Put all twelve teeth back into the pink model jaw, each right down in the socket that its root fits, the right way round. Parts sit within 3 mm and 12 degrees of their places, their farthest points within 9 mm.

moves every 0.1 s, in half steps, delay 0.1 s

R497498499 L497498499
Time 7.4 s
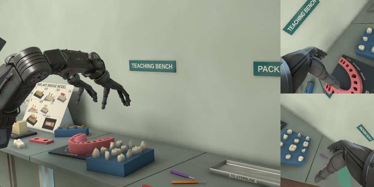C509 R473570647500600500585500552080t513490603i518589604m503590605r489590602l476588586e415521569 L431582745500600500415500448081t513510603i518411604m503410605r489410602l476412586e342532765

B503496500
B509485499
B517471499
B524461499
B526458499
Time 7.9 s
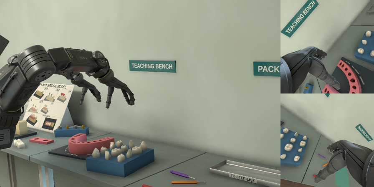C509 R480570643500600499585500552080t513490603i518589604m503590605r489590602l476588586e422521565 L439581741500600499415500448081t513510603i518411604m503410605r489410602l476412586e349532762

B523462498
B517472499
B508487500
hold
hold
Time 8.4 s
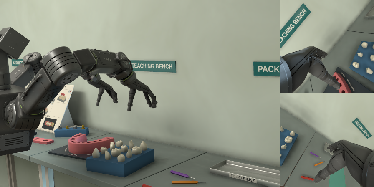C509 R498571633499600500586500552080t513490603i518589604m503590605r489590602l476588586e439521556 L457582731499600500415500448081t513510603i518411604m503410605r489410602l476412586e366532753

hold
hold
hold
hold
hold
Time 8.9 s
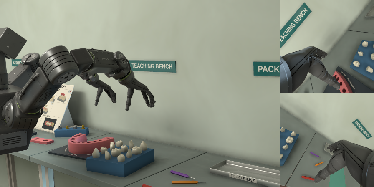C509 R497571634499600500586500552080t513490603i518589604m503590605r489590602l476588586e438521556 L456582732499600500415500448081t513510603i518411604m503410605r489410602l476412586e366532753

L492498502
hold
hold
hold
hold
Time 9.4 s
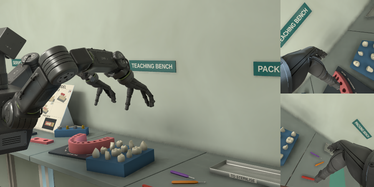C509 R496570634500600500586500552080t513490603i518589604m503590605r489590602l476588586e438521556 L455582732500600500415500448081t513510603i518411604m503410605r489410602l476412586e366532753

hold
Lm500503500
Li498500500m500520498r500513501l500504502
Li496500500m501543484r500537494l502524506
Li496500500m502546463r502552471l505549493
Li497500500m501528463r502539456l506549469
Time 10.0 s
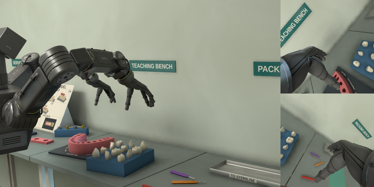C509 R496570634500600500586500552080t513490603i518589604m503590605r489590602l476588586e438521556 L455582732500600500415500448075t513510603i516411604m504434602r489427603l477420589e366532753

Lm501510478r502518465l504527462
Ll501506472
Lm500501496r500500497l500500491
Lt500499500i500501500r500499496l500499496
R497498488 L507508491500496500500t500493501i500506501
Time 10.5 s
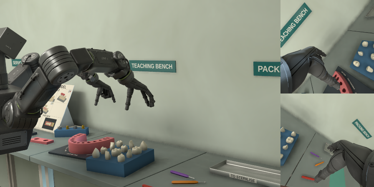C509 R496570634500600500586500552080t513490603i518589604m503590605r489590602l476588586e438521556 L455582732500600500415500448061t513511603i513411604m505463565r491467559l482468552e366532753

R498498469 L518522483500492500500t500488501i500512501r500500497
R497498432 L541544464500486500500t500485501i500515501
R497500397 L563566446500478500500t500487500i500514500
R498500371 L568580439502476499500t500488500i500512500
R498500359e466620411 L560588444501478497500t500491500i500508500m500500499e592530448
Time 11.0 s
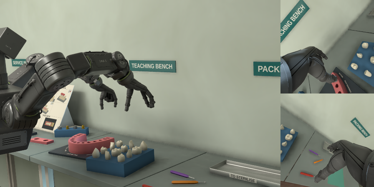C509 R496570625500600500586500552080t513490603i518589604m503590605r489590602l476588586e436528548 L461588728499600500418499442037t513495605i513428605m505463563r492466556l482467550e375533749

R496502360e452594426 L540590462501486497500t500497500i500502500
R492500365e433552442 L519592482t500495499i500506499
R491498387 L504592495t501481496i502520495m500500498r500500498l501500498
R491498410 L498592501t500499500i500499500m500500501r501500500l501500500
R493500441 L497578499t499505501m500500501r500500501
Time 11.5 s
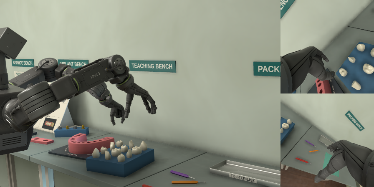C509 R497570597500600501585499552080t513490603i518589604m503590605r489590602l476588586e425544533 L470606720500600500425500434016t513481604i513442604m505463561r492466555l482467550e388540743

L500562500r500500501
L498538501
hold
L496506500
hold
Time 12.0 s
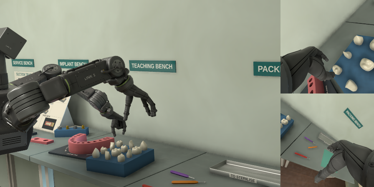C509 R496571590500600500585500552080t513490603i518589604m503590605r489590602l476588586e420543531 L470618720500600500425500434024t512486605i513435605m505463562r492466556l483467550e391547743

hold
hold
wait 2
R494496501 L495498503
hold
hold
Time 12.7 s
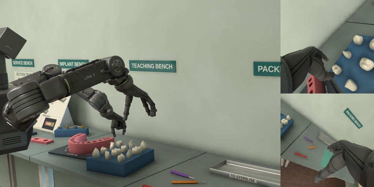C509 R496571590500600500586500552080t513490603i518589604m503590605r489590602l476588586e420543531 L470619720500600500425500434025t512486605i513435605m505463562r492466556l483467550e391547743

L496498500
R497498502
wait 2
L500516500
L501536497500498500500
L501552497e517528493
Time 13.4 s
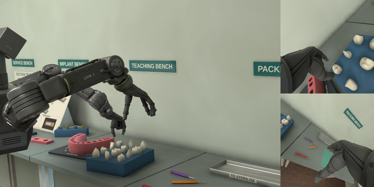C509 R496570590500600500586500552080t513490603i518589604m503590605r489590602l476588586e420543531 L470619720500600500425500434025t512486605i513435605m505463562r492466556l483467550e391547743

L499556498t501498500i500502500e515530494
L498544501t501494499i500504500e514520492
L497530502t501497500i500501500e509514495
Lt500496500i500504500e503508498
Lt500497500i500504500
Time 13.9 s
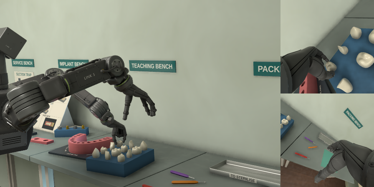C509 R496570590500600500586500552080t513490603i518589604m503590605r489590602l476588586e420543531 L470629720500600500425500434019t513482604i513437605m505463562r492466556l483467550e394552742

L497500499t500496500
Lt500496500i500504500
Lt500497500i500503500
Lt501492498i501509498m500500498r500500498l500500498
Lt501487496i501514496m500500497
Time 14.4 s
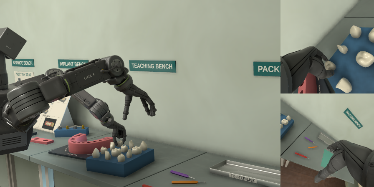C509 R496570590500600500586500552080t513490603i518589604m503590605r489590602l476588586e420543531 L470629720500600500425500434016t513480605i513440605m505463562r492466556l483467550e394553742

L498498501t501487496r500500497l500500498
L498486501t501485496i502514496m500500497l500500498
L497470502r500500498
L496442500m500500497r500500498l501500498
L494418501r500500498
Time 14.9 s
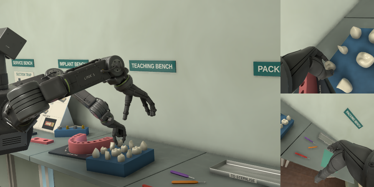C509 R496570590500600500586500552080t513490603i518589604m503590605r489590602l476588586e420543531 L470628720500600500425500434014t513479604i513442605m505463558r492466552l482467547e394552742

L486400508500490500500e478442502
L474394515500478500500m500500498r500500498l500500498e474434499
L453404530500456500500e471418490
L431422545500436500500e469406479
L414450558500418500500m500499498r500499498l500499499e471404466
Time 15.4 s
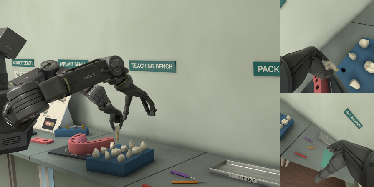C509 R496570590500600500586500552080t513490603i518589604m503590605r489590602l476588586e420543531 L467609722500600500433500426014t512478604i513442605m505463555r492467549l482467545e389540742

L405472563501410502500e477410458
L401488568501406502500e481422456
L401494568501404502500e484436458
L408500564500410500500t502486496r499499499l500499499e488454468
L419508555501422502500e493476483
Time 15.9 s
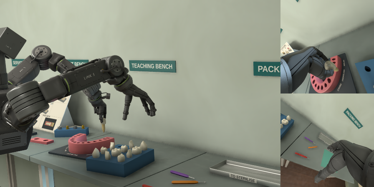C509 R496570590500600500586500552080t513490603i518589604m503590605r489590602l476588586e420543531 L449603734500600500486500401014t512478604i513442605m505462553r492466548l482466544e383523736

L440528540501444502500e505502497
L461550525501464502500e516520504
L480558514e524528505
L491550505
L495532503
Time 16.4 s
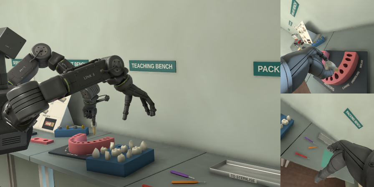C509 R496570590500600500586500552080t513490603i518589604m503590605r489590602l476588586e420543531 L438609742500600500524500403014t512478604i513442605m505462553r491465547l482465543e383522734

hold
hold
hold
Lt503486497r500499500
hold
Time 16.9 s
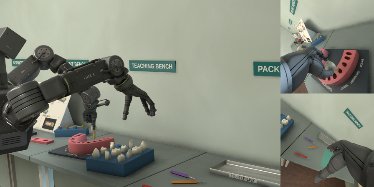C509 R496570590500600500586500552080t513490603i518589604m503590605r489590602l476588586e420543531 L437614742500600500525500403014t512478604i513442605m505462553r491465547l482465543e385524735

L497504499
L496512500
L496526500
L496540500
L498542501
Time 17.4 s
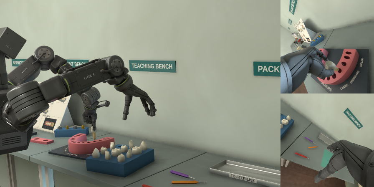C509 R496570590500600500586500552080t513490603i518589604m503590605r489590602l476588586e420543531 L437615742500600500525500403014t514479604i513442605m505462553r491464547l482465543e386525735

hold
hold
L496506500
hold
hold
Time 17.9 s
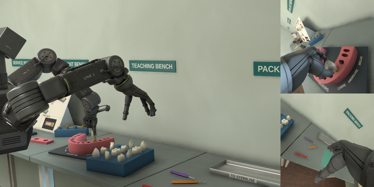C509 R496570590500600500586500552080t513490603i518589604m503590605r489590602l476588586e420543531 L437620742500600500525500403014t514479604i513442605m505462553r491464547l482465543e388528735

L497516502t502482494i502517495
L498530501t503472489i504527490l500500501
L498542501t504467485i505531486
L498548501i506532485
L497546502t503468485
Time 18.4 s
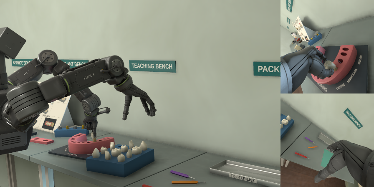C509 R496570590500600500586500552080t513490603i518589604m503590605r489590602l476588586e420543531 L437624742500600500525500403013t514477604i512442605m505462553r491464547l482465543e389530735

L497540502i506533485l500500499
L496528500
hold
hold
hold
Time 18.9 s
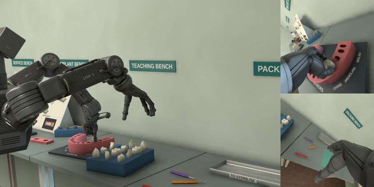C509 R495570590500600500586500552080t513490603i518589604m503590605r489590602l476588586e420543531 L437629742500600501525501403012t515476604i513442605m505462553r491464547l481465543e391534736

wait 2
L497510502t500483495i502518495
L497504502t499500500i500501500
L497500502t500501500i500499500
L497494502t500501500i500498500
L498486501t500501500i500498500
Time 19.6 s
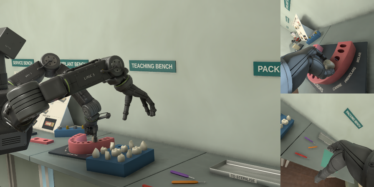C509 R496570590500600500586500552080t513490603i518589604m503590605r489590602l476588586e420543531 L437629742500600501525500403015t516479604i512441605m505462553r491464547l481465543e391534736

L497480499t500501499i500497500
L497480499t499506500i501495501m500501503r500500502l500501503
Lt498506500i501497500m500501506r500501503
Li500499500m500501506r500502506l501502505
Lt498497501i500503500m500500506r500502507l501502505
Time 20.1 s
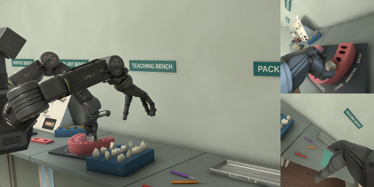C509 R496570590500600500586500552080t513490603i518589604m503590605r489590602l476588586e420543531 L437626742500600500525500403022t515484604i513436605m505463556r491465549l481466545e390532736

Lt499495501i500504501m500500504l501501504
Li500504500
L496500500t500495500i500505500
Lt500495500i500506500
Lt500497500i500501500
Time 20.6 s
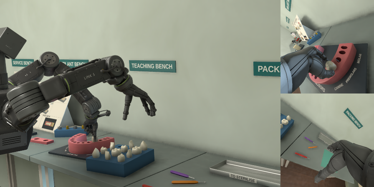C509 R496570590500600500586500552080t513490603i518589604m503590605r489590602l476588586e420543531 L437626742500600500525500403016t513480605i513440606m505464562r492467556l482467550e390532736

Lt501486496i502513496m500500499r500500499l500500499
Lt502473489i504527489m500500497r500500497l500500498
Lt504464482i506535482l501500498
Lm500500497r500500497l501500498
L498500501t504465483i506535482m500500497l501499498
L498508501r500500498
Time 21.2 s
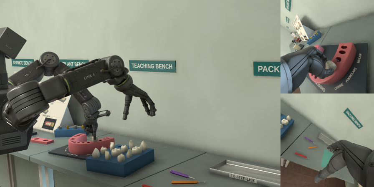C509 R496570590500600500586500552080t513490603i518589604m503590605r489590602l476588586e420543531 L437626742500600500525500403012t513477604i513442605m505464558r492467552l482467547e390532736

L497516502m500500497r500500498l500500498
L497524502
L497528502m500500498r500500498l500500498
L497528502
Li507535483m500499498r500499498
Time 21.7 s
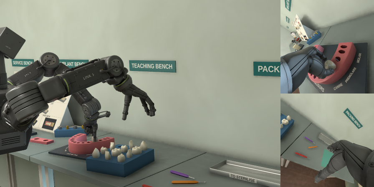C509 R495570590500600500586500552080t513490603i518589604m503590605r489590602l476588586e420543531 L437628742500600501525500403011t514477604i512442605m505464555r492467550l482467545e391533736

hold
hold
L498512501t501481494i503519494
L498508501t499500500i500501500m500501501r500500501
R499498503 L498500501t500501500i500499500
L497492502t500501500i500499500
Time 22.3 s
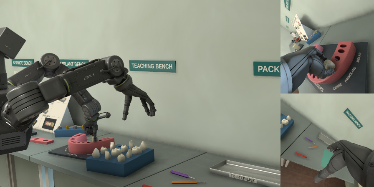C509 R496570590500600500586500552080t513490603i518589604m503590605r489590602l476588586e420543531 L437629742500600500525500403014t515478604i512441605m505463553r492466549l482466544e391534736

L497478502t500501500i500498500
L496464500t500501500i500498500
L496446500t499507499i500495500m500500503r500500502l500500501
L499436498500502500500i501497500m500500505r500501504l500502502
L507442489500510500500t499504500m500500505l500501504e484466489
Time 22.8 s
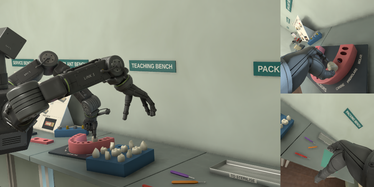C509 R496570590500600500586500552080t513490603i518589604m503590605r489590602l476588586e420543531 L437623742500600500525500403021t514484604i512437605m505464556r492466550l482467545e389531737

L518460471500520500500m500500505r500500503
L538480443500540500500t499499501r500499503
L555494416500558500500r500500502l500500501e527504475
L569502397500572500500m500500501l500500501e535518477
L576506388500578500500r500500501l500500501e539522472
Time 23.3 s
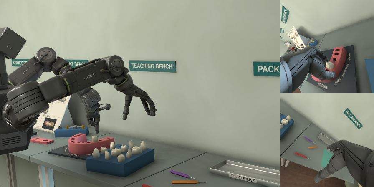C509 R496570590500600500586500552080t513490603i518589604m503590605r489590602l476588586e420543531 L444617732500600500501500400023t513485605i513436605m505464561r492466555l482468548e389526733

L579508386499580498500e539530475
L575508391497578499500l501500501e537536480
L561506411499564498500e529532485
L543504435499546498500e521522488
L524502462499526498500
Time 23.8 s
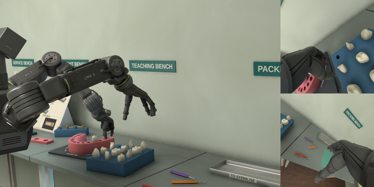C509 R496570590500600500586500552080t513490603i518589604m503590605r489590602l476588586e420543531 L459618711499600501452500412023t513485605i513436605m505464562r492466556l482468550e396532728

hold
L501500495499506498500
hold
hold
hold
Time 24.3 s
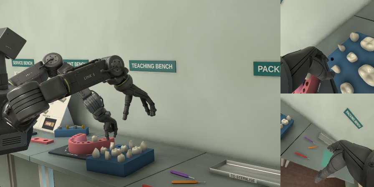C509 R496570590500600500586500552080t513490603i518589604m503590605r489590602l476588586e420543531 L462618708500600500444500417023t513485605i513436605m505464562r492466556l483468550e397533727

L497518502t500498499e509522507
L497536502t500493499i500505500r500500499e512542516
L497552502t500498500i500501500
L497554502t500498500i500502500
L498544501t500493499i500507499m500500499r500500499l500499499
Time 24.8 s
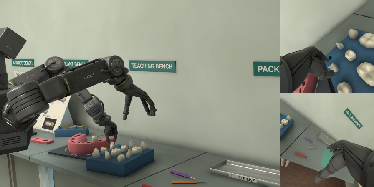C509 R496570590500600500586500552080t513490603i518589604m503590605r489590602l476588586e420543531 L462624708500600500444500417018t513481604i513438605m505464562r492466555l483468550e399538729

L498530501t500497500i500504500m500500501r500500501l500499500
Lt500497500i500503500r500500501l500500501
Lt500498501i500502501
Li500503500
Lt500502500i500504500
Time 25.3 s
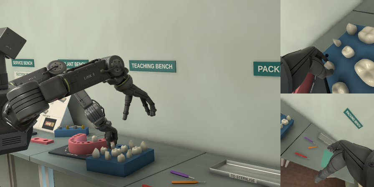C509 R496570590500600500586500552080t513490603i518589604m503590605r489590602l476588586e420543531 L462629708500600500444500417011t513477605i513443605m505464563r492466556l482467550e401542729

Lt500498499i500502499
Lt501491498i501507498m500499498r500500498l500500499
Lt501485496i501511497m500500497l500500498
Lt501484495i502513496r500500497
L497486499m500500497l501500498
L497472499t501486496i502514496r500500498l501500498
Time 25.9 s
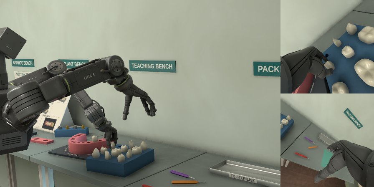C509 R496570590500600500586500552080t513490603i518589604m503590605r489590602l476588586e420543531 L462629708500600500444500417009t513475604i513445605m505464560r492466553l482467548e401542729

L497444502m500500497r500500498
L497420502500502500500r500500498l500500498e475454505
L492400507500510500500e460440512
L485394509500524500500m500500497r500500498l500500498e445438525
L473408521500548500500e425446549
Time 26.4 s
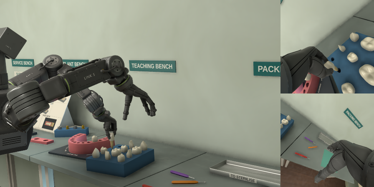C509 R496570590500600500586500552080t513490603i518589604m503590605r489590602l476588586e420543531 L461616708500600500442500419009t513475604i513445605m505464556r492467551l483467546e397536730

L460428531500570500500r499500498l500499498e407462571
L452456537500586500500e395484585
L447476540500594500500m500499499r500499499e390504588
L447490540500598500500e387536595
L446496541500600500500e389550587
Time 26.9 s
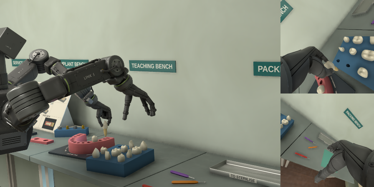C509 R496570590500600500586500552080t513490603i518589604m503590605r489590602l476588586e420543531 L454604715500600500409500459009t513475604i513445605m505463554r492466548l482466544e378528744

L446500541500602500500m500499499r500499499l500499499e392558577
L447500543499602498500e402570567
L447498543499602498500e414576555
L448500545499600498500e430578543
L448500545499600498500r499499499e451574531
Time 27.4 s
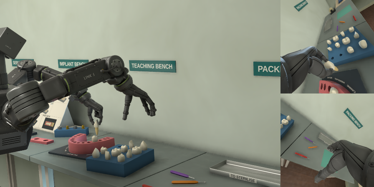C509 R496570590500600500586500552080t513490603i518589604m503590605r489590602l476588586e420543531 L443604723499600501404499529010t513475604i513445605m505462552r492465547l482465543e357540760

L448500542497602499500
L447498540497602499500
L446498539498604501500
L445498540498604501500e517524501
L446500539498602501500e528510497
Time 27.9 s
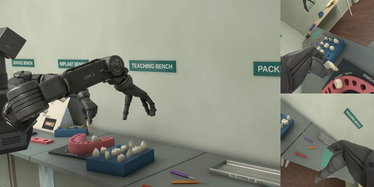C509 R496570590500600500586500552080t513490603i518589604m503590605r489590602l476588586e420543531 L432604732501600501446500584010t513475604i513445605m505462552r491464547l482465543e349554765

L451502536498594501500e532502495
L457508530499584503500e534486491
L468528521499560503500e530484492
L478548513499538503500e526494494
L487554505e520510498
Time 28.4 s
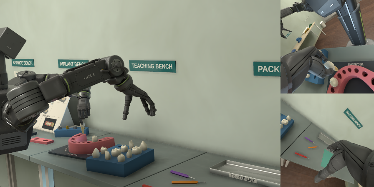C509 R496570590500600500586500552080t513490603i518589604m503590605r489590602l476588586e420543531 L424607739501600500501500600010t513475604i513445605m505462552r491464547l482465543e354554764

L492548502501508502500
L496532500
hold
hold
hold
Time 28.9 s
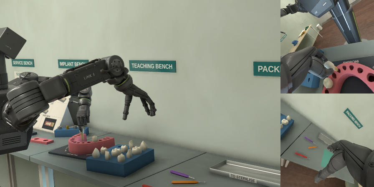C509 R496570590500600500586500552080t513490603i518589604m503590605r489590602l476588586e420543531 L423615739500600500507500600010t513475604i513445605m505462552r491464547l482465543e356555764

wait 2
L500508500
L502518499
L502532499
L500538500
L497532499
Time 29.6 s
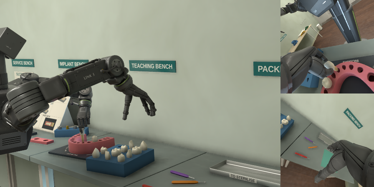C509 R496570590500600500586500552080t513490603i518589604m503590605r489590602l476588586e420543531 L424617739500600500507500600010t513475604i513445605m505462552r491464547l482465543e357557764

hold
hold
hold
hold
L498520501t502478491i504522491m500501501r500500501l500500501
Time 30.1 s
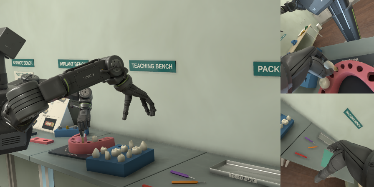C509 R496570590500600500586500552080t513490603i518589604m503590605r489590602l476588586e420543531 L424620739500600500507500600010t513475604i513445605m505462552r491464547l482465543e357558764

L498534501t504468485i506531484
L498546501
L497552502r500499499e511516498
L497550502m500499499l500500499
L497544499
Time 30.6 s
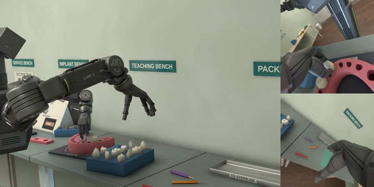C509 R496570590500600500586500552080t513490603i518589604m503590605r489590602l476588586e420543531 L424625739500600500507500600008t512475604i513446605m505463553r491464548l482465543e358560764

L497532499t506468484
hold
hold
hold
hold
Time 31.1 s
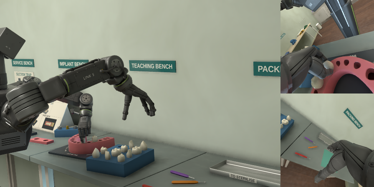C509 R496570590500600500586500552080t513490603i518589604m503590605r489590602l476588586e420543531 L424629739500600500507500600009t512476604i513447604m505462552r491464547l481465543e359561764

hold
L497512499t502482494i502516494
L497508499t501500500i500501500
L497500499t500501500i500499500
L498492501t500501500i500498500
L498480501t500501500i500498500
L497466499t500502500i500498500
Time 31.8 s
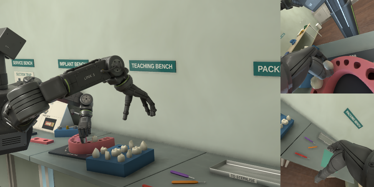C509 R496570590500600500586500552080t513490603i518589604m503590605r489590602l476588586e420544531 L424629739500600500507500600013t512479604i513445604m505462552r491464547l481465543e359562764

L497446499i501498500
L499434498t500504500i500497500m500500501r500500501l500500501e490470499
L512440488500492500500t501506500i500494501m500501504r500501503l500501503e502472496
L530456473500480500500m500500505l501502503e515476494
L564476448500462500500m500500505r500501504l501501503e537484488
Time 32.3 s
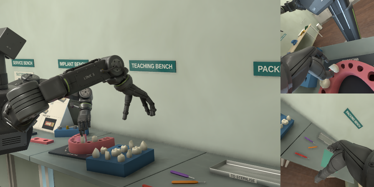C509 R496570590500600500586500552080t513490603i518589604m503590605r489590602l476588586e420543531 L424619739500600500506500600019t512483604i513440605m505462554r491464548l481466544e357557764

L596490422500444500500i499498500m500500505e558484480
L620500404500430500500m500501504r500502503e578484470
L632504394499422498500i500499500m500501503r500502503l500500501e589482461
L637506389499418498500m500501502r500501503l500500501e595470448
L638504388498418497500l500500501e606464432
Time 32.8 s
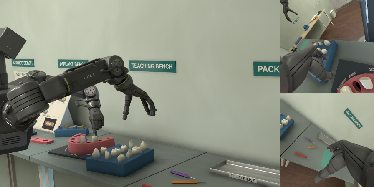C509 R496570590500600500586500552080t513490603i518589604m503590605r489590602l476588586e420543531 L444617724499600501468499595024t512486604i512436605m505463561r492466553l482467547e369553759

L636504392498420497500l500500501e608462420
L627504397500424496500r500500501l500500501e606460407
L603504416500438496500l501500501e589464410
L575502437500454496500l501500501e565470425
L541500464500474496500e538480450
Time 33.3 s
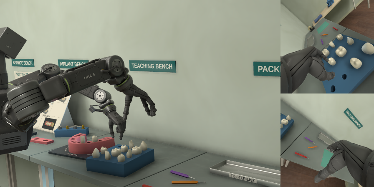C509 R496570590500600500586500552080t513490603i518589604m503590605r489590602l476588586e420543531 L470618703498600500424498565024t512486604i513436605m505464562r492467555l482467548e390546743

Ll500500501
hold
hold
hold
hold
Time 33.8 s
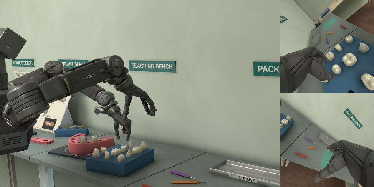C509 R496570590500600500586500552080t513490603i518589604m503590605r489590602l476588586e420543531 L476618698500600500417500556024t512486604i513436605m505464562r492467556l482467550e395543737

L498518501
L499536503
L499552503e512542505
L498554501t500498501i500502500e512544505
L498544501t500496500i500504499
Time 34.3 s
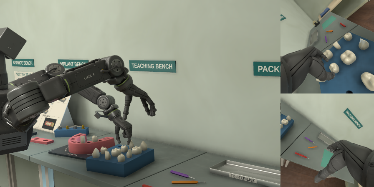C509 R496570590500600500586500552080t513490603i518589604m503590605r489590602l476588586e420543531 L476624698500600500417500556024t512486604i513436605m505464562r492467556l482467550e396546737

L497530499t500499500i500502500
Lt500495500i500504500
hold
Li500504500
Lt500496500i500504500
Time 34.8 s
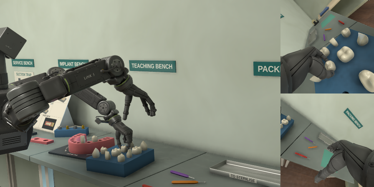C509 R496570590500600500586500552080t513490603i518589604m503590605r489590602l476588586e420543531 L476629698500600500417500556016t513480605i513441605m506464562r492467556l482467550e397551738

Lt500497500i500502500
Lt501492498i501508498m500500499r500499498l500500499
Lt501487496i502513496m500500497r500500497l500500498
L498498501t501486496i502514496l501500498
L498486501t501485496i502514496m500500497r500500498l501499498
L498470501m500500497r500500498l501499498
L496442500r500500498
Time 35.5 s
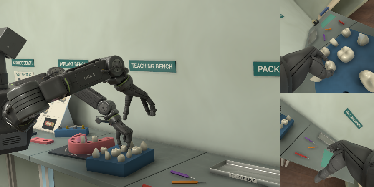C509 R496570590500600500586500552080t513490603i518589604m503590605r489590602l476588586e420543531 L477628698500600500417500556013t513479604i513443605m506464559r492466552l482466547e397551738

L495418503i501514496m500500497r500500498l500500498
L486400515500502500500e470456516
L474394534500506500500m500500497r500500498l500500498e455458529
L452404568500514500500e434476553
L431422599500520500500e413496572
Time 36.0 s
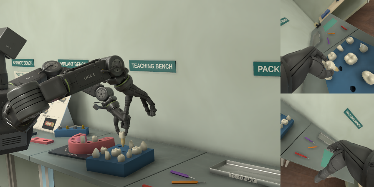C509 R496570590500600500586500552080t513490603i518589604m503590605r489590602l476588586e420543531 L474611701500600500418500557013t512479604i513443605m506464554r492466549l482466544e392543740

L414450625498526501500m500499499r500499499l500499499e402518581
L405474638498528501500e398534579
L402490644498530501500e402544570
L402498641500530500500e406544558
L408504631500528500500r500499499e417540544
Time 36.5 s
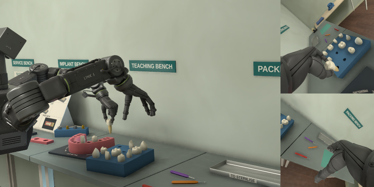C509 R496570590500600500586500552080t513490603i518589604m503590605r489590602l476588586e420543531 L458603727501600500430501571014t512479604i512443605m506463553r492466548l482465543e372545756

L419512615501524502500e435536531
L440532584501518502500e461536521
L463552552e484532512
L480558526
L492552510
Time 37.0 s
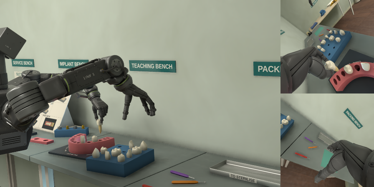C509 R496570590500600500586500552080t513490603i518589604m503590605r489590602l476588586e420543531 L445608745501600500440500580014t512479604i512443605m506463553r492465547l482465543e360553762

L495532503
hold
hold
hold
hold
L498508501
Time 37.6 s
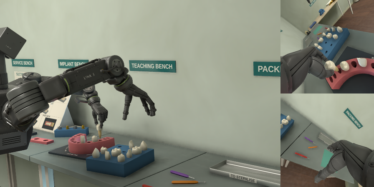C509 R496570590500600500586500552080t513490603i518589604m503590605r489590602l476588586e420543531 L444614746500600500440500580014t512479604i512443605m506463553r492465547l482465543e360556763

L498518501500502500500
L498534501
L498542501
L497534499
L496520500
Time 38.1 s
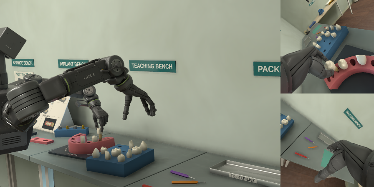C509 R496570590500600500586500552080t513490603i518589604m503590605r489590602l476588586e420543531 L444619747500600500441500581014t512479604i512443605m506463553r492465547l482465543e361558763

hold
hold
L498504501
hold
L498510501t502476492i504523492
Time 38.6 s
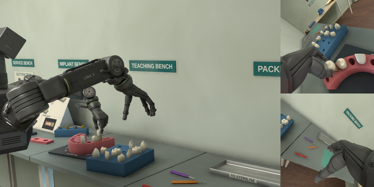C509 R496570590500600500586500552080t513490603i518589604m503590605r489590602l476588586e420543531 L444620746500600500441500581014t512479604i512443605m506463553r492465547l482465543e361559763

L497522499t504465484i506533484
L496536500t504464483i506534483r499499500
L497546502e511518498
L497548502e512514497
L498544501t506465483i506534482e512516497
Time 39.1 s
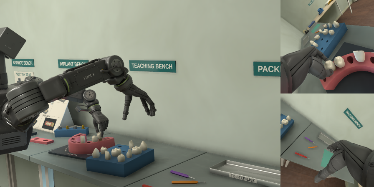C509 R496570590500600500586500552080t513490603i518589604m503590605r489590602l476588586e420543531 L444626747500600500441500581012t511477604i513443605m506463553r491464547l482465543e361561763

L497532499
hold
L497524502
hold
hold
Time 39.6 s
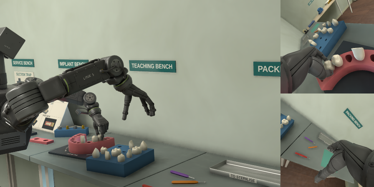C509 R495570590500600500586500552080t513490603i518589604m503590605r489590602l476588586e420543531 L444628746501600500441500581013t511478604i513444604m506463553r491464547l482465543e362563763

hold
L497514502t504472489i504526489
L497508502t501490498i501509498
L497502502t500501500i499500500
L496494500t500501500i499499500
L496480500t500502500i500499500
L496466500t500502500i500499500
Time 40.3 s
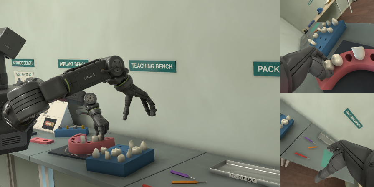C509 R496570590500600500586500552080t513490603i518589604m503590605r489590602l476588586e420543531 L444629746500600500441500581016t511480604i513442605m506463553r491464547l482465543e362563763

L496446500t500505500i499496500m500500501r500501501l500501501
L499434498t501504500i500496500m500501503r500502502
L508442486500498500500t501508500i500490500m500500505r500500503l501502503e504468495
L523458468500494500500t501506500i500493500m500500505r500501503l501501505
L547478438500490500500i500496500m500500505
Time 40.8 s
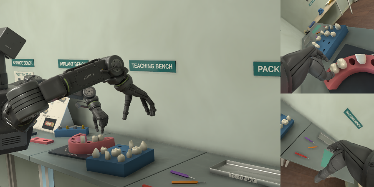C509 R496570590500600500586500552080t513490603i518589604m503590605r489590602l476588586e420543531 L445619746500600500441500580024t511486604i513435605m506463556r491465549l482466545e361559763

L568492411500484500500t501502500m500500504r500500502l500500503
L585500389500482500500r500500502e586482461
L595502379499480498500m500500502l500500501e598478449
L599504372499478498500r500500502e604476436
L600504371499478498500e609480424
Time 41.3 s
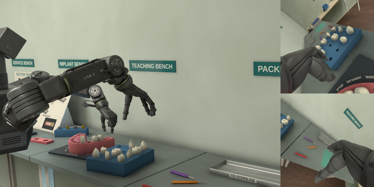C509 R496570590500600500586500552080t513490603i518589604m503590605r489590602l476588586e420543531 L459617729499600500433499574031t512490604i513431605m506463562r491466553l482467549e374554757

L599504369499478498500r500500502e607484414
L600504371499478498500
L597504373501478497500
L589504380501478497500
L572502402501482497500
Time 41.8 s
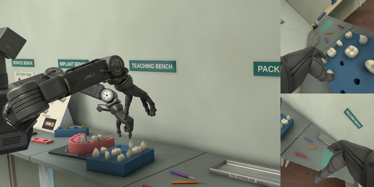C509 R496570590500600500586500552080t513490603i518589604m503590605r489590602l476588586e420543531 L480618703499600500422499563031t512490604i513431605m506463562r491466555l482467550e395551740

L552502430499488498500
L529500459498492497500
hold
hold
hold
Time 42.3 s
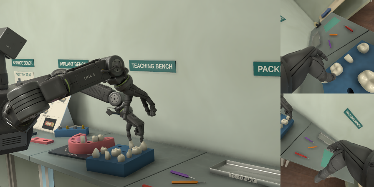C509 R496570590500600500586500552080t513490603i518589604m503590605r489590602l476588586e420543531 L490618689500600500417500556031t512490604i513431605m506463562r491466555l482467550e405552727

hold
L498518501
L498536501
L498552501
L498554501t500499500i500501500
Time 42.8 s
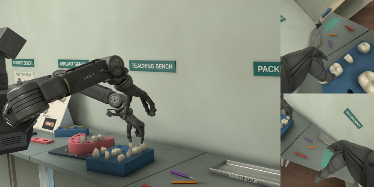C509 R496570590500600500586500552080t513490603i518589604m503590605r489590602l476588586e420543531 L491621688500600499417500555031t512490604i513431605m506463562r491466555l482467550e405554727

L498544501t500494500i500506500m500500499r500500499
L497528502502500499500t500497500i500502500m499500500r500501500
L496514500t500495500i500505500
Lt500496500i500504500
L497502499500500500500
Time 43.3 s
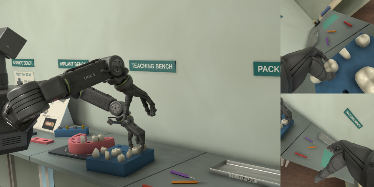C509 R496570590500600500586500552080t513490603i518589604m503590605r489590602l476588586e420543531 L491629689500600500417500555025t513487604i513435605m505463562r491467555l482467550e406559726

Lt500501500i500501500
Lt500496500i500505500m501500500r500499500
Lt501489498i501510498m501500497r500500498l500500498
Lt501485497i501514497l501500498
L496496500m500500497r500500497
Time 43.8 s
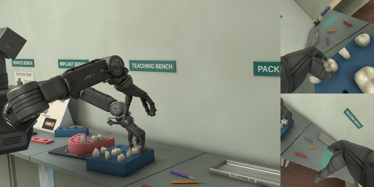C509 R496570590500600500586500552080t513490603i518589604m503590605r489590602l476588586e420543531 L491629688500600500417500555021t513484604i513439605m506463561r491467554l482467549e407560726

L496486500t501485497i502514497m500500497l501499498
L497470502r500500498
L497442502m500500497r500500498l500500498
L495418503
L487398517m500500498r500500498l500500498e481444516
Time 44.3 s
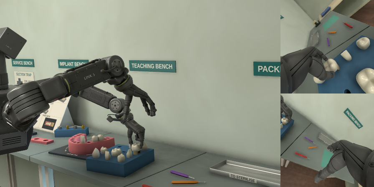C509 R496570590500600500586500552080t513490603i518589604m503590605r489590602l476588586e420543531 L491624689500600500417500555020t512484604i513439605m506463556r492467551l482466546e406557727

L473394537500502500500m500500498r500500498e469440530
L453404574500506500500e449450558
L433424607500508500500e428464582
L416452633500510500500m500499499r500499499l500499499e411484597
L406474648498510501500e403502599
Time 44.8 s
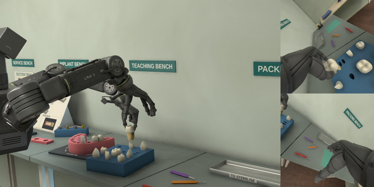C509 R496570590500600500586500552080t513490603i518589604m503590605r489590602l476588586e420543531 L483605701501600500418500558020t512484604i513439605m506463554r492467549l482466544e398546735

L402492653498510501500e402518593
L403498655499512503500e400526582
L402502653501512502500t502485497r500499499l500500499e403530571
L402502653501512502500e407530559
L408504643501510502500e416530547
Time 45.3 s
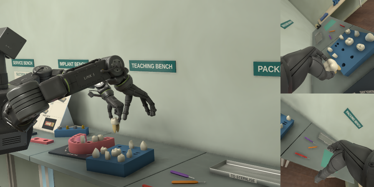C509 R496570590500600500586500552080t513490603i518589604m503590605r489590602l476588586e420543531 L465603732501600500423501564021t513483604i513439605m506462553r492465548l482465543e377548754

L419510627501508502500e430528535
L442532590501506502500e455530522
L464552556r500499499e482532513
L483558526e499528505
L492550510
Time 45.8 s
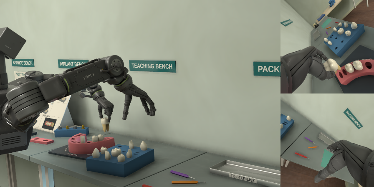C509 R496570590500600500586500552080t513490603i518589604m503590605r489590602l476588586e420543531 L452609752500600500426500567021t513483604i513439605m506462553r492464547l482465542e364554761

L495532503500500500500
hold
hold
hold
hold
L501508502
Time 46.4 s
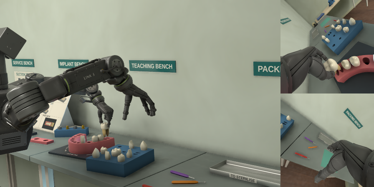C509 R496570590500600500586500552080t513490603i518589604m503590605r489590602l476588586e420543531 L451614753500600500426500567021t513483604i513439605m506462553r492464547l482465542e364557762

L501518502
L499534503
L498542501
L498532501
L497518499
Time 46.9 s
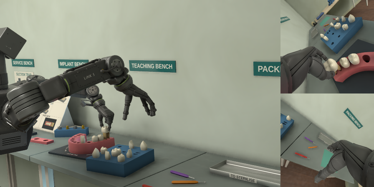C509 R496570590500600500586500552080t513490603i518589604m503590605r489590602l476588586e420543531 L452620753500600500426500567021t513483604i513439605m506462553r492464547l482465542e365560762

hold
hold
hold
L498518501t502481496i502518496
L498532501t503470490i504529490r500500501l500500501
L497546502t504463485i505534485
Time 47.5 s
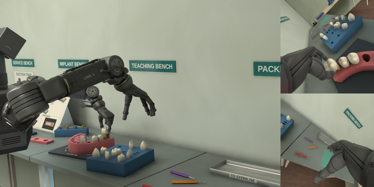C509 R496570590500600500586500552080t513490603i518589604m503590605r489590602l476588586e420543531 L452621753500600500426500567020t513483604i513439605m506462553r492464547l482465542e365561762

L497552502t505462484i507535484
L497552502t504463485r499500499
L497552502e507518496
L497542502
hold
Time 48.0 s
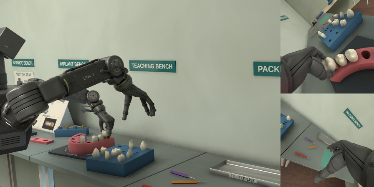C509 R495570590500600500586500552080t513490603i518589604m503590605r489590602l476588586e420543531 L452627753501600500426500567019t513483604i512441605m506462552r491464547l481465543e366564762

hold
hold
hold
L495512503t503471490i505527490
L495506503t501490498i502510498
L497502502t500501500i500499500m500500501
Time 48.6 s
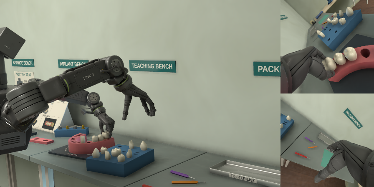C509 R496570590500600500586500552080t513490603i518589604m503590605r489590602l476588586e420543531 L452629753501600500426500567019t513483604i512441605m506462552r491464547l481465543e366565762

L497494502t500501500i500499500m500499500
L497482502t500501500i500499500m500499500
L497472502t500502500i500499500m500501500
L496472500t500506500i500496500m500501501r500501501l500500501
Lt500507500i501493500m500502505r501502503l501501503
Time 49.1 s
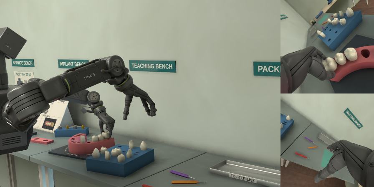C509 R496570590500600500586500552080t513490603i518589604m503590605r489590602l476588586e420543531 L452627753500600500426500567024t513485604i512437605m506461552r491464547l481465543e366564762

Lt500504500i501493500m500502506r500501505l500501503
Lt499495500i500503500m500501508r500501507l501502506
Li500505500
Lt499494500i500505500
Lt500495500i500505500
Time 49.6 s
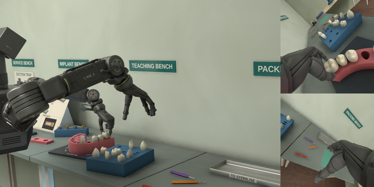C509 R496570590500600500586500552080t513490603i518589604m503590605r489590602l476588586e420543531 L452625753500600500426500567025t513487604i512434605m506464561r491466554l482467549e365563762

Lt500496500
Lt500496500i500499500
Lt501493499i501507499
Lt502479494i503522494m500500498r500499498l500500498
Lt503467487i505534487m500500497r500500497l501500498
Lt504465485i506536485
Lt504464485i506537484m500500497r500500498l501499498
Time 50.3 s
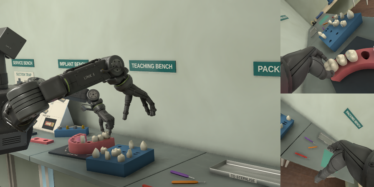C509 R496570590500600500586500552080t513490603i518589604m503590605r489590602l476588586e420543531 L452625753500600500426500567018t513481604i513438605m506464560r491466553l482468549e365563762

Lr500500498
L497502499m500500497r500500498l500500498
L497510499r500500498l500500498
L497518499
L497524499t504464484m500500498r500499498l500499498
L498532501
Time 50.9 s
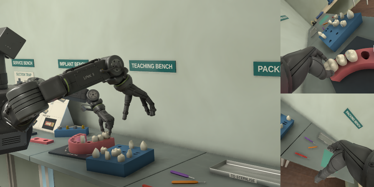C509 R495570590500600500586500552080t513490603i518589604m503590605r489590602l476588586e420543531 L452625753500600500426500567018t512481604i512438605m506464556r492466550l482467545e365563762

L498538501
L498540501i507536484m500499498r500499498l500499499
hold
hold
L498530501
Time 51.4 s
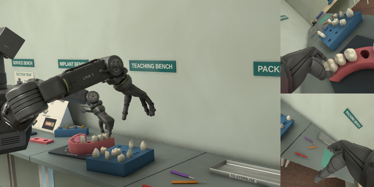C509 R495570590500600500586500552080t513490603i518589604m503590605r489590602l476588586e420543531 L452627753501600500426501567019t511482604i512439604m506463553r492465547l482465543e366564762

hold
hold
hold
L498512501t502480495i503519495
L498508501t499500500i500501500
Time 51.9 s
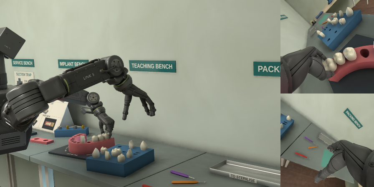C509 R495570590500600500586500552080t513490603i518589604m503590605r489590602l476588586e420543531 L452628753501600500426500567019t511482604i512439604m506463553r492465547l482465543e366565762

L498502501t500501500i500499500
L497492502t500501500i500499500
L497476502t500501500i500498500e500484500
L496464500t500502500i500498500e500478500
L496448498t500507500i500493501m500501504r500500502l500500501e497470499
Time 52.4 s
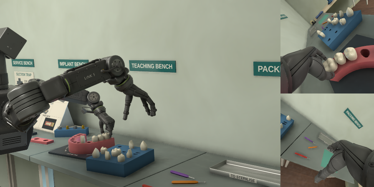C509 R496570590500600500586500552080t513490603i518589604m503590605r489590602l476588586e420543531 L452627753500600500426500567024t511485604i512436605m506463553r492465547l482465543e366564762

L500434496t501505500i501493501m500501506r500501503l501502503
L509442488t501503500i501497500m500501506r500503504l501502504
L521458473500498500500t501500500i501502500m500500505r500501505l500501502
L546478445500496500500m500500504l500500501
L571492419500494500500r500499503l500500501e569488468
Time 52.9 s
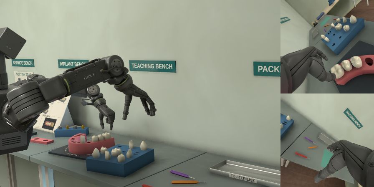C509 R496570590500600500586500552080t513490603i518589604m503590605r489590602l476588586e420543531 L454617751500600500426500567030t512490604i513431605m506464560r492467552l482467547e366559761

L587500400500492500500r500500502e586488456
L597502389500490500500l500500501e593490445
L600504385499490498500r500500501l500500501e597494436
L600504383499490498500l500500501
L600504383501490497500l500500502
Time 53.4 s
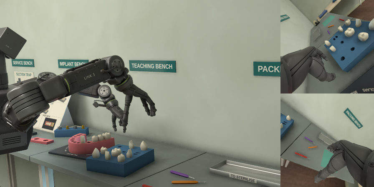C509 R496570590500600500586500552080t513490603i518589604m503590605r489590602l476588586e420543531 L473617730499600500422499563030t512490604i513432605m506464562r492466555l482467548e382556753

L601504384501490497500
L600504385501490497500e593516394
L592504392499490498500e589522387
L574502412
L553502436499494498500
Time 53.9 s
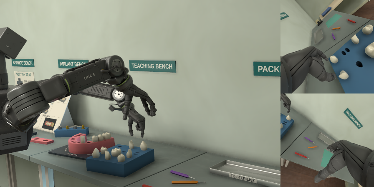C509 R496570590500600500586500552080t513490603i518589604m503590605r489590602l476588586e420543531 L493618707499600500418499557030t512490604i513432605m506464562r492466555l482467550e402559733

L528502465
L511500484
hold
hold
hold
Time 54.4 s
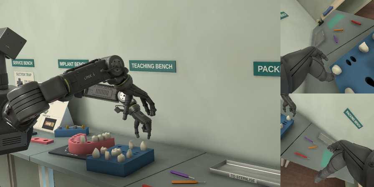C509 R496570590500600500586500552080t513490603i518589604m503590605r489590602l476588586e420543531 L499618701500600500417500556030t512490604i513432605m506464562r492466555l482467550e408561724

L498516501t501497500i500503500
L498534501t500496500i500504500
L497550502t501491499i501509499m500500498r500500498l501500499
L497552502t500497500i500502500m499500500r499500500l501500500
L496544500t500496500i500504500r499500500
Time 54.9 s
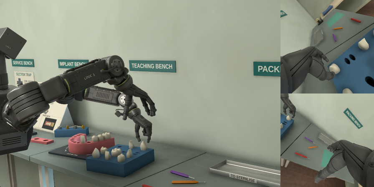C509 R496570590500600500586500552080t513490603i518589604m503590605r489590602l476588586e420543531 L499624701500600500417500556020t513484604i513439605m506464561r492466554l482467550e408565723

L496528500t499500500i499500500m500500501r500500501
L496514500t500496500i500504500
Li500504500
Lt500496500i500504500
Lt500499500i500502500
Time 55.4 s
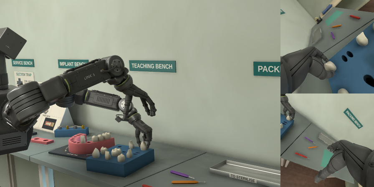C509 R496570590500600500586500552080t513490603i518589604m503590605r489590602l476588586e420543531 L499629701500600500417500556016t513481604i513441605m505464562r492466555l482467550e409569722

Lt501493499i501507498m500500499r500500499l500500499
Lt501487497i502513496m500500497r500500497l500500498
Lt501486496i502514496
L497496499t501485496m500500497l501500498
L496486500m500500497r500500498l501500498
L496470500r500500498
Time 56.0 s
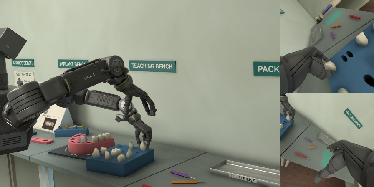C509 R496570590500600500586500552080t513490603i518589604m503590605r489590602l476588586e420543531 L499629701500600500417500556014t513480604i514443605m505464558r492466552l482467548e409569722

L496444500t501486497m500500497r500500498l500500498
L496418500e495446503
L496398500m500500498r500500498l500500498
L494390501
L480400509500496500500
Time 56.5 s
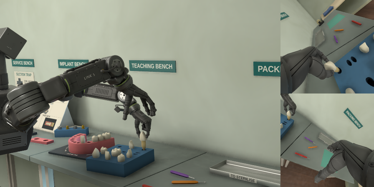C509 R496570590500600500586500552080t513490603i518589604m503590605r489590602l476588586e420543531 L499615701500600500417500556014t513480604i514443605m505464555r492466550l482467545e408561724

L459416524500492500500i501514496m500499499r500499499l500499499
L424444548500484500500
L387468569500476500500e402412597
L359486583500470500500t502486496m500499499r500499499l500499499e380406599
L342494591498466501500e364416592
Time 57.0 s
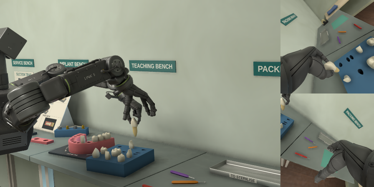C509 R496570590500600500586500552080t513490603i518589604m503590605r489590602l476588586e420543531 L487602709501600501412500547015t513480604i512443605m505463553r492466548l482466544e398546735

L336500592498466501500e354448591
L336500592497466502500e345484592
L338502591497466502500t500486497r499499499e336522592
L339500593499466503500e329550585
L340500595501466502500e323566570
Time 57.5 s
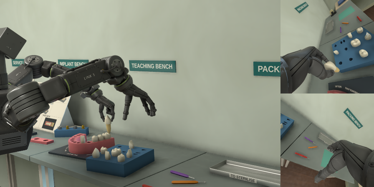C509 R496570590500600500586500552080t513490603i518589604m503590605r489590602l476588586e420544531 L455602728501600500403501525015t513480604i512443605m505462553r492464547l482465543e367535754

L339500597501464502500e315570549
L341500596501464502500e319582528
L342502594501466502500
L354504586499468503500
L371512576499472503500
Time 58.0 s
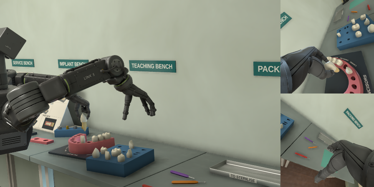C509 R496570590500600500586500552080t513490603i518589604m503590605r489590602l476588586e420544531 L423602747501600500400501500015t513480604i512443605m505462553r491464547l482465543e329550764

L405532556499480503500
L441552535501488502500
L471558517
L487550505
L494532501
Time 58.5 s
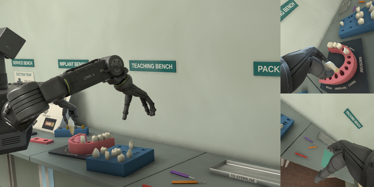C509 R496570590500600500586500552080t513490603i518589604m503590605r489590602l476588586e421544531 L408609756501600500401501489015t512480604i512443605m505462553r491464547l482465543e310563761

hold
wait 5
L499500498
hold
hold
hold
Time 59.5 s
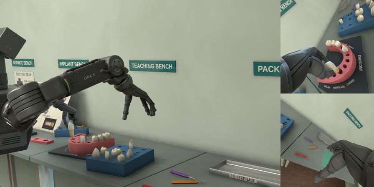C509 R496570590500600500586500552080t513490603i518589604m503590605r489590602l476588586e420544531 L407613756500600500401500489015t512480604i512443605m505462553r491464547l482465543e309564761

L499506498
L499518498
L499534498
L497544499500498500500
L497536499
hold
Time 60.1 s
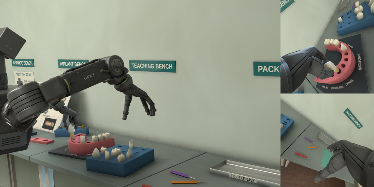C509 R496570590500600500586500552080t513490603i518589604m503590605r489590602l476588586e420544531 L407617756500600500401500489015t512480604i512443605m505462553r491464547l482465543e310564761

hold
hold
hold
L498514501t501482495i503516496
L498528501t502474490i504524491
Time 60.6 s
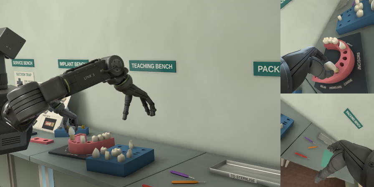C509 R496570590500600500586500552080t513490603i518589604m503590605r489590602l476588586e421544531 L407620756500600500401500488015t512480604i512443605m505462553r491464547l482465543e310565761

L498540501t503473490i504525490
L497546499t503472490i505527490
L497542499i504527489
L497538499
L497526499
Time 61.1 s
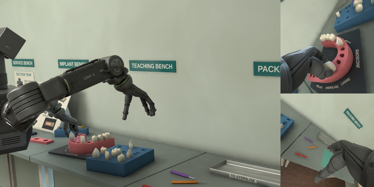C509 R496570590500600500586500552080t513490603i518589604m503590605r489590602l476588586e421544531 L407627756500600500401500488014t511479604i514443605m505462553r491464547l482465543e312565761

hold
hold
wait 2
L498510501t504479494i502521493
L498506501t501493498i500507498
L498502501t500501500i499500500
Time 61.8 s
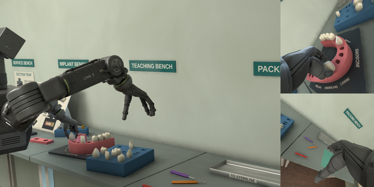C509 R495570590500600500586500552080t513490603i518589604m503590605r489590602l476588586e421544531 L407628756501600500401501488014t511479604i515443605m505462553r491464547l482465543e312565762

L497494499t500501500i500499500
L497482499t500501500i500498500
L497468499t500501500i500498500
L497450499t500505500i500495500m500500501r500501501l500500501
L500438496500502500500t501505500i499496500m500501505r500502503l501502502
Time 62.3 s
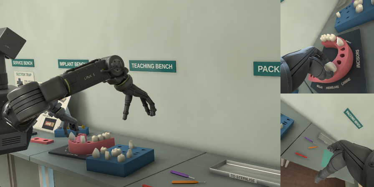C509 R496570590500600500586500552080t513490603i518589604m503590605r489590602l476588586e421544531 L407625756500600500401500488019t510482604i514440605m505462553r491464547l482465543e311565761

L508444482500506500500t502503500m500500505r500501505l500502504
L519462461500512500500i499499500m500500505l500501503
L539480424500522500500m500500505r500500502
L557494388500530500500i499500500m500501504r500500502l501500501
L570500359500538500500l501500501
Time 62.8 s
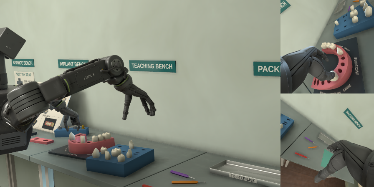C509 R496570590500600500586500552080t513490603i518589604m503590605r489590602l476588586e421544531 L411616749500600500400500496024t512486604i513436605m505463560r491466552l482467547e314563762

L578504345500542500500r500500502l500500501
L581504338499546498500m500500501r500500502l500500501
L582504336497546499500l500500501
L581504334497546499500l501500501
L581504334497544499500r500500501l500500501
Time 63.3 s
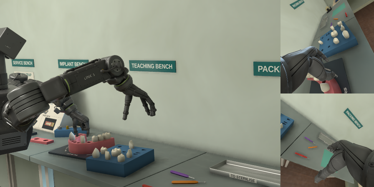C509 R496570590500600500586500552080t513490603i518589604m503590605r489590602l476588586e420544531 L428617718500600501403499526024t512486604i513436605m505463562r491466555l482467548e342556766

L578506338499544498500l500500501e671488448
L574504347499542498500l500500501e656490438
L559504377499534498500e621492442
L542502410499524498500
L523500449498514497500
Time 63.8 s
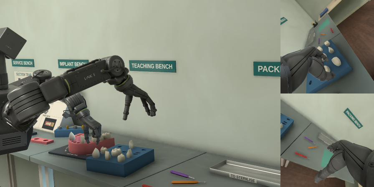C509 R496570590500600500586500552080t513490603i518589604m503590605r489590602l476588586e420544531 L443618687499600501414499552024t512486604i513436605m505463562r491466555l482467550e375553756

hold
hold
hold
hold
L498500501500500500500
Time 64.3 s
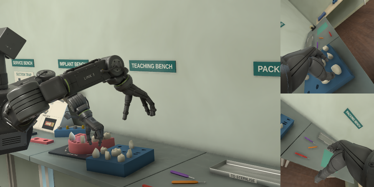C509 R496570590500600500586500552080t513490603i518589604m503590605r489590602l476588586e420544531 L445618683500600500417500555024t512486604i513436605m505463562r491466555l482467550e381553753

hold
hold
L496516500i500499500
L497534499
L497548499
L498554501t500498500i500501500
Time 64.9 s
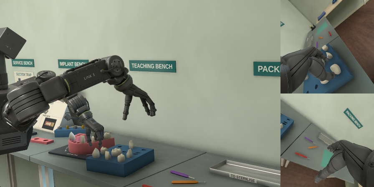C509 R496570590500600500586500552080t513490603i518589604m503590605r489590602l476588586e420544531 L445621683500600500417500555024t512486604i513436605m505463562r491466555l482467550e382555753

L498544501t501495500i501505500m500500499
L498530501t500498500i500502500m499500500
Lt500496500i500505500m499500500
L496506500t500496500i499504500m500500501
Li500505500
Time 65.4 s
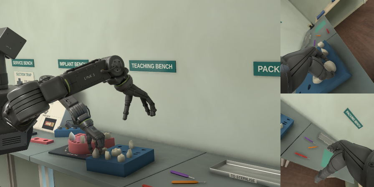C509 R496570590500600500586500552080t513490603i518589604m503590605r489590602l476588586e420544531 L446629683500600500417500555019t512483604i513439605m505463562r491466555l482467550e383561753

Lt500501500i500505500
Lt500497500m500500499
Lt501491498i501509497m500500498r500500498l501500499
Lt502484497i502513496m500500497l501500498
L498498501t501487497i501511497m500500497r500500497
L498486501t501492499i501506499m500500497l501500498
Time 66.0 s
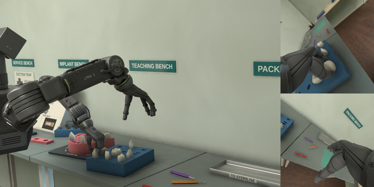C509 R496570590500600500586500552080t513490603i518589604m503590605r489590602l476588586e420544531 L446629683500600500417500556015t513481604i513443605m505463561r491466554l482467549e383561753

L497472499t500495499i500505499m500500497r500500498l500500498
L497444499i501505499r500500498l500500498
L497418502m500500497r500500498l500500498e487444501
L492398518500506500500r500500498l500499498e471432506
L487392540500516500500
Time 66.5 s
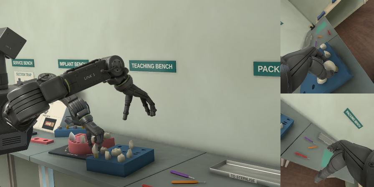C509 R496570590500600500586500552080t513490603i518589604m503590605r489590602l476588586e420544531 L446622683500600500417500555016t512481604i513442605m505463556r492466551l482467546e382556753

L475400580500532500500t501492498i501507498m500499499r500499499
L467416617498546501500t501491498i501508498m500499499r500499499l500499499
L458444646498556501500t501490498i501510498m500499499r500499498
L456468661498562501500t501488497i501512497m500500499l500499499
L453486667498566501500t501487497i502513496
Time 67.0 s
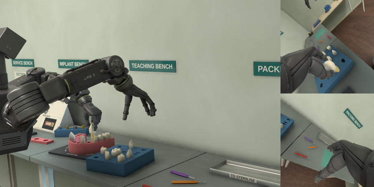C509 R496570590500600500586500552080t513490603i518589604m503590605r489590602l476588586e420544531 L441603700500600501431499572016t513480604i513442605m505462554r492465549l482465544e366551760

L453496667498566501500t501486497i502513496m500500499r500499499e447542520
L454502655500562500500e465526511
L459510636500554500500e484510505
L469530597500538500500e497508502
L480550561500524500500e503512501
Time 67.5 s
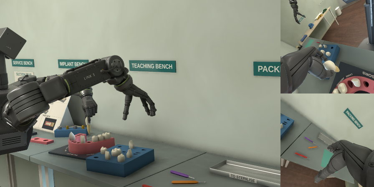C509 R496570590500600500586500552080t513490603i518589604m503590605r489590602l476588586e420544531 L433602732500600500468500595015t513480604i513443605m505462553r492464547l482465543e355559765

L490558529
L495552512t501488497i501511497
L498534504t501493499i501506499
Lt500495499i500505499m500500501
Li501505499r500500501
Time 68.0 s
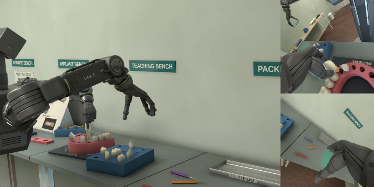C509 R496570590500600500586500552080t513490603i518589604m503590605r489590602l476588586e420544531 L431612740500600500478500597016t513480604i513443605m505462553r492464547l482465543e355562765

Ll501501501
Lm500500501
hold
L497504499
L497512499
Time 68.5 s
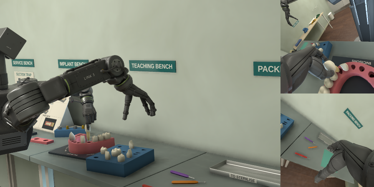C509 R496570590500600500586500552080t513490603i518589604m503590605r489590602l476588586e420544531 L431613740500600500478500597016t512481604i513442605m505462554r492464548l482466544e355562765

L496526500
L498540501
L498542501
hold
hold
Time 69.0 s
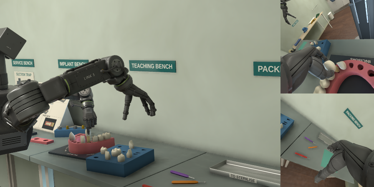C509 R496570590500600500586500552080t513490603i518589604m503590605r489590602l476588586e420544531 L431619740500600500478500597016t512481604i513442605m505462554r492464548l482466544e355565765

L497504499
hold
hold
L498514501t501492498i500507498
L497528499t502487497i501512497
L497540499t502481495i502517495e506514499
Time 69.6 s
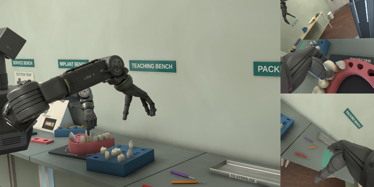C509 R496570590500600500586500552080t513490603i518589604m503590605r489590602l476588586e420544531 L431620740500600500478500597016t512481604i513442605m505462554r492464548l482466544e355566765

L497546499t503478493i504521493m500500499r500500499l500499499e511512498
L498544501t503474491i504524491
L498538501t503471489i504527488
L497524499t504468487i505530486m500500499
Lt504465485i506533484
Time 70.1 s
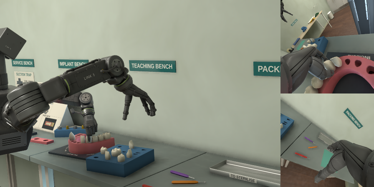C509 R496570590500600500586500552080t513490603i518589604m503590605r489590602l476588586e420544531 L431628740500600500478500597014t513479604i513443605m505462553r492464548l482465543e356568765

hold
hold
hold
hold
L497512502t502481494i503518494
L497506502t501500500i500501500
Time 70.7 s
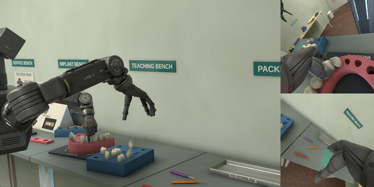C509 R496570590500600500586500552080t513490603i518589604m503590605r489590602l476588586e421544531 L431628739501600500477500597014t512480604i513444604m505462553r492464548l482465543e356568764

L498500501t500501500i500499500
L498492501t500501500i500499500
L496478500500502500500t500501500i500499500
L496464500t500502500i500498500
L497448499t500505500i500495500m500501504r500500501l500501501
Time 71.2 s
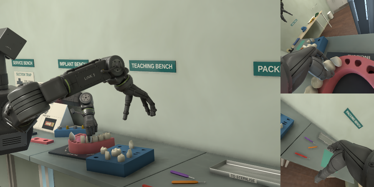C509 R496570590500600500586500552080t513490603i518589604m503590605r489590602l476588586e420544531 L431627740500600500478500598019t512482604i513441605m505462553r492464548l482465543e356568765

L501438497500498500500t500504500i500494500m500500505r500503503l500502504
L514444492500494500500t500502500i499497500m500500505r500502505l500501503
L533460481500486500500m500500505r500501503
L566480463500472500500m500500504r500500502l500500501e550484487
L597494445500460500500t500499500m500501503r500500502l500500501e573486478
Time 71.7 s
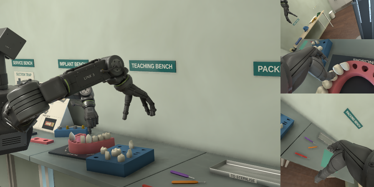C509 R496570590500600500586500552080t513490603i518589604m503590605r489590602l476588586e420544531 L434617738500600500474500596024t512486604i512436605m505463560r492466552l482466546e357565764

L623500432500450500500m500500502l500500501e590486468
L636504424499444498500r500500502l500500501e603490458
L641504421499440498500m500500501r500500502l501501503e608488448
L642504418501440497500e611488437
L639506420501442497500l500500501e610484426
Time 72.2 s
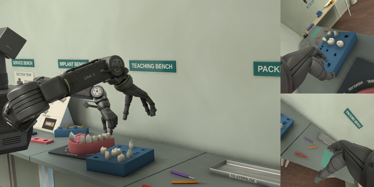C509 R496570590500600500586500552080t513490603i518589604m503590605r489590602l476588586e420544531 L460617724498600500441499581023t512485604i512436605m505463562r492467555l482467549e374562758

L632506424501444497500l500500501
L606504440500454496500
L577502457500466496500
L543500475
hold
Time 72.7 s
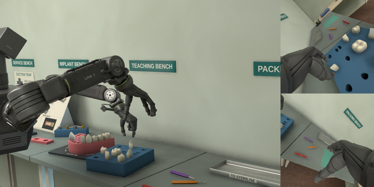C509 R496570590500600500586500552080t513490603i518589604m503590605r489590602l476588586e420544531 L483618711499600499418499558023t512485604i512436605m505464562r492466555l482467550e393559744

hold
hold
hold
L498518501t500498500i500502500
L498536501t501497500i501503500l500500499
L498552501t501492499i501508499m500500498r500500498l500500498
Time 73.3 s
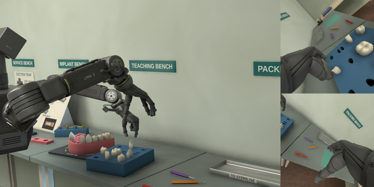C509 R496570590500600500586500552080t513490603i518589604m503590605r489590602l476588586e420544531 L485619710500600500417500556023t512485604i512436605m505464562r492466555l482467550e395560742

L498554501t500497500i500503500m499500500r499500500l500500499
L496544500t500497500i500503500m499500500e509522492
L496530500t500501501i500499501m500500501r500500501l500500501
Lt500497501i500503501
Lt500496500i500504500
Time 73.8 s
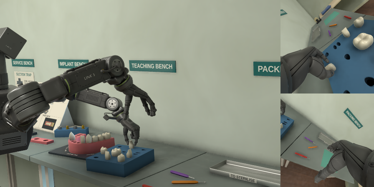C509 R496570590500600500586500552080t513490603i518589604m503590605r489590602l476588586e420544531 L485629710500600500417500556015t513480604i513441605m505464562r491467555l482467549e397565741

Lt500495500i500506500
L498500501t500495500i500506500
Lt500497499i500503499
Lt500491497i501508497m500500499r500499499l500500499
Lt501486495i502513495m500500497r500500497l501500498
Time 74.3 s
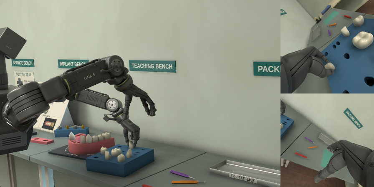C509 R496570590500600500586500552080t513490603i518589604m503590605r489590602l476588586e420544531 L485629710500600500417500556011t513477605i513445606m505464562r492467555l482467550e397565741

L497496499t501485495i502514495
L496486500m500500497r500500498l501499498
L496470500i502514496m500500497r500500498l501500498
L497442502r500500498l500500498
L494418501500498500500m500500497r500500498l500500498
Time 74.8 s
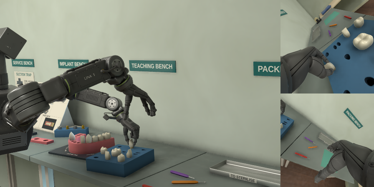C509 R496570590500600500586500552080t513490603i518589604m503590605r489590602l476588586e420544531 L485627710500600500417500556009t513476604i513445605m505463558r492466552l483467547e396564741

L481400507500494500500
L462396518500486500500t501486496m500500498r500500498l500500498e460422526
L425408538500474500500m500500498r500500498e429406544
L391428555500460500500
L364454569500450500500
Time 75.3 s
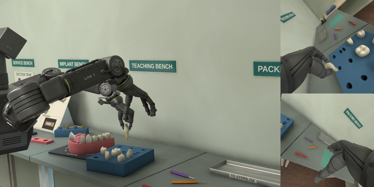C509 R496570590500600500586500552080t513490603i518589604m503590605r489590602l476588586e420544531 L478608714500600500412500548009t513476604i513445605m505463554r492466549l482467544e390551745

L351478574498446501500m500499499r500499499l500499499e361434559
L347492574498444501500e353476561
L347498574498444501500e347516563
L346500577499442503500e342534554
L347500579499442503500r499499499l500499500e338554545
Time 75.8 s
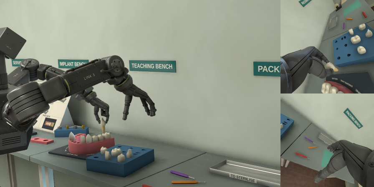C509 R496570590500600500586500552080t513490603i518589604m503590605r489590602l476588586e420544531 L448604729501600500401501511010t513476604i513445605m505462553r492466548l482466543e361539758

L347500579499442503500
L349500578500442500500
L359504572501448502500
L376512562501454502500
L410532544499466503500
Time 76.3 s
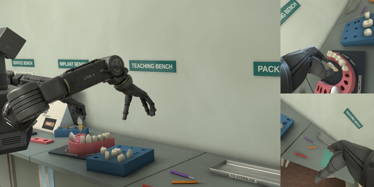C509 R496570590500600500585500552080t513490603i518589604m503590605r489590602l476588586e420544531 L418604745501600500404501472010t513476604i513445605m505462553r491465547l482465543e327552764

L444552526501478502500
L472558512
L487552505
L494532501
hold
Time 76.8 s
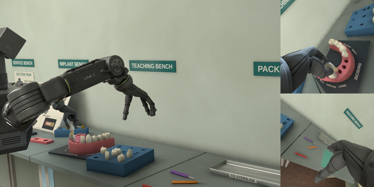C509 R496570590500600500586500552080t513490603i518589604m503590605r489590602l476588586e421544531 L409613749501600500408501460010t513476604i513445605m505462553r491465547l482465543e315560762

hold
hold
hold
L497508499499500498500
L496518500500500496500
L496532500e492520502
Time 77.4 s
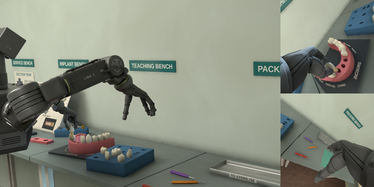C509 R496570590500600500586500552080t513490603i518589604m503590605r489590602l476588586e421544531 L409615749500600500408501460010t513476604i513445605m505462553r491465547l482465543e315561762

L496538500
L496532500
hold
hold
hold
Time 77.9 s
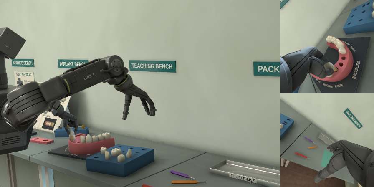C509 R496570590500600500586500552080t513490603i518589604m503590605r489590602l476588586e421544531 L409620749502600500408502460009t513475604i513445605m505462553r491465547l482465543e315564762

hold
L497520502t501483495i503519493r500499500
L496532500t503472488i506529486
L496544500t504466484i507534481
L496548500t504466483
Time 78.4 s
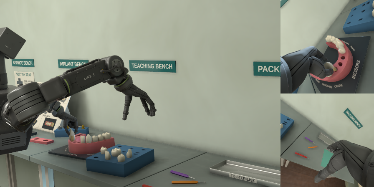C509 R496570590500600500586500552080t513490603i518589604m503590605r489590602l476588586e421544531 L409622749503600500408503460009t512475604i513446605m505462553r491464547l482465543e315564763

L496550500
L497544502t505466483
L496534500
hold
hold
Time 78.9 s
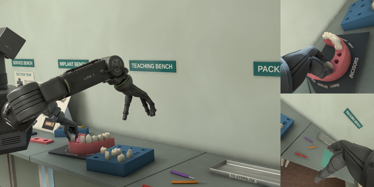C509 R496570590500600500586500552080t513490603i518589604m503590605r489590602l476588586e421544531 L409629749503600501408503461008t512475604i513446605m505462553r491464547l482465543e317565763

L494514501498500501500
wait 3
L495510503t503482494i503519493
L495506503t500501500i500501500
L495502503i500499500
L495494503t500501500i500499500
L494484501t500501500i500499500
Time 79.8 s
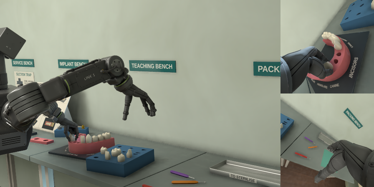C509 R496570590500600500586500552080t513490603i518589604m503590605r489590602l476588586e421544531 L409629749502600501408502461011t511477604i513444605m505462553r491464547l482465543e317565763

L494470501t500502500i500498500
L496448500t501506500i500495500m500501503r500500501l500501502
L501432497t501505500i500495500m500501506r500502505l501502503
L512438486500502500500t501503500i500498500m500501506r500501503l501502505
L527456470500506500500i500501500m500500505r500502504l500500503
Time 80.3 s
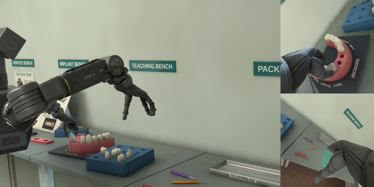C509 R496570590500600500586500552080t513490603i518589604m503590605r489590602l476588586e421544531 L408622750502600500408502460018t512482604i513439605m505463556r491465549l482466545e314565762

L555476444500510500500m500500504r500502503l500500503
L581490417500516500500
L601498396500520500500r500500502
L613502384500522500500l500500501e674466504
L615502381500522500500e680470486
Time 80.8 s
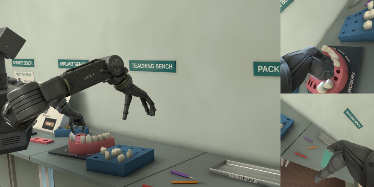C509 R496570590500600500586500552080t513490603i518589604m503590605r489590602l476588586e421544531 L420617738502600500405502468018t512482604i513440605m505464562r492467554l482467549e332559766

L616502378500522500500r500499501e676478472
L616502378500522500500e672484454
L618504377499522498500l501500500e663492441
L619504379499522498500e653496428
L619502379499522498500
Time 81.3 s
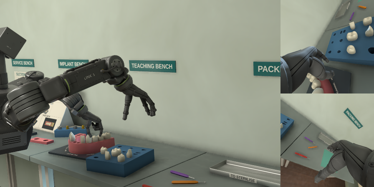C509 R496570590500600500586500552080t513490603i518589604m503590605r489590602l476588586e420544531 L445617714500600500401500483018t512482604i513440605m505464562r492466555l482467550e368554760

L617502380500522500500
L615502381499522498500
L613502384499522498500e608512396
L607502390499520498500
L587502411499516498500
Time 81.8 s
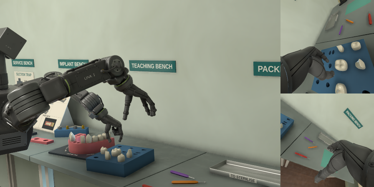C509 R496570590500600500586500552080t513490603i518589604m503590605r489590602l476588586e420544531 L469618689499600500400499498018t512482604i513440605m505464562r492466555l482467550e395556742

L562500436499512498500
L535498465
hold
hold
hold
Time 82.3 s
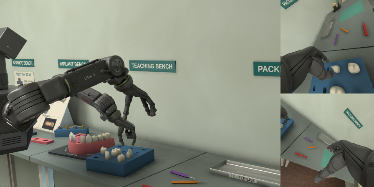C509 R496570590500600500586500552080t513490603i518589604m503590605r489590602l476588586e420544531 L482618676499600500400499507018t512482604i513440605m505464562r492466555l482467550e405558729

hold
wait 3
L498500504
hold
hold
L497498502
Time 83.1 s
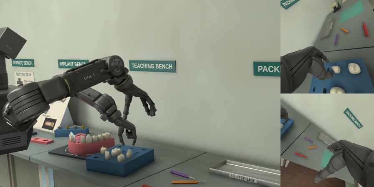C509 R496570590500600500586500552080t513490603i518589604m503590605r489590602l476588586e420544531 L482619676500600500400500507018t512482604i513440605m505464562r492466555l482467550e405558729

hold
hold
L496516500t501501501i500499500
L497534499
L497550499i500499500
L498554501t500499500i500501500
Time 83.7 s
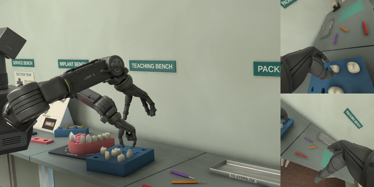C509 R496570590500600500586500552080t513490603i518589604m503590605r489590602l476588586e420544531 L482622676500600500400500507020t513483605i513439605m505464562r492466555l482467550e405560729

L497546502t500494499i500505499
L497530502t500496500i500502500e502514496
Lt500495500i500504500
L497504499t500496500i500503500
Lt500495500i500504500
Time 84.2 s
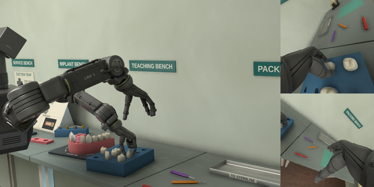C509 R496570590500600500586500552080t513490603i518589604m503590605r489590602l476588586e420543531 L482629676500600500400500507013t513478605i513442605m505464562r492466555l482467550e406564728

Lt500499500i500501500
Lt500494498i501506498m500500499
Lt501489497i502512497m500500497r500500497l500500498
Lt501486496i502514496
Lt501486496m500500497
L496486500t501485496i501514496m500500497r500500498l501500498
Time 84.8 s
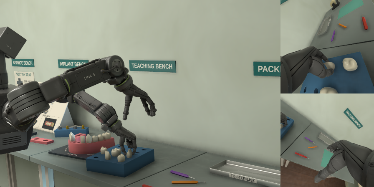C509 R496570590500600500586500552080t513490603i518589604m503590605r489590602l476588586e420543531 L482629676500600500400500507010t513476604i513444605m506464560r492466553l482467548e406564728

L497470502r500500498
L497442502m500500497r500500498l501500498
L495418503
L482400513500508500500m500500498r500500498l500500498e480444521
L467394531500520500500e461440544
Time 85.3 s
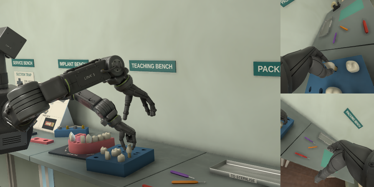C509 R496570590500600500586500552080t513490603i518589604m503590605r489590602l476588586e420543531 L482622676500600500400500507010t513476604i512444605m506463555r492466551l483467546e405560729

L436408561500540500500m500499498r500499498l500500498e429452581
L407428590500558500500e400476610
L385454612500572500500e378500621
L373476624500580500500
L369490628500584500500r500499499l500499500
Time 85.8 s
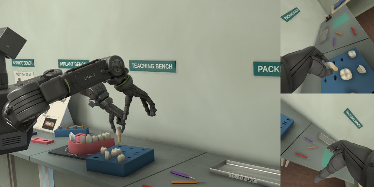C509 R496570590500600500585500552080t513490603i518589604m503590605r489590602l476588586e420544531 L470605689500600500406500534010t513476604i512444605m506463553r492465548l482467544e390552746

L367496629498586501500
L367500629498586501500
L367500629498586501500e386546547
L366500628498586501500e398532532
L368500627498586501500e408510522
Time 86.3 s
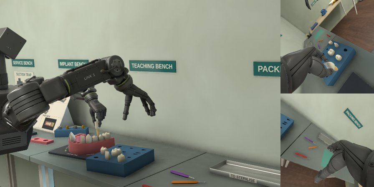C509 R496570590500600500586500552080t513490603i518589604m503590605r489590602l476588586e420544531 L443604715500600501441500580010t513476604i512444605m506463553r492465548l482466543e362562763

Re501498502 L378504616498578501500e427492513
L393508603499570503500e447462505
L423528574499550503500e466460501
L449548547499532503500e487464498
L473556525501516502500e499482498
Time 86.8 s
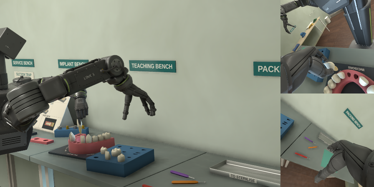C509 R496570590500600500586500552080t513490603i518589604m503590605r489590602l476588586e420544531 L420606738501600500489500599010t513476604i512444605m506463553r492465548l482466543e347559766

L488552512e504500500
L495534503e503508501
Le503508501
hold
hold
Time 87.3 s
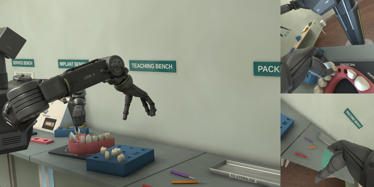C509 R496570590500600500586500552080t513490603i518589604m503590605r489590602l476588586e420543531 L418615741500600500495500600010t513476604i512444605m506463553r492465548l482466543e347558766

hold
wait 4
L498508501
L498518501
L500532500
L500540500
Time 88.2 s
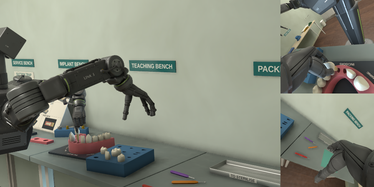C509 R496570590500600500586500552080t513490603i518589604m503590605r489590602l476588586e420543531 L417616741500600500495500600010t513476604i512444605m506463553r492465548l482466543e347559766

L500532500
L497518499
hold
hold
hold
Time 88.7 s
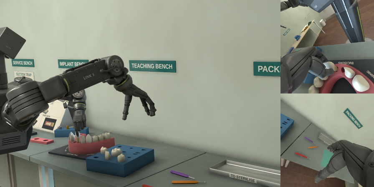C509 R496570590500600500586500552080t513490603i518589604m503590605r489590602l476588586e420543531 L418621741500600500496500600010t513476604i512444605m506463553r492465548l482466543e348561766

L498520501t501482494i503518494l500499500
L498532501t503471487i505528487e509508499
L497544499t504466482i507533482e513510499
L496548500t505465482i507534482
L496546500
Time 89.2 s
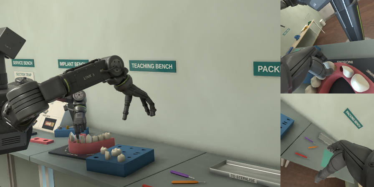C509 R496570590500600500586500552080t513490603i518589604m503590605r489590602l476588586e420543531 L418625741500600500496500600009t512475604i513445605m506463553r492464547l482465543e349562766

L497542502r499499499
L498530501
hold
hold
hold
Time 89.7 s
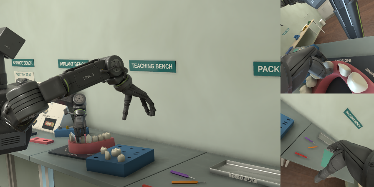C509 R495570590500600500586500552080t513490603i518589604m503590605r489590602l476588586e420543531 L418629741500600500495500600009t513475604i513445605m506462553r491464547l482465543e349564766

L497514499t502481493i503519493
L497508499t499500500i500500501
L498502501t500501500i500499500
L498494501t500501500i500498500
L497482502i500498500
L496466500t500501500i500498500
L497446499t500503500i500497500
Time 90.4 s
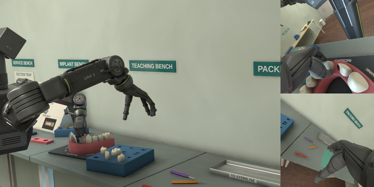C509 R496570590500600500586500552080t513490603i518589604m503590605r489590602l476588586e420543531 L418628741500600500495500600013t512478604i512442605m506462553r491464547l482465543e349563766

L500434496e495470499
L509440483500496500500t500507500i500495500m500501504r500501503l500501503
L524458465500488500500i500497500m500501506
L548478432500476500500t500504500i500498500m500501506r500502505l501502504
L571492400500466500500i500499500m500500505r500500503l500500502
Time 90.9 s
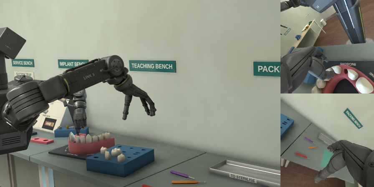C509 R496570590500600500586500552080t513490603i518589604m503590605r489590602l476588586e420543531 L419617739500600501493499600021t512484604i512437605m506464556r491465549l481466545e349559766

L589498375499458498500r500499503l500500501e579482481
L597502361499452498500m500500502r500500502l500500501e595476472
L601502357499450498500r500500502e603468462
L602502354499448498500l500500501e613460447
L601502352498448497500r500500501l501500501e620452432
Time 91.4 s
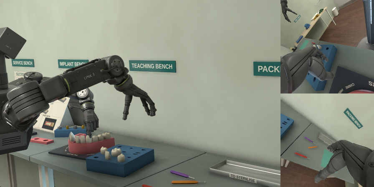C509 R496570590500600500586500552080t513490603i518589604m503590605r489590602l476588586e420543531 L437617715499600501465498594023t512485604i512436605m506464562r491465554l482467548e364555761

L601504352498448497500r500501501e625440410
L602504354498450497500m500500501e627434388
L602504354498450497500l500500501e623434367
L599504358498450497500e612454359
L595502365498452497500e597480366
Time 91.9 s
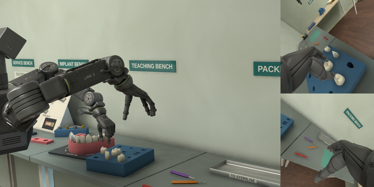C509 R496570590500600500586500552080t513490603i518589604m503590605r489590602l476588586e420543531 L458618685498600501434498575023t512486604i512436605m506464562r491466555l482467549e390543743

L575502391498462497500e572502394
L554500419500472496500e550512424
L529500455
L514500480
L503498494499496498500
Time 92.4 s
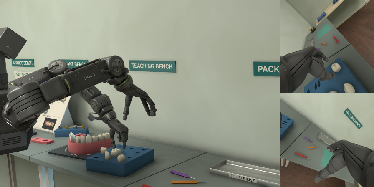C509 R496570590500600500586500552080t513490603i518589604m503590605r489590602l476588586e420543531 L473618664499600500418499557023t512486604i512436605m506464563r491466555l482467550e404542723

hold
hold
hold
L498516501e505520504
L497536502e510540508
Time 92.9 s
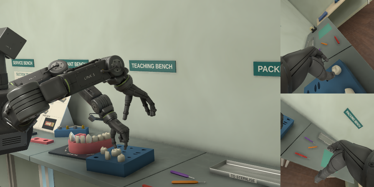C509 R496570590500600500586500552080t513490603i518589604m503590605r489590602l476588586e420543531 L474618664500600500417500555023t512486604i512436605m506464563r491466555l482467550e405542722

L497550502e512556512
L497556502t500498500i500502500e510560513
L497544499t501495500i501504500m500500499e508552509
L497530499t500498500i500502500m499500500e503540510
Lt500496500i500504500
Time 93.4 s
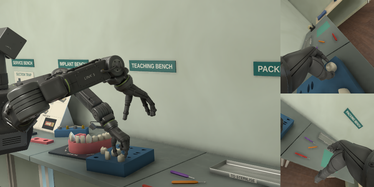C509 R496570590500600500586500552080t513490603i518589604m503590605r489590602l476588586e420543531 L474628664500600500417500556019t513483604i513439605m506464562r491466555l482467550e406551724

L497506502t500496500i500504500
Li500504500
Lt500496500i500504500
Lt500501500i500501500
Lt500496499i500505499m500499499
Lt501492498i501508498m501500497r500500497l500500498
Lt500494499i500506499l501500498
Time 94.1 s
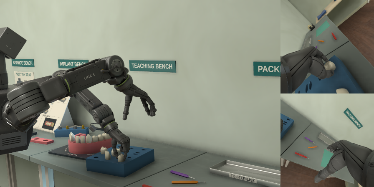C509 R496570590500600500586500552080t513490603i518589604m503590605r489590602l476588586e420543531 L474629664500600500417500555014t513479604i513443605m505464562r491466555l482467550e406554725

L497486499t500493499m500500497
L497470499i501506499m500500497r500500498l501500498
L497442499t500492498i501508498r500500498
L495418503i501509498m500500497r500500498l500500498
L486400515500492500500r500500498l500500498
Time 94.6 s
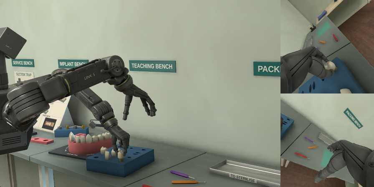C509 R496570590500600500586500552080t513490603i518589604m503590605r489590602l476588586e420543531 L474624664500600500417500555012t513478604i513443605m506464557r492466551l482467546e406552725

L475394536500484500500t501492498m500500498r500500498e459428529
L455404569500466500500t501490498i502510498m500499498r500499498l500499498e438412541
L436422600500450500500t501489498i502511497e420412554
L421450626500438500500t501487497i502513496r500499499e408424564
L414474637500432500500t502486497i502514496m500499499r500499499l500499499e402444567
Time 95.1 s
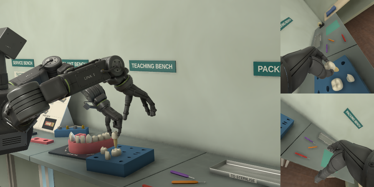C509 R496570590500600500586500552080t513490603i518589604m503590605r489590602l476588586e420543531 L467605675500600500407500538013t512478604i513444605m505463554r492465548l482466544e396537732

L411490643500430500500t502485496i502515496e401462568
L411498643498428501500r500499499e400478566
L411500643500428500500e399488562
L409500644501428502500e399496557
L409500644501428502500e395520562
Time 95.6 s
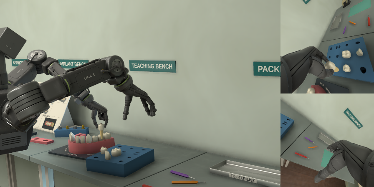C509 R496570590500600500586500552080t513490603i518589604m503590605r489590602l476588586e420543531 L450603704501600500401501489013t513478604i513444606m505462553r492464547l482465543e375529746

L409500644501428502500e393536563
L410502646501426502500e393558563
L408502647501426502500e393556551
L408502647501426502500e394544537
L407502646501428502500e399538525
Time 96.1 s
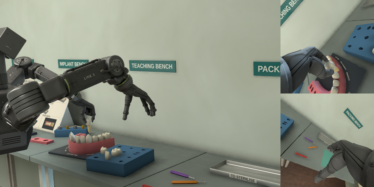C509 R496570590500600500586500552080t513490603i518589604m503590605r489590602l476588586e420544531 L432603734501600500419501442013t513478604i513444606m505462553r492464547l482465543e353536759

L409502644501428502500e405536517
L411502643501428502500e412538512
L416504633501432502500e428536508
L425512616501440502500e440532505
L445532584501458502500
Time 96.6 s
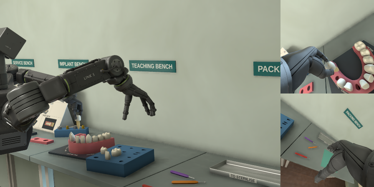C509 R496570590500600500586500552080t513490603i518589604m503590605r489590602l476588586e420544531 L415603762501600499456500410013t513478604i513444606m505462553r492464547l482465543e333544763

L466552553501474502500
L483558526501486502500
L491550512
L495532503
hold
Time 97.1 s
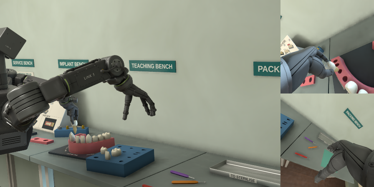C509 R496570590500600500586500552080t513490603i518589604m503590605r489590602l476588586e420544531 L409612771500600499470500404013t513478604i513444606m505462553r492464547l482465543e329550764

hold
hold
hold
L498508501
L497518502
L497534502
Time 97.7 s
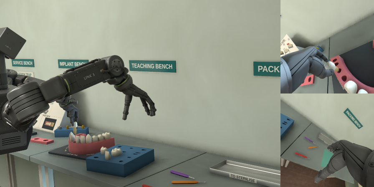C509 R496570590500600500586500552080t513490603i518589604m503590605r489590602l476588586e420544531 L409614771500600500471500404013t513478604i513444606m505462553r492464547l482465543e329550764

L498540501502502499500
L497534499
hold
L496508498500500500500
L497504499
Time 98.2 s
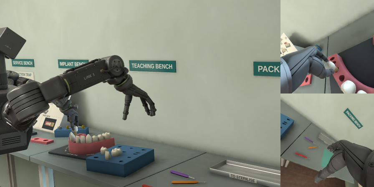C509 R496570590500600500586500552080t513490603i518589604m503590605r489590602l476588586e420544531 L409620772500600500470501405013t513478604i513444606m505462553r492464547l482465543e331552765

hold
hold
L497516499t502476491i503524490
L497530499t504465483i506534482
L497542499t505465483i501534481
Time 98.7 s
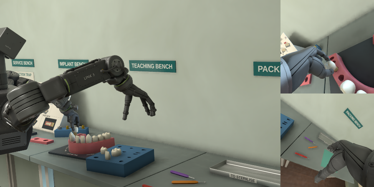C509 R496570590500600500586500552080t513490603i518589604m503590605r489590602l476588586e420544531 L409621772500600501470501405010t511476604i524446605m505462553r492464547l482465543e331552765

L497550499i496533481
L497554502t511466483
L495544503i506534482
L494528501
hold
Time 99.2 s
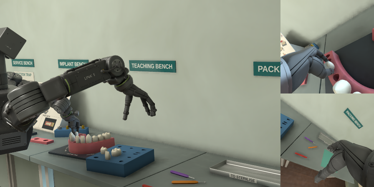C509 R496570590500600500586500552080t513490603i518589604m503590605r489590602l476588586e420544531 L409628771501600501470501405011t514477604i513445605m505462553r492464547l482465543e333555765

Lt503465483i507534482
hold
L494516501
hold
L494512501t501481494i503519494
L494508501t500501500i500501500
L494502501i500499500
L494496501t500501500i500499500
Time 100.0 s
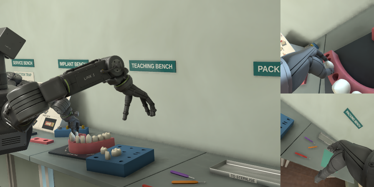C509 R496570590500600500586500552080t513490603i518589604m503590605r489590602l476588586e421544531 L409629771501600501470501405012t515477604i513443605m505462553r492464547l482465543e334555765

L496486500t499501500i500498500
L496480500t499502500i500498500
L497480499t499507500i500494500m500501503r500500501l500501502
Lt498507500m500502506r500502505
Lt499504500i500497500m500502506r500501504l501502504
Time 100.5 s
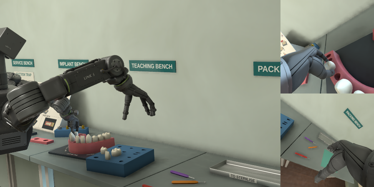C509 R496570590500600500586500552080t513490603i518589604m503590605r489590602l476588586e420544531 L409627772500600500470500405018t514481604i513439605m505462554r492464547l482465543e332555765

Lt499501500m500500505l500500503
Lt499494500i500505500m500500504r500501505l501501505
Lr500501504
Lt500495500i500505500
Lt500496500i500505500
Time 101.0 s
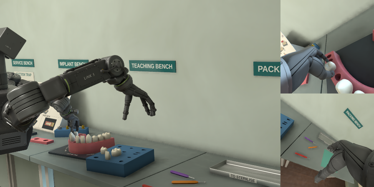C509 R496570590500600500586500552080t513490603i518589604m503590605r489590602l476588586e420544531 L409626772500600500470500405017t512481604i513440605m505464562r492466555l482467550e332555765

Lt500496500i500505500
Lt500499500i500501500
Lt501487497i502514496m500499499r500500499l500500499
Lt503474490i505527489m500500498r500500498l500500498
Lt505465483i507535482m500500497r500500497
Lt504466483m500500497l501500498
Lt504465482i507535481m500500497r500500498l501500498
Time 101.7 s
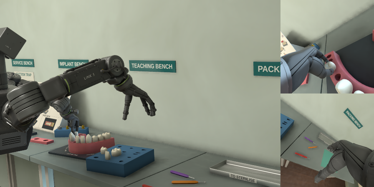C509 R496570590500600500586500552080t513490603i518589604m503590605r489590602l476588586e420544531 L409626771500600500470500405010t513476604i512444605m506464559r492466553l482467548e332555765

Lt504466483m500500497r500500498
L497504499r500500498l500500498
L497514499m500500497r500500498l500500498
L497522499
L498530501m500500498r500500498l500500498
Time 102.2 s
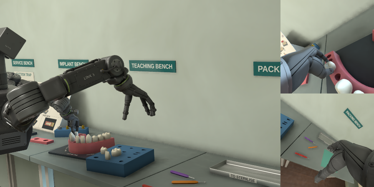C509 R496570590500600500586500552080t513490603i518589604m503590605r489590602l476588586e420544531 L409626771501600501470501405010t513476604i513444605m506464555r492466550l483467545e332555765

L497532502
L497530502
Lt504466483m500499499r499499499l500499499
hold
hold
L494512501t502482494i503520494
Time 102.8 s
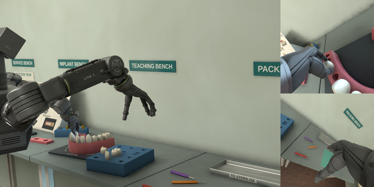C509 R496570590500600500586500552080t513490603i518589604m503590605r489590602l476588586e420544531 L409628771501600501470501405010t514475604i513444605m506463553r491466548l482466543e333555766

L494508501t499500500i500501500m500501500r501501500l500501500
L494502501t500501500i500499500
L495492503t500501500i500499500
L496478500t500501500i500498500
L496464500t499501500i500498500
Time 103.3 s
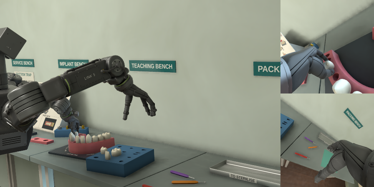C509 R496570590500600500586500552080t513490603i518589604m503590605r489590602l476588586e421544531 L409628772500600500470500405014t514479604i513442605m506464553r492467548l482467543e333556766

L497448499t499506500i500494500m500500504r499500503l500500502
L501436497t499506500m500500505l501500503
L508444482t499504500i499498500m500500505r499499504l500499504
L519458461500504500500m500500505r500499503l500500504
L537478425500506500500m500500504r500500502e565468496
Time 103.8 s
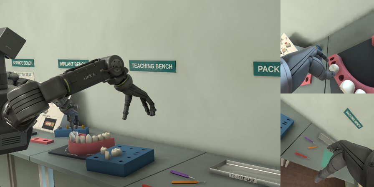C509 R496570590500600500586500552080t513490603i518589604m503590605r489590602l476588586e420544531 L409618770500600500470500405022t513484604i513436605m506464558r491466552l482467547e330554765

L556490390500510500500r500500502e602456491
L569498362500512500500r500500502l501500501e637442480
L577502348500514500500m500500501e659430459
L578504340498514501500e673414430
L579504339498514501500r500500501e677404398
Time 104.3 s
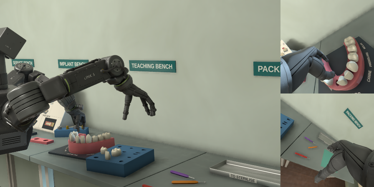C509 R496570590500600500586500552080t513490603i518589604m503590605r489590602l476588586e420544531 L422617746500600501463501407022t513485604i512437605m506464562r492466555l482467550e351544762

L578502340498512501500e670410374
L578502340500512500500e654428360
L578504340499512498500e634454358
L578504340499514498500e617484368
L578504340497514499500e601508380
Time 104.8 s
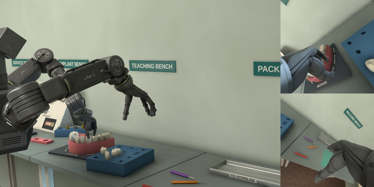C509 R496570590500600500586500552080t513490603i518589604m503590605r489590602l476588586e420544531 L439617713500600501455501411022t513485604i512437605m506464562r492466555l482467550e385528738

L579504342497514499500e591528390
L578504345497514499500e583560412
L573502352497514499500e574574424
L557502380e555562435
L541500416499508498500e536538446
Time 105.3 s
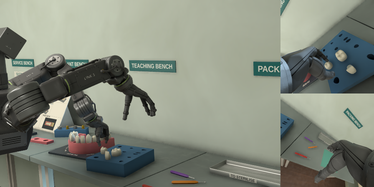C509 R496570590500600500586500552080t513490603i518589604m503590605r489590602l476588586e420544531 L456618682499600501447500416022t513485604i512437605m506464562r492466555l482467550e404534716

L521500453e519520465
Le509508483
hold
hold
hold
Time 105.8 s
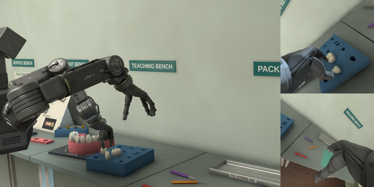C509 R496570590500600500586500552080t513490603i518589604m503590605r489590602l476588586e420543531 L460618673500600501444500417022t513485604i512437605m506464562r492466555l482467550e409539709

hold
L498498501
L498508501t500497500i501503500
L499526503t500492499i501508499m500500499r500500499l500500499
L499542503t500497500i500503500m499500500r501500500l500500501e513538502
L498552501t500501500i500498500r500500501l500500501e514546504
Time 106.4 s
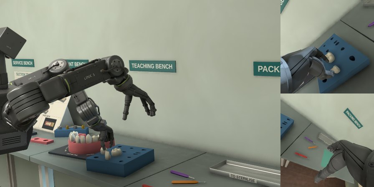C509 R496570590500600500586500552080t513490603i518589604m503590605r489590602l476588586e420543531 L460621673500600501444500417015t513480604i513442605m506464562r492466555l482467549e409540709

L497550499t500501500i500498500r500500501
L496538500
L496522500499500498500t500496500i500504500
hold
Lt500496500i500504500
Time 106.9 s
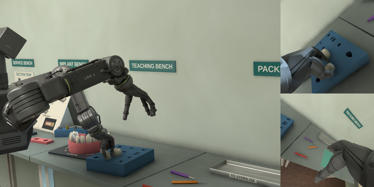C509 R496570590500600500586500552080t513490603i518589604m503590605r489590602l476588586e420543531 L460629673500600500444500417014t513479604i513442605m505464562r492466556l482467550e411547709

L498500501t500497500i500504500
Lt500497500i500504500
Li500503499
Lt501493498i501508498m501500498r500500498l500500498
Lt501487496i501513496m501500497
L498492501t501486496i502513496r500500497l501500498
L498480501t501486496i502514496m500500497l501500498
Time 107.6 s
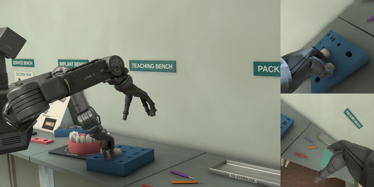C509 R496570590500600500586500552080t513490603i518589604m503590605r489590602l476588586e420543531 L460629673500600500444500417009t513476604i513445605m506464560r492466554l482467549e411548709

L496458500r500500498e491470501
L496432500m500500497r500500498l500500498e485448497
L491408508t501486496r500500498l500500498e473428505
L483394522500502500500e462420518
L463400552500504500500m500500497r500500498l500500498e444414543
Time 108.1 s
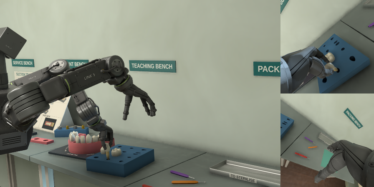C509 R496570590500600500586500552080t513490603i518589604m503590605r489590602l476588586e420543531 L460618674501600500444500417009t513476604i513446605m506464556r492466551l482467546e409540710

L442416583500508500500e419396552
L423442613500510500500e401398565
L410466630501512502500m500499499r500499498l500499499e394420584
L403484639499512503500e391452602
L401496642499512503500e382476611
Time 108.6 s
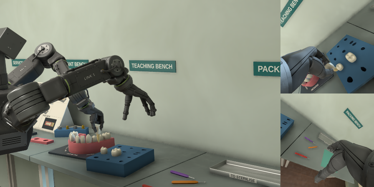C509 R496570590500600500586500552080t513490603i518589604m503590605r489590602l476588586e420544531 L447604693501600500439501421009t513476604i513445605m506463553r492466548l482466544e392521721

L401500642499512503500e372502622
L401502642501512502500m500499500r499499499l500499499
L401502642501512502500
L401502642501512502500e322568615
L404504633500512500500e315604607
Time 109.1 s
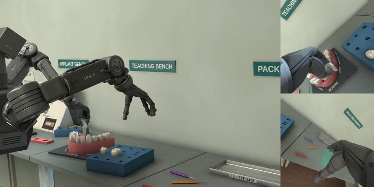C509 R496570590500600500586500552080t513490603i518589604m503590605r489590602l476588586e420544531 L428604722501600500432500426010t513476604i513445605m506462553r491465547l482465543e365520746

L412508622501512502500e321632590
L430524597e358630563
L451546566e411610539
L473558537503502501500e459580522
L489556516e489552513
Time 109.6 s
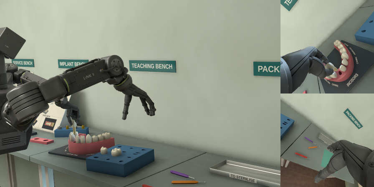C509 R495570590500600500586500552080t513490603i518589604m503590605r489590602l476588586e420544531 L413608743500600499428500431010t513476604i513445605m506462553r491465547l482465543e333543763

L494542506e500532507
hold
hold
hold
hold
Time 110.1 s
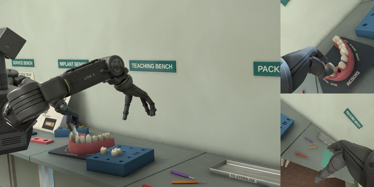C509 R496570590500600500586500552080t513490603i518589604m503590605r489590602l476588586e420544531 L412615744500600500427500431010t513476604i513445605m506462553r491465547l482465543e331550764

L499508498
L497518499499500498500
L497532499
L496538500e501530506
L496530500e503526505
Le504518502
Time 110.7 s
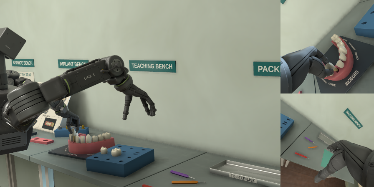C509 R496570590500600500586500552080t513490603i518589604m503590605r489590602l476588586e420544531 L412619744501600500427500431010t513476604i513445605m506462553r491465547l482465543e332552765

L497508499
hold
hold
hold
L496518500t503477491i503522491l500500501
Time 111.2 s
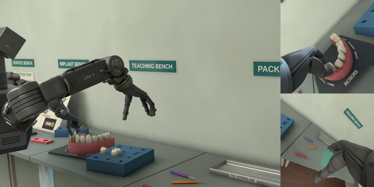C509 R496570590500600500586500552080t513490603i518589604m503590605r489590602l476588586e420543531 L412620744501600500427501431010t512476604i513445605m506462553r491465547l482465543e332554765

L496530500t505466483i506533482
L496542500t505466483i507533482r500499500
L496548500t505466483i507534482e509530504
L496546500i507534481l500500499e505530504
Re498498501 L496540500
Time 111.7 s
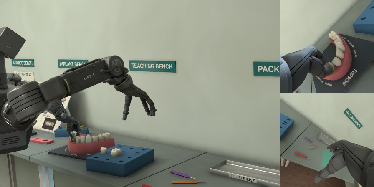C509 R496570590500600500586500552080t513490603i518589604m503590605r489590602l476588586e420543531 L412625744501600500427501431008t513474604i513446605m506462553r491464547l481465543e333556766

L496528500
hold
hold
hold
hold
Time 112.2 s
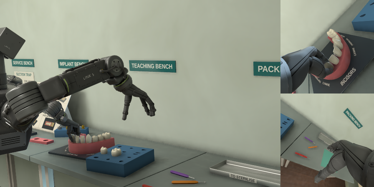C509 R495570590500600500586500552080t513490603i518589604m503590605r489590602l476588586e420543531 L412628744502600501427501431008t512474603i513445605m506462553r491464547l481465543e334559766

hold
L497512502t502482493i503519493
L497508502t500501500i500501500
L497502502i500499500
L497492502t500501500i500499500
L497478499t500501500i500498500
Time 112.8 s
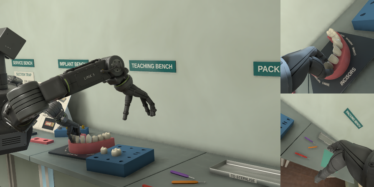C509 R496570590500600500586500552080t513490603i518589604m503590605r489590602l476588586e420543531 L412629744501600500427501431011t512476604i512443605m506462553r491464547l481465543e334559766

L497466499t500502500i500498500
L497448499t500505500i500496500m500501503r500502502l501501503
L499436498m500500505r500502503l500501503
L511442487500510500500t500507500i500494500m500500505r500501505l501502503
L526458469500524500500t500505501i500496500m500500505l501501504
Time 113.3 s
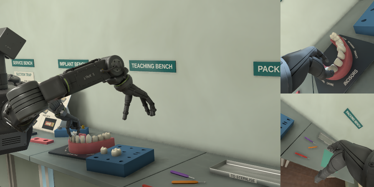C509 R496570590500600500586500552080t513490603i518589604m503590605r489590602l476588586e420543531 L412620744501600500427501432018t512481604i512439605m506462557r491466550l481466545e331557766

L551478437500550500500m499501504r500500502l500500503
L576492409500572500500m499501503r500500502l500500502e582472498
L595500386500590500500l500500501e609466491
L604504373500600500500m500500501r500500502l501500501e624466482
L607506367500604500500l501500501e633470473
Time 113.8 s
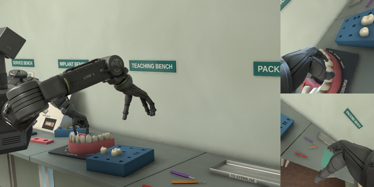C509 R496570590500600500586500552080t513490603i518589604m503590605r489590602l476588586e420543531 L426617729500600500405500468024t512486605i512435605m505464562r491466554l482467549e342552765

L609506366499606498500e637472461
L605506368499604498500r500500501l500500501
L601504375498598497500
L583502400498578497500
L561502427497558495500
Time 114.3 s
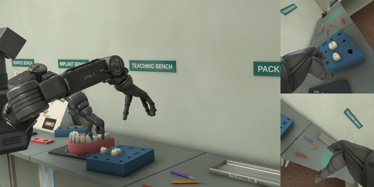C509 R496570590500600500586500552080t513490603i518589604m503590605r489590602l476588586e420543531 L447618703498600501408498538024t512486605i512435605m505463562r492466555l482467550e370546757

L533500457498534497500
L514500480
hold
hold
hold
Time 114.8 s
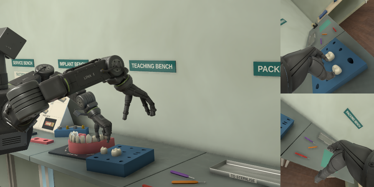C509 R496570590500600500586500552080t513490603i518589604m503590605r489590602l476588586e420543531 L454618695500600500417500556024t512486605i512435605m505463562r492466555l482467550e380547752

hold
L498518501e507502496
L498536501
L496552500
L497554499t500498500i500502500
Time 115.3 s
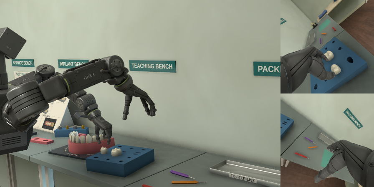C509 R496570590500600500586500552080t513490603i518589604m503590605r489590602l476588586e420543531 L454622695500600500417500556024t512486605i512435605m505463562r492466555l482467550e381547751

L496544500t501495499i501504500
L496530500t500497500i500502500
Lt500495500i500505500
hold
L498502501t500496500i500505500
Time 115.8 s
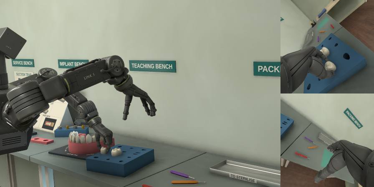C509 R496570590500600500586500552080t513490603i518589604m503590605r489590602l476588586e420543531 L454629695500600500417500556017t513481605i513439605m505463562r492466555l482467550e383552751

Lt500501500i500505500
Lt500497499i500502499
Lt501491498i501507498m500500499r500500499l500500499
Lt501484496i501512497m500500497r500500497l501500498
L497496499t501484496i502513497
L497486499m500500497l501500498
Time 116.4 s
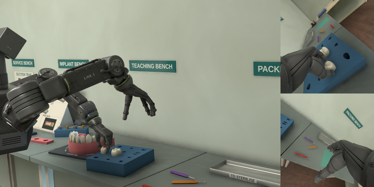C509 R496570590500600500586500552080t513490603i518589604m503590605r489590602l476588586e420543531 L454629695500600500417500556014t513479604i513442605m505463560r492466553l482467549e383552751

L497470499i502514496m500500497r500500498l501500498
L497444499r500500498
L495418503m500500497r500500498l500500498e477458504
L486400515500496500500e463448508
L475394533500494500500m500500498r500500498l500500498e445448516
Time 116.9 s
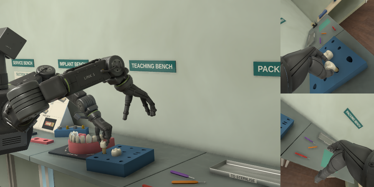C509 R496570590500600500586500552080t513490603i518589604m503590605r489590602l476588586e420543531 L454620695500600500417500555013t513479604i513442605m505463556r492466551l482467546e381548751

L453404565500488500500e414460532
L433422595498482501500m500499498r500499498l500499498e386480547
L417450619498476501500e366500552
L408474631498474501500e356516548
L405490635500474500500e354530540
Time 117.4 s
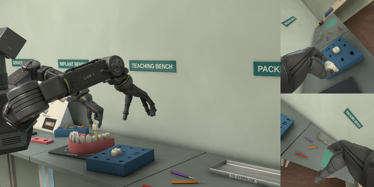C509 R496570590500600500586500552080t513490603i518589604m503590605r489590602l476588586e420543531 L443604712501600500411501546014t512479604i513442605m505462553r492465548l482466544e363541758

L404498636501474502500t502485496r500499499l500499499e357540529
L404502636501474502500e360550518
L404502636501472502500e362556507
L404502636501472502500e369568498
L405502635501472502500
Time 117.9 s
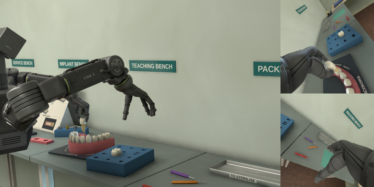C509 R496570590500600500586500552080t513490603i518589604m503590605r489590602l476588586e420543531 L424603739501600500404501528014t513479604i513442605m505462553r492464547l482465543e332549764

L410506627501476502500
L421512614501478502500
L443532580501484502500
L464552549501490502500
L482558525
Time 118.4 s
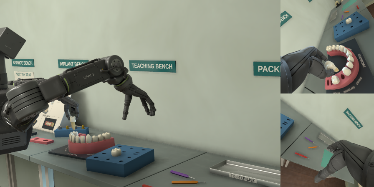C509 R496570590500600500586500552080t513490603i518589604m503590605r489590602l476588586e420543531 L409606762501600500401501513014t513479604i513442605m505462553r492464547l482465543e312561762

L492550510
L495532503
hold
hold
hold
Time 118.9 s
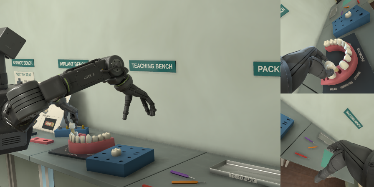C509 R496570590500600500586500552080t513490603i518589604m503590605r489590602l476588586e420543531 L407614764500600500401500512014t513479604i513442605m505462553r492464547l482465543e311564761

hold
L498508501
L498518501500498500500
L498534501
L497544499
L497536499
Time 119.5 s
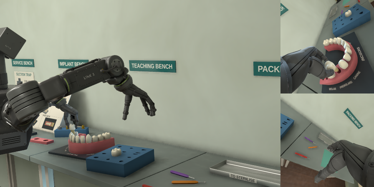C509 R496570590500600500586500552080t513490603i518589604m503590605r489590602l476588586e420543531 L407616764500600500401500511014t513479604i513442605m505462553r492464547l482465543e311564761

hold
hold
hold
hold
L498516501t501482495i502517495
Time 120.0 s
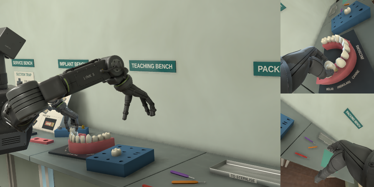C509 R496570590500600500586500552080t513490603i518589604m503590605r489590602l476588586e420543531 L407621764500600500401500511014t513478604i513442605m505462553r492464547l482465543e311564761

L496530500t503471488i505528488m500500501l500500501
L496542500t504465483i506533483
L496546500t505464483i507534483m501500500
L497544499t504465484m500500499
L497540499l500500499
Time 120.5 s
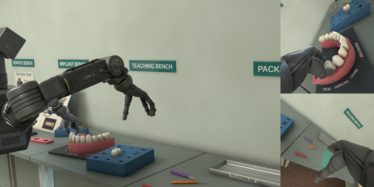C509 R496570590500600500586500552080t513490603i518589604m503590605r489590602l476588586e420543531 L407627764500600500401500511012t513477604i512443605m506462553r492464547l481465543e312565762

L497528499t504465483
hold
hold
hold
hold
L497512502t503472489i505527489
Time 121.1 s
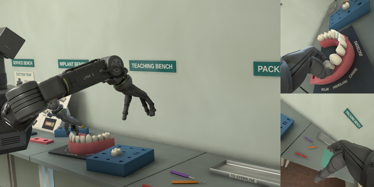C509 R495570590500600500586500552080t513490603i518589604m503590605r489590602l476588586e420543531 L407629764501600500401501511012t512477604i512443605m505462553r492464547l481465542e313565762

L497508502t501490498i502510498
L497502502t500501500i500499500
L498496501t500501500i500499500
L498482501t500502500i500499500
L498466501t500502500i500499500
L497446499t500506500i500496500m500500501r500501501l500500501
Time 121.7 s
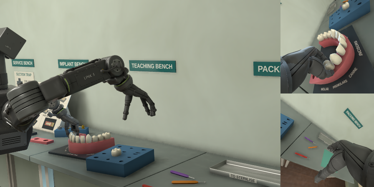C509 R496570590500600500586500552080t513490603i518589604m503590605r489590602l476588586e420543531 L407628764500600500401500511016t512480604i512440605m505462553r492464547l481465542e313565762

L498434497t500505500i500496500m500501504r500502502
L508440486500502500500t500508500i500491500m500500505r500501505l501502504
L523456468500506500500t500506500i500494500m500500505l501501503
L545478439500512500500m500500505r500500503l501501504
L568490411500516500500m500501504r500500502l500501503
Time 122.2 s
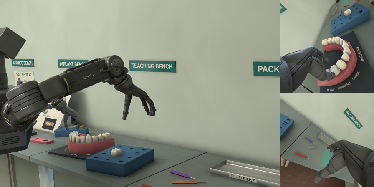C509 R496570590500600500586500552080t513490603i518589604m503590605r489590602l476588586e420543531 L408618762500600500401500512029t512488604i512432605m505463558r492466551l482467546e312564762

L584498390500520500500l500501503
L593502378500522500500m500500502r500500502
L594502372499522498500
L595504370499522498500r500500502
L595504370499522498500e647478492
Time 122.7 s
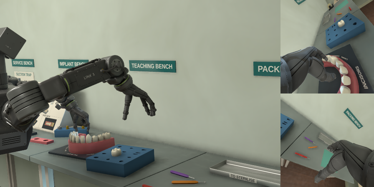C509 R496570590500600500586500552080t513490603i518589604m503590605r489590602l476588586e420543531 L425617742499600501403499525030t512490604i512431605m505463562r492466554l482468549e332558766

L597502369499522498500e651478480
L598504370499522498500e651482469
L598502370499522498500e648486456
L596502371499522498500e644494445
L596504371499522498500e640500434
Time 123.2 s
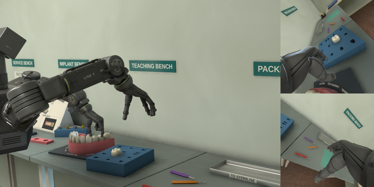C509 R496570590500600500586500552080t513490603i518589604m503590605r489590602l476588586e420543531 L445618715499600501408499540030t512490604i512431605m505463562r492466555l482468550e362554762

L593502375499522498500
L589502383499520498500
L571502404499516498500
L550500431498512497500
L528500460
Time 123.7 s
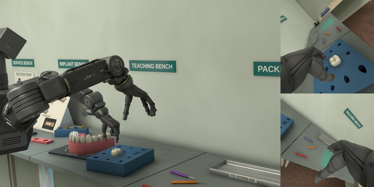C509 R496570590500600500586500552080t513490603i518589604m503590605r489590602l476588586e420543531 L464619691499600500415499553031t512490604i512431605m505463562r492466555l482468550e388555748

L511498484
hold
hold
hold
L498518501
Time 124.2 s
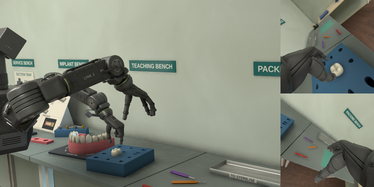C509 R496570590500600500586500552080t513490603i518589604m503590605r489590602l476588586e420543531 L468618686500600500417500556031t512490604i512431605m505463562r492466555l482468550e392557745

L498536501e507514496
L498550501
L498552501t500499500i500501500
L498544501t501494500i501506500m500500499r500500499
L498530501t500498500i500502500m500501500r500501500
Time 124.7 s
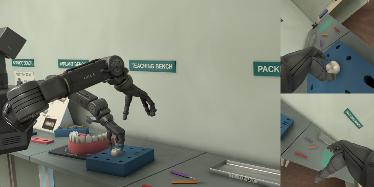C509 R496570590500600500586500552080t513490603i518589604m503590605r489590602l476588586e420543531 L468626686500600499417500556030t512490604i512432605m505463562r492466555l482468550e393560744

Lt500495500i500505500m500501500
L496506500t500496500i500505500m500500501
Lt500496500m500499500
Lt500501500i500502500
Lt500495499i500505499m500500499
Lt501489498i501510498m500500497r500500498l500499498
Lt501484497i502514497l501500498
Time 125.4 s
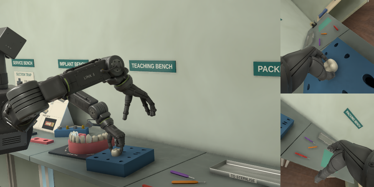C509 R496570590500600500586500552080t513490603i518589604m503590605r489590602l476588586e420543531 L468629686500600500417500556022t513485604i512438605m505463562r492467555l482467549e394562744

L498496501m500500497r500500497l501499498
L497486499t501485497i502515497m500500497l501499498
L497470499r500500498
L497444499m500500497r500500498l500500498
L495420503r500500498l500500498e490456503
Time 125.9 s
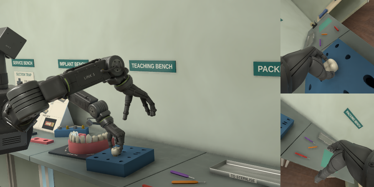C509 R496570590500600500586500552080t513490603i518589604m503590605r489590602l476588586e420543531 L468627686500600500417500556020t513484604i513439605m505463557r492467552l483466546e393561744

L489400516
L476394535m500500498r500500498l500500498
L456406568500498500500
L440426598
L424452624501496502500m500499499r499499499l500499499e394490568
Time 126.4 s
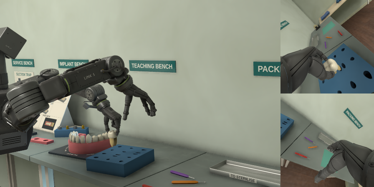C509 R496570590500600500586500552080t513490603i518589604m503590605r489590602l476588586e420543531 L464608692501600500416501555020t513484604i513439605m505463554r492467549l482466543e387552748

L418476637501496502500e384504566
L414490641501496502500e378516561
L413498644501496502500e377524552
L413500644500496500500t502485497r500499499e378528542
L412502642500496500500e379526532
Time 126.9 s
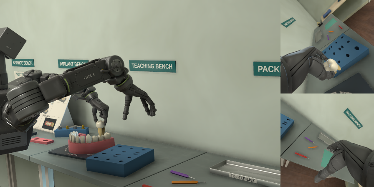C509 R496570590500600500586500552080t513490603i518589604m503590605r489590602l476588586e420543531 L448603720500600500415500553021t513484604i513439605m505462553r491466548l482465543e363553761

L412502642501496502500e383526523
L413502644501496502500e394524514
L413500644499496503500e402524507
L412500645499496503500e410524502
L412502645501496502500e422520497
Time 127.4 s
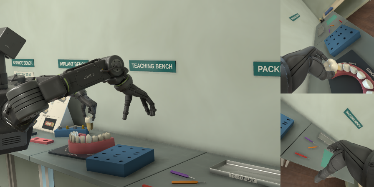C509 R496570590500600500586500552080t513490603i518589604m503590605r489590602l476588586e420543531 L431603749501600500414501550021t513484604i513439605m505462553r491465547l482465543e340558766

L414502641501496502500e434514495
L420506631501496502500
L429510616501496502500
L449532583
L468552552
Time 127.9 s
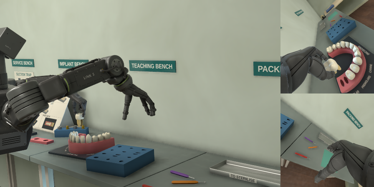C509 R496570590500600500586500552080t513490603i518589604m503590605r489590602l476588586e420543531 L415604776500600500412500548021t513484604i513439605m505462553r491465547l482465543e327561765

L484558524
L492550510
L495532503
hold
hold
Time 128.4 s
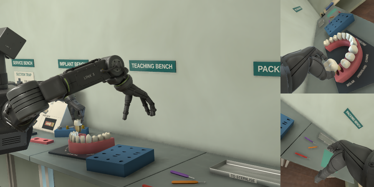C509 R496570590500600500586500552080t513490603i518589604m503590605r489590602l476588586e420543531 L413614781500600500412500548021t513484604i513439605m505462553r491465547l482465543e326564765

hold
hold
L501508502
L502518503499498498500
L502532503
L498540501
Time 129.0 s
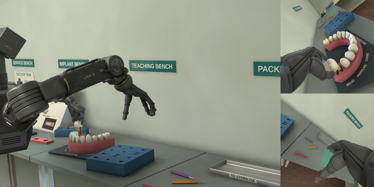C509 R496570590500600500586500552080t513490603i518589604m503590605r489590602l476588586e420543531 L413616781500600500412500547021t513484604i513439605m505462553r491465547l482465543e326565765

L497532499
hold
hold
hold
hold
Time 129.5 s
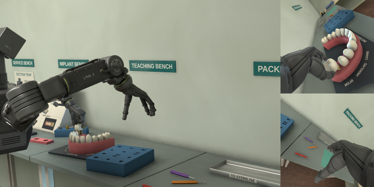C509 R496570590500600500586500552080t513490603i518589604m503590605r489590602l476588586e420543531 L413620781500600500412501547021t513484604i513439605m505462553r491465547l482465543e326566765

L498520501t502481495i502518495r500499500
L497532499t503470490i504529489l500500501
L497546499t504463486i505534485
L497552502t504462485i506535485
L497552502501500502500
L495554503l500500499
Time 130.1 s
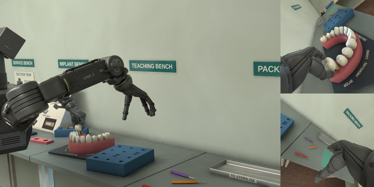C509 R496570590500600500586500552080t513490603i518589604m503590605r489590602l476588586e420543531 L413624781501600500412501547019t513483604i512441604m505462552r492464548l482465543e327567766

L495546503
hold
hold
hold
hold
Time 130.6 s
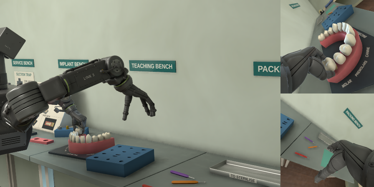C509 R496570589500600500586500552080t513490603i518589604m503590605r489590602l476588586e420543531 L414628780501600501412501547020t513484605i513443605m505461551r492464547l481465543e328569766

L491516505t501479495i502517495m500500501
L491508505t500501500i500501500e501494502
L491502505i500499500
L493496504t500502500
L493484504t500502500i500499500
L494474501t500503500i500499500
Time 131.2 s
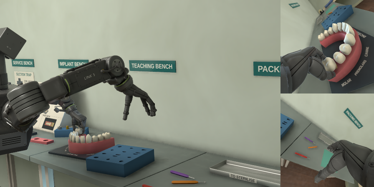C509 R496570590500600500586500552080t513490603i518589604m503590605r489590602l476588586e420543531 L413628781500600500412500547024t513486605i513439605m505461552r492464547l481465543e328568766

L496474500t500506500i501492500m500501504r500500501l500501503
Lt500504500i501492500m500502506r500502506
Li500493500m500500505l501501505
Lt499495500i499503500m500501506r500501506l501501505
Lt499494500m500501505
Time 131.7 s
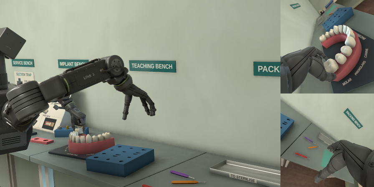C509 R496570590500600500586500552080t513490603i518589604m503590605r489590602l476588586e420543531 L413625781500600500412500547033t513491605i513430605m505462558r492466553l482467547e327567766

Li500505500
Lt500495500i500505500l500500501
Lt500496500i500505500
Lt500499500i500505500
Lt501493499i501507499
Lt502479494i503520494m500500498r500500498l500500498
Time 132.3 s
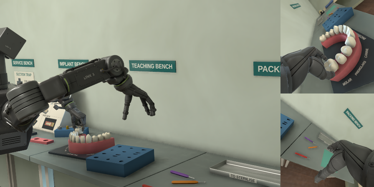C509 R496570590500600500586500552080t513490603i518589604m503590605r489590602l476588586e420543531 L413625781500600500412500547021t512484605i513438605m505464562r492466555l482467550e327567766

Lt504466487i505532487m500500497l501500498
Lt504463485i505535485r500500497
Lt504463484i506536484m500500497l501500498
Lr500500498
L499500498m500500497r500500498l500500498
L499508498r500500498l500500498
L499516498
L499524498m500500498r500500498l500499498
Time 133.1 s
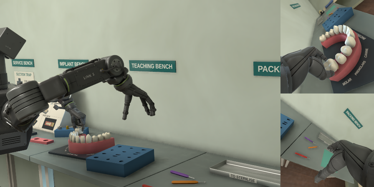C509 R496570590500600500586500552080t513490603i518589604m503590605r489590602l476588586e420543531 L413625781500600500412500547019t512482604i512439605m505463557r492466551l482467546e327567766

L499530498
L500536500
L499540503m500499498r500499498l500499499
L499534503
hold
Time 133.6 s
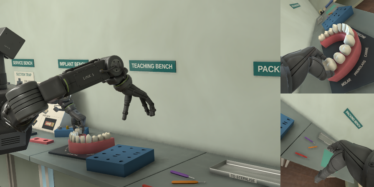C509 R495570590500600500586500552080t513490603i518589604m503590605r489590602l476588586e420543531 L413628781500600500412500547018t512482604i512439605m505463554r492466549l482466544e328568766

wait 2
Lr500499499
hold
L497516502t502480495i503518495
L497510502t499500500i500501500r500501501
L497504502t500501500i500499500
L497498502t500501500i500498500
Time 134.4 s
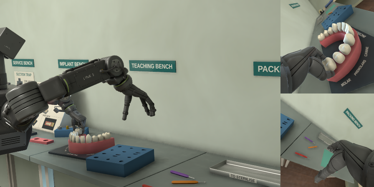C509 R496570590500600500586500552080t513490603i518589604m503590605r489590602l476588586e420543531 L413628781501600501412500547020t513484604i512440605m505462552r492465547l482465543e328568766

L497488502t500501500i500498500m500500501
L497472502t500502500i500498500
L497468499t500507499i500492500m500501503r500500502l500500501
L496476498t500505500i501491500m500501506r500499504l500502504
Lt500503500i501495500m500501506r500501505
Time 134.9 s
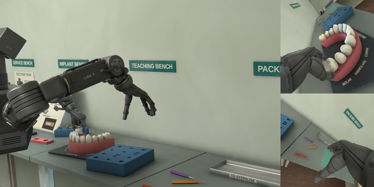C509 R496570590500600500586500552080t513490603i518589604m503590605r489590602l476588586e420543531 L413626781500600500412500547027t513488604i512435605m505462553r492466548l482465543e327567766

Li500501500m500500505r500500502l500501502
Lt500494500i500506500m500500504r500501504l500500504
Lm500500503
Lt500495500i500505500
Lt500496500i500505500
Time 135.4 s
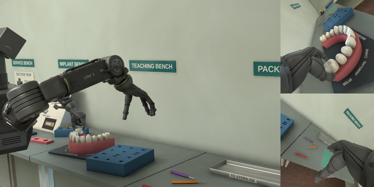C509 R496570590500600500586500552080t513490603i518589604m503590605r489590602l476588586e420543531 L413624781500600500412500547026t513487604i513434605m505463562r492467555l482467549e327567765

Lt500496500
Li500502500
Lt500496500i501505500
Lt502481495i503520495m500500498r500499498l501500498
Lt503468489i505532488m500500497r500500497
Lt504465485i505535484
Lt504464485i506536484m500500497r500500498l500500498
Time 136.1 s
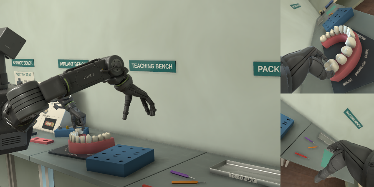C509 R496570590500600500586500552080t513490603i518589604m503590605r489590602l476588586e420543531 L413624781500600500412500547018t513482604i512439605m505463560r492466553l482467549e327567765

Lt504464484i507536483r500500498
L499506498t504464485m500500497r500500498l500500498
L499516498r499500498l501500498
L499524498
L500532500t504464484m500500498r500500498l500499498
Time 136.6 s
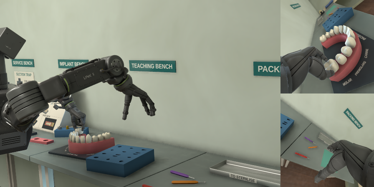C509 R495570590500600500586500552080t513490603i518589604m503590605r489590602l476588586e420543531 L413624781500600500412500547018t513481604i512439605m505463556r492466550l483467546e327567766

L498538501
L498542501
L498540501i506535484m500499498r500499499l500499499
hold
L498532504
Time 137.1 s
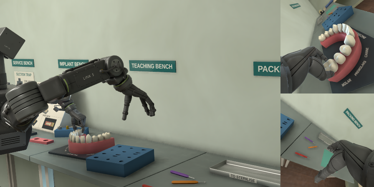C509 R495570589500600500586500552080t513490603i518589604m503590605r489590602l476588586e420543531 L413627781501600501411500546019t512483604i513440604m505463554r492466548l482465544e327568766

hold
Lr499499499l500500499
hold
Lt503470490i503528490
L497514502t501490498i501510498r501500500
L496508500t500501500i499500500r501501501l500500501
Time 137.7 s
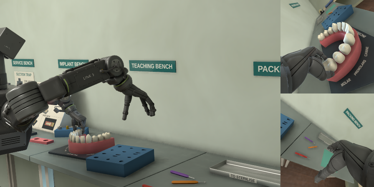C509 R495570590500600500586500552080t513490603i518589604m503590605r489590602l476588586e420543531 L413629781501600500411500546020t512483604i515440605m505462553r491465547l482465543e328568766

L497502499t499501500i498499500
L497490499t500502500i499499500
L497478499t500502500i500499500e498488501
L497466499t500506500i500495500m500500501r500500501l500500501e496484500
L497448499i499493500m500501505r500500503l501502502
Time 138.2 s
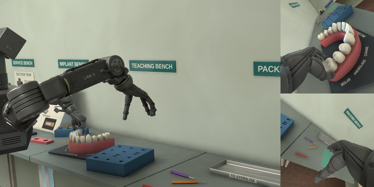C509 R496570590500600500586500552080t513490603i518589604m503590605r489590602l476588586e420543531 L413628781500600500412500547024t512486604i514437605m505462553r492466548l481465544e327568766

L496436498500498500500t501503500m500500505l500501502
L497442488500490500500i499499500m500500505r499499504l501502503
L495458473500480500500t500499500m500500505r499500503
L490478448500458500500i500502500r499500503l501501502
L487488424500438500500r500500502
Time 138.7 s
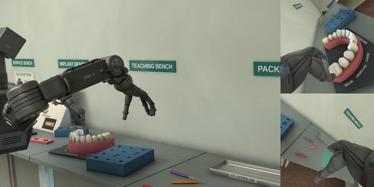C509 R496570590500600500586500552080t513490603i518589604m503590605r489590602l476588586e420543531 L413618780500600500409500543031t513490604i513431605m505463560r492465553l482468547e324565765

L485494404500424500500m500500501l500500501
L485496393499416498500r500500501l500500501
L487496392498416497500
L490496397498418497500r500501501l500500501
L492496419500432496500
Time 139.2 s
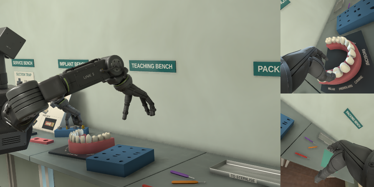C509 R496570590500600500586500552080t513490603i518589604m503590605r489590602l476588586e420543531 L410617761498600501400498493030t512490604i513432605m505463562r491466555l482468549e313565762

L494494443500450496500l500499501
L495496468500470496500
hold
hold
hold
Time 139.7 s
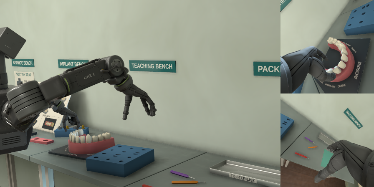C509 R496570590500600500586500552080t513490603i518589604m503590605r489590602l476588586e420543531 L409616750501600500408501461030t512490604i513432605m505463562r492466556l482467550e315565762

hold
hold
L499520498t500495500i500505500
L497540499
L497550499t500495500i500505500
L498548501t500496500i500504500
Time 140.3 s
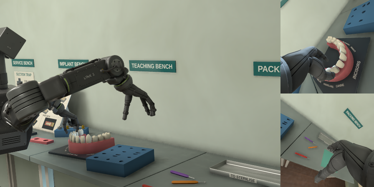C509 R496570590500600500586500552080t513490603i518589604m503590605r489590602l476588586e420543531 L409620750501600500408501460024t512486604i513437605m505463562r492466556l482467550e315566763

L498536501t500496500i500504500
L498526501500500500500
Lt500498500i500503500
Lt501486497i501514497m500500498r500500498l500500498
Lt500499500i500502500m500500501r500499500l501500500
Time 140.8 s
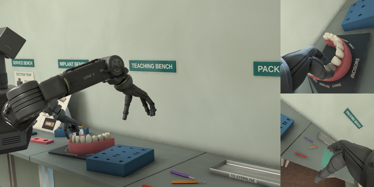C509 R496570590500600500586500552080t513490603i518589604m503590605r489590602l476588586e420543531 L409626750500600500408500460016t513481604i513442605m505463562r492467556l482467550e316567763

Lt501490498i501510498m500500499r500499499l501500499
Lt502478493i503521492m500500497r500500498l500500498
Lt504467484i506531483m500500497l500500498
Li506529484m500500497r500500498l500500498
L497502499t505466483i507531483m500500497r500500498l501499498
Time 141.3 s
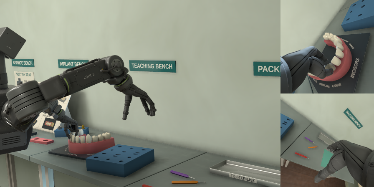C509 R496570590500600500586500552080t513490603i518589604m503590605r489590602l476588586e420543531 L409626750500600500408501460007t513475603i513449604m506463559r492466553l482467548e316567763

L499510498r500500498
L499520498m500500497r500500498l500500498
L497530499r500500498l500500498
L497536499e510500506
L497536499m500499498r500500498l500499498
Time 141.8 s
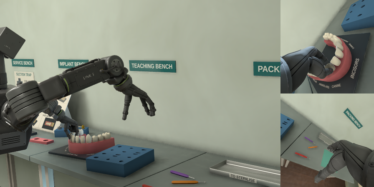C509 R495570590500600500586500552080t513490603i518589604m503590605r489590602l476588586e420543531 L409627750501600501408502460007t512475603i513448604m506463555r492466550l482466545e316568763

L497534502498500504500
L497534502
Lt505467483r500499499
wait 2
L497526502t502482494i503517494
L498516501t500500501i500501500r500501500
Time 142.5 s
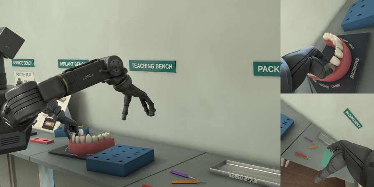C509 R495570589500600500586500552080t513490603i518589604m503590605r489590602l476588586e420543531 L409627749502600501408502460007t512475603i513448604m506462553r492465548l482465543e317567763

L498506501t500501500i500499500
L498496501t500501500
L498474501t500501499i500500499
L497458499t500501500i500499500
L496436498t501504500i500495501m500501503r500500503l500500502
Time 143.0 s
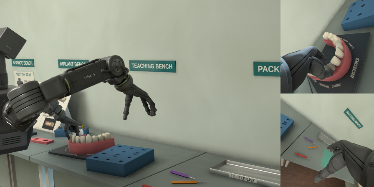C509 R496570590500600500586500552080t513490603i518589604m503590605r489590602l476588586e420543531 L409626750500600500408500460013t511479604i513445604m506462553r492466548l482465543e317567763

L496418500i500494501m500500505l500501503
L486400515500496500500t501509501i500490501m500500505r500499505l501502503
L470392532500492500500t501513500i500486500m500500505l500501504
L443396561500486500500t500516500i500483500m500501504r500500503
L423406582500482500500t500514500i500486500m500501503l500500503
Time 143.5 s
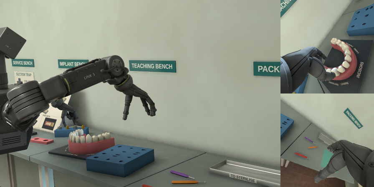C509 R496570590500600500586500552080t513490603i518589604m503590605r489590602l476588586e420543531 L406608753500600500409500458031t513490604i513431606m506463560r492466553l482467548e312564762

L422432581500482500500r500500502
L438458564500486500500
L462480539
L482492520
hold
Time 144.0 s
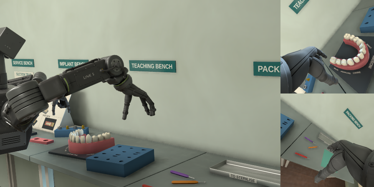C509 R496570590500600500586500552080t513490603i518589604m503590605r489590602l476588586e420543531 L394597766500600500414500449048t513502604i513419606m506464562r492466555l482467550e300566756

L497498502500498500500
hold
hold
hold
L499500498
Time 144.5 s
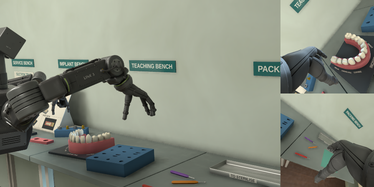C509 R496570590500600500586500552080t513490603i518589604m503590605r489590602l476588586e420543531 L394596767500600500414500449048t513502604i513419606m506464562r492466555l482467550e299566755

hold
hold
hold
hold
hold
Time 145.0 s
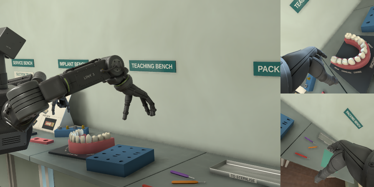C509 R496570590500600500586500552080t513490603i518589604m503590605r489590602l476588586e420543531 L394596767500600500414500449048t513502604i513419606m506464562r492466555l482467550e299566756

done
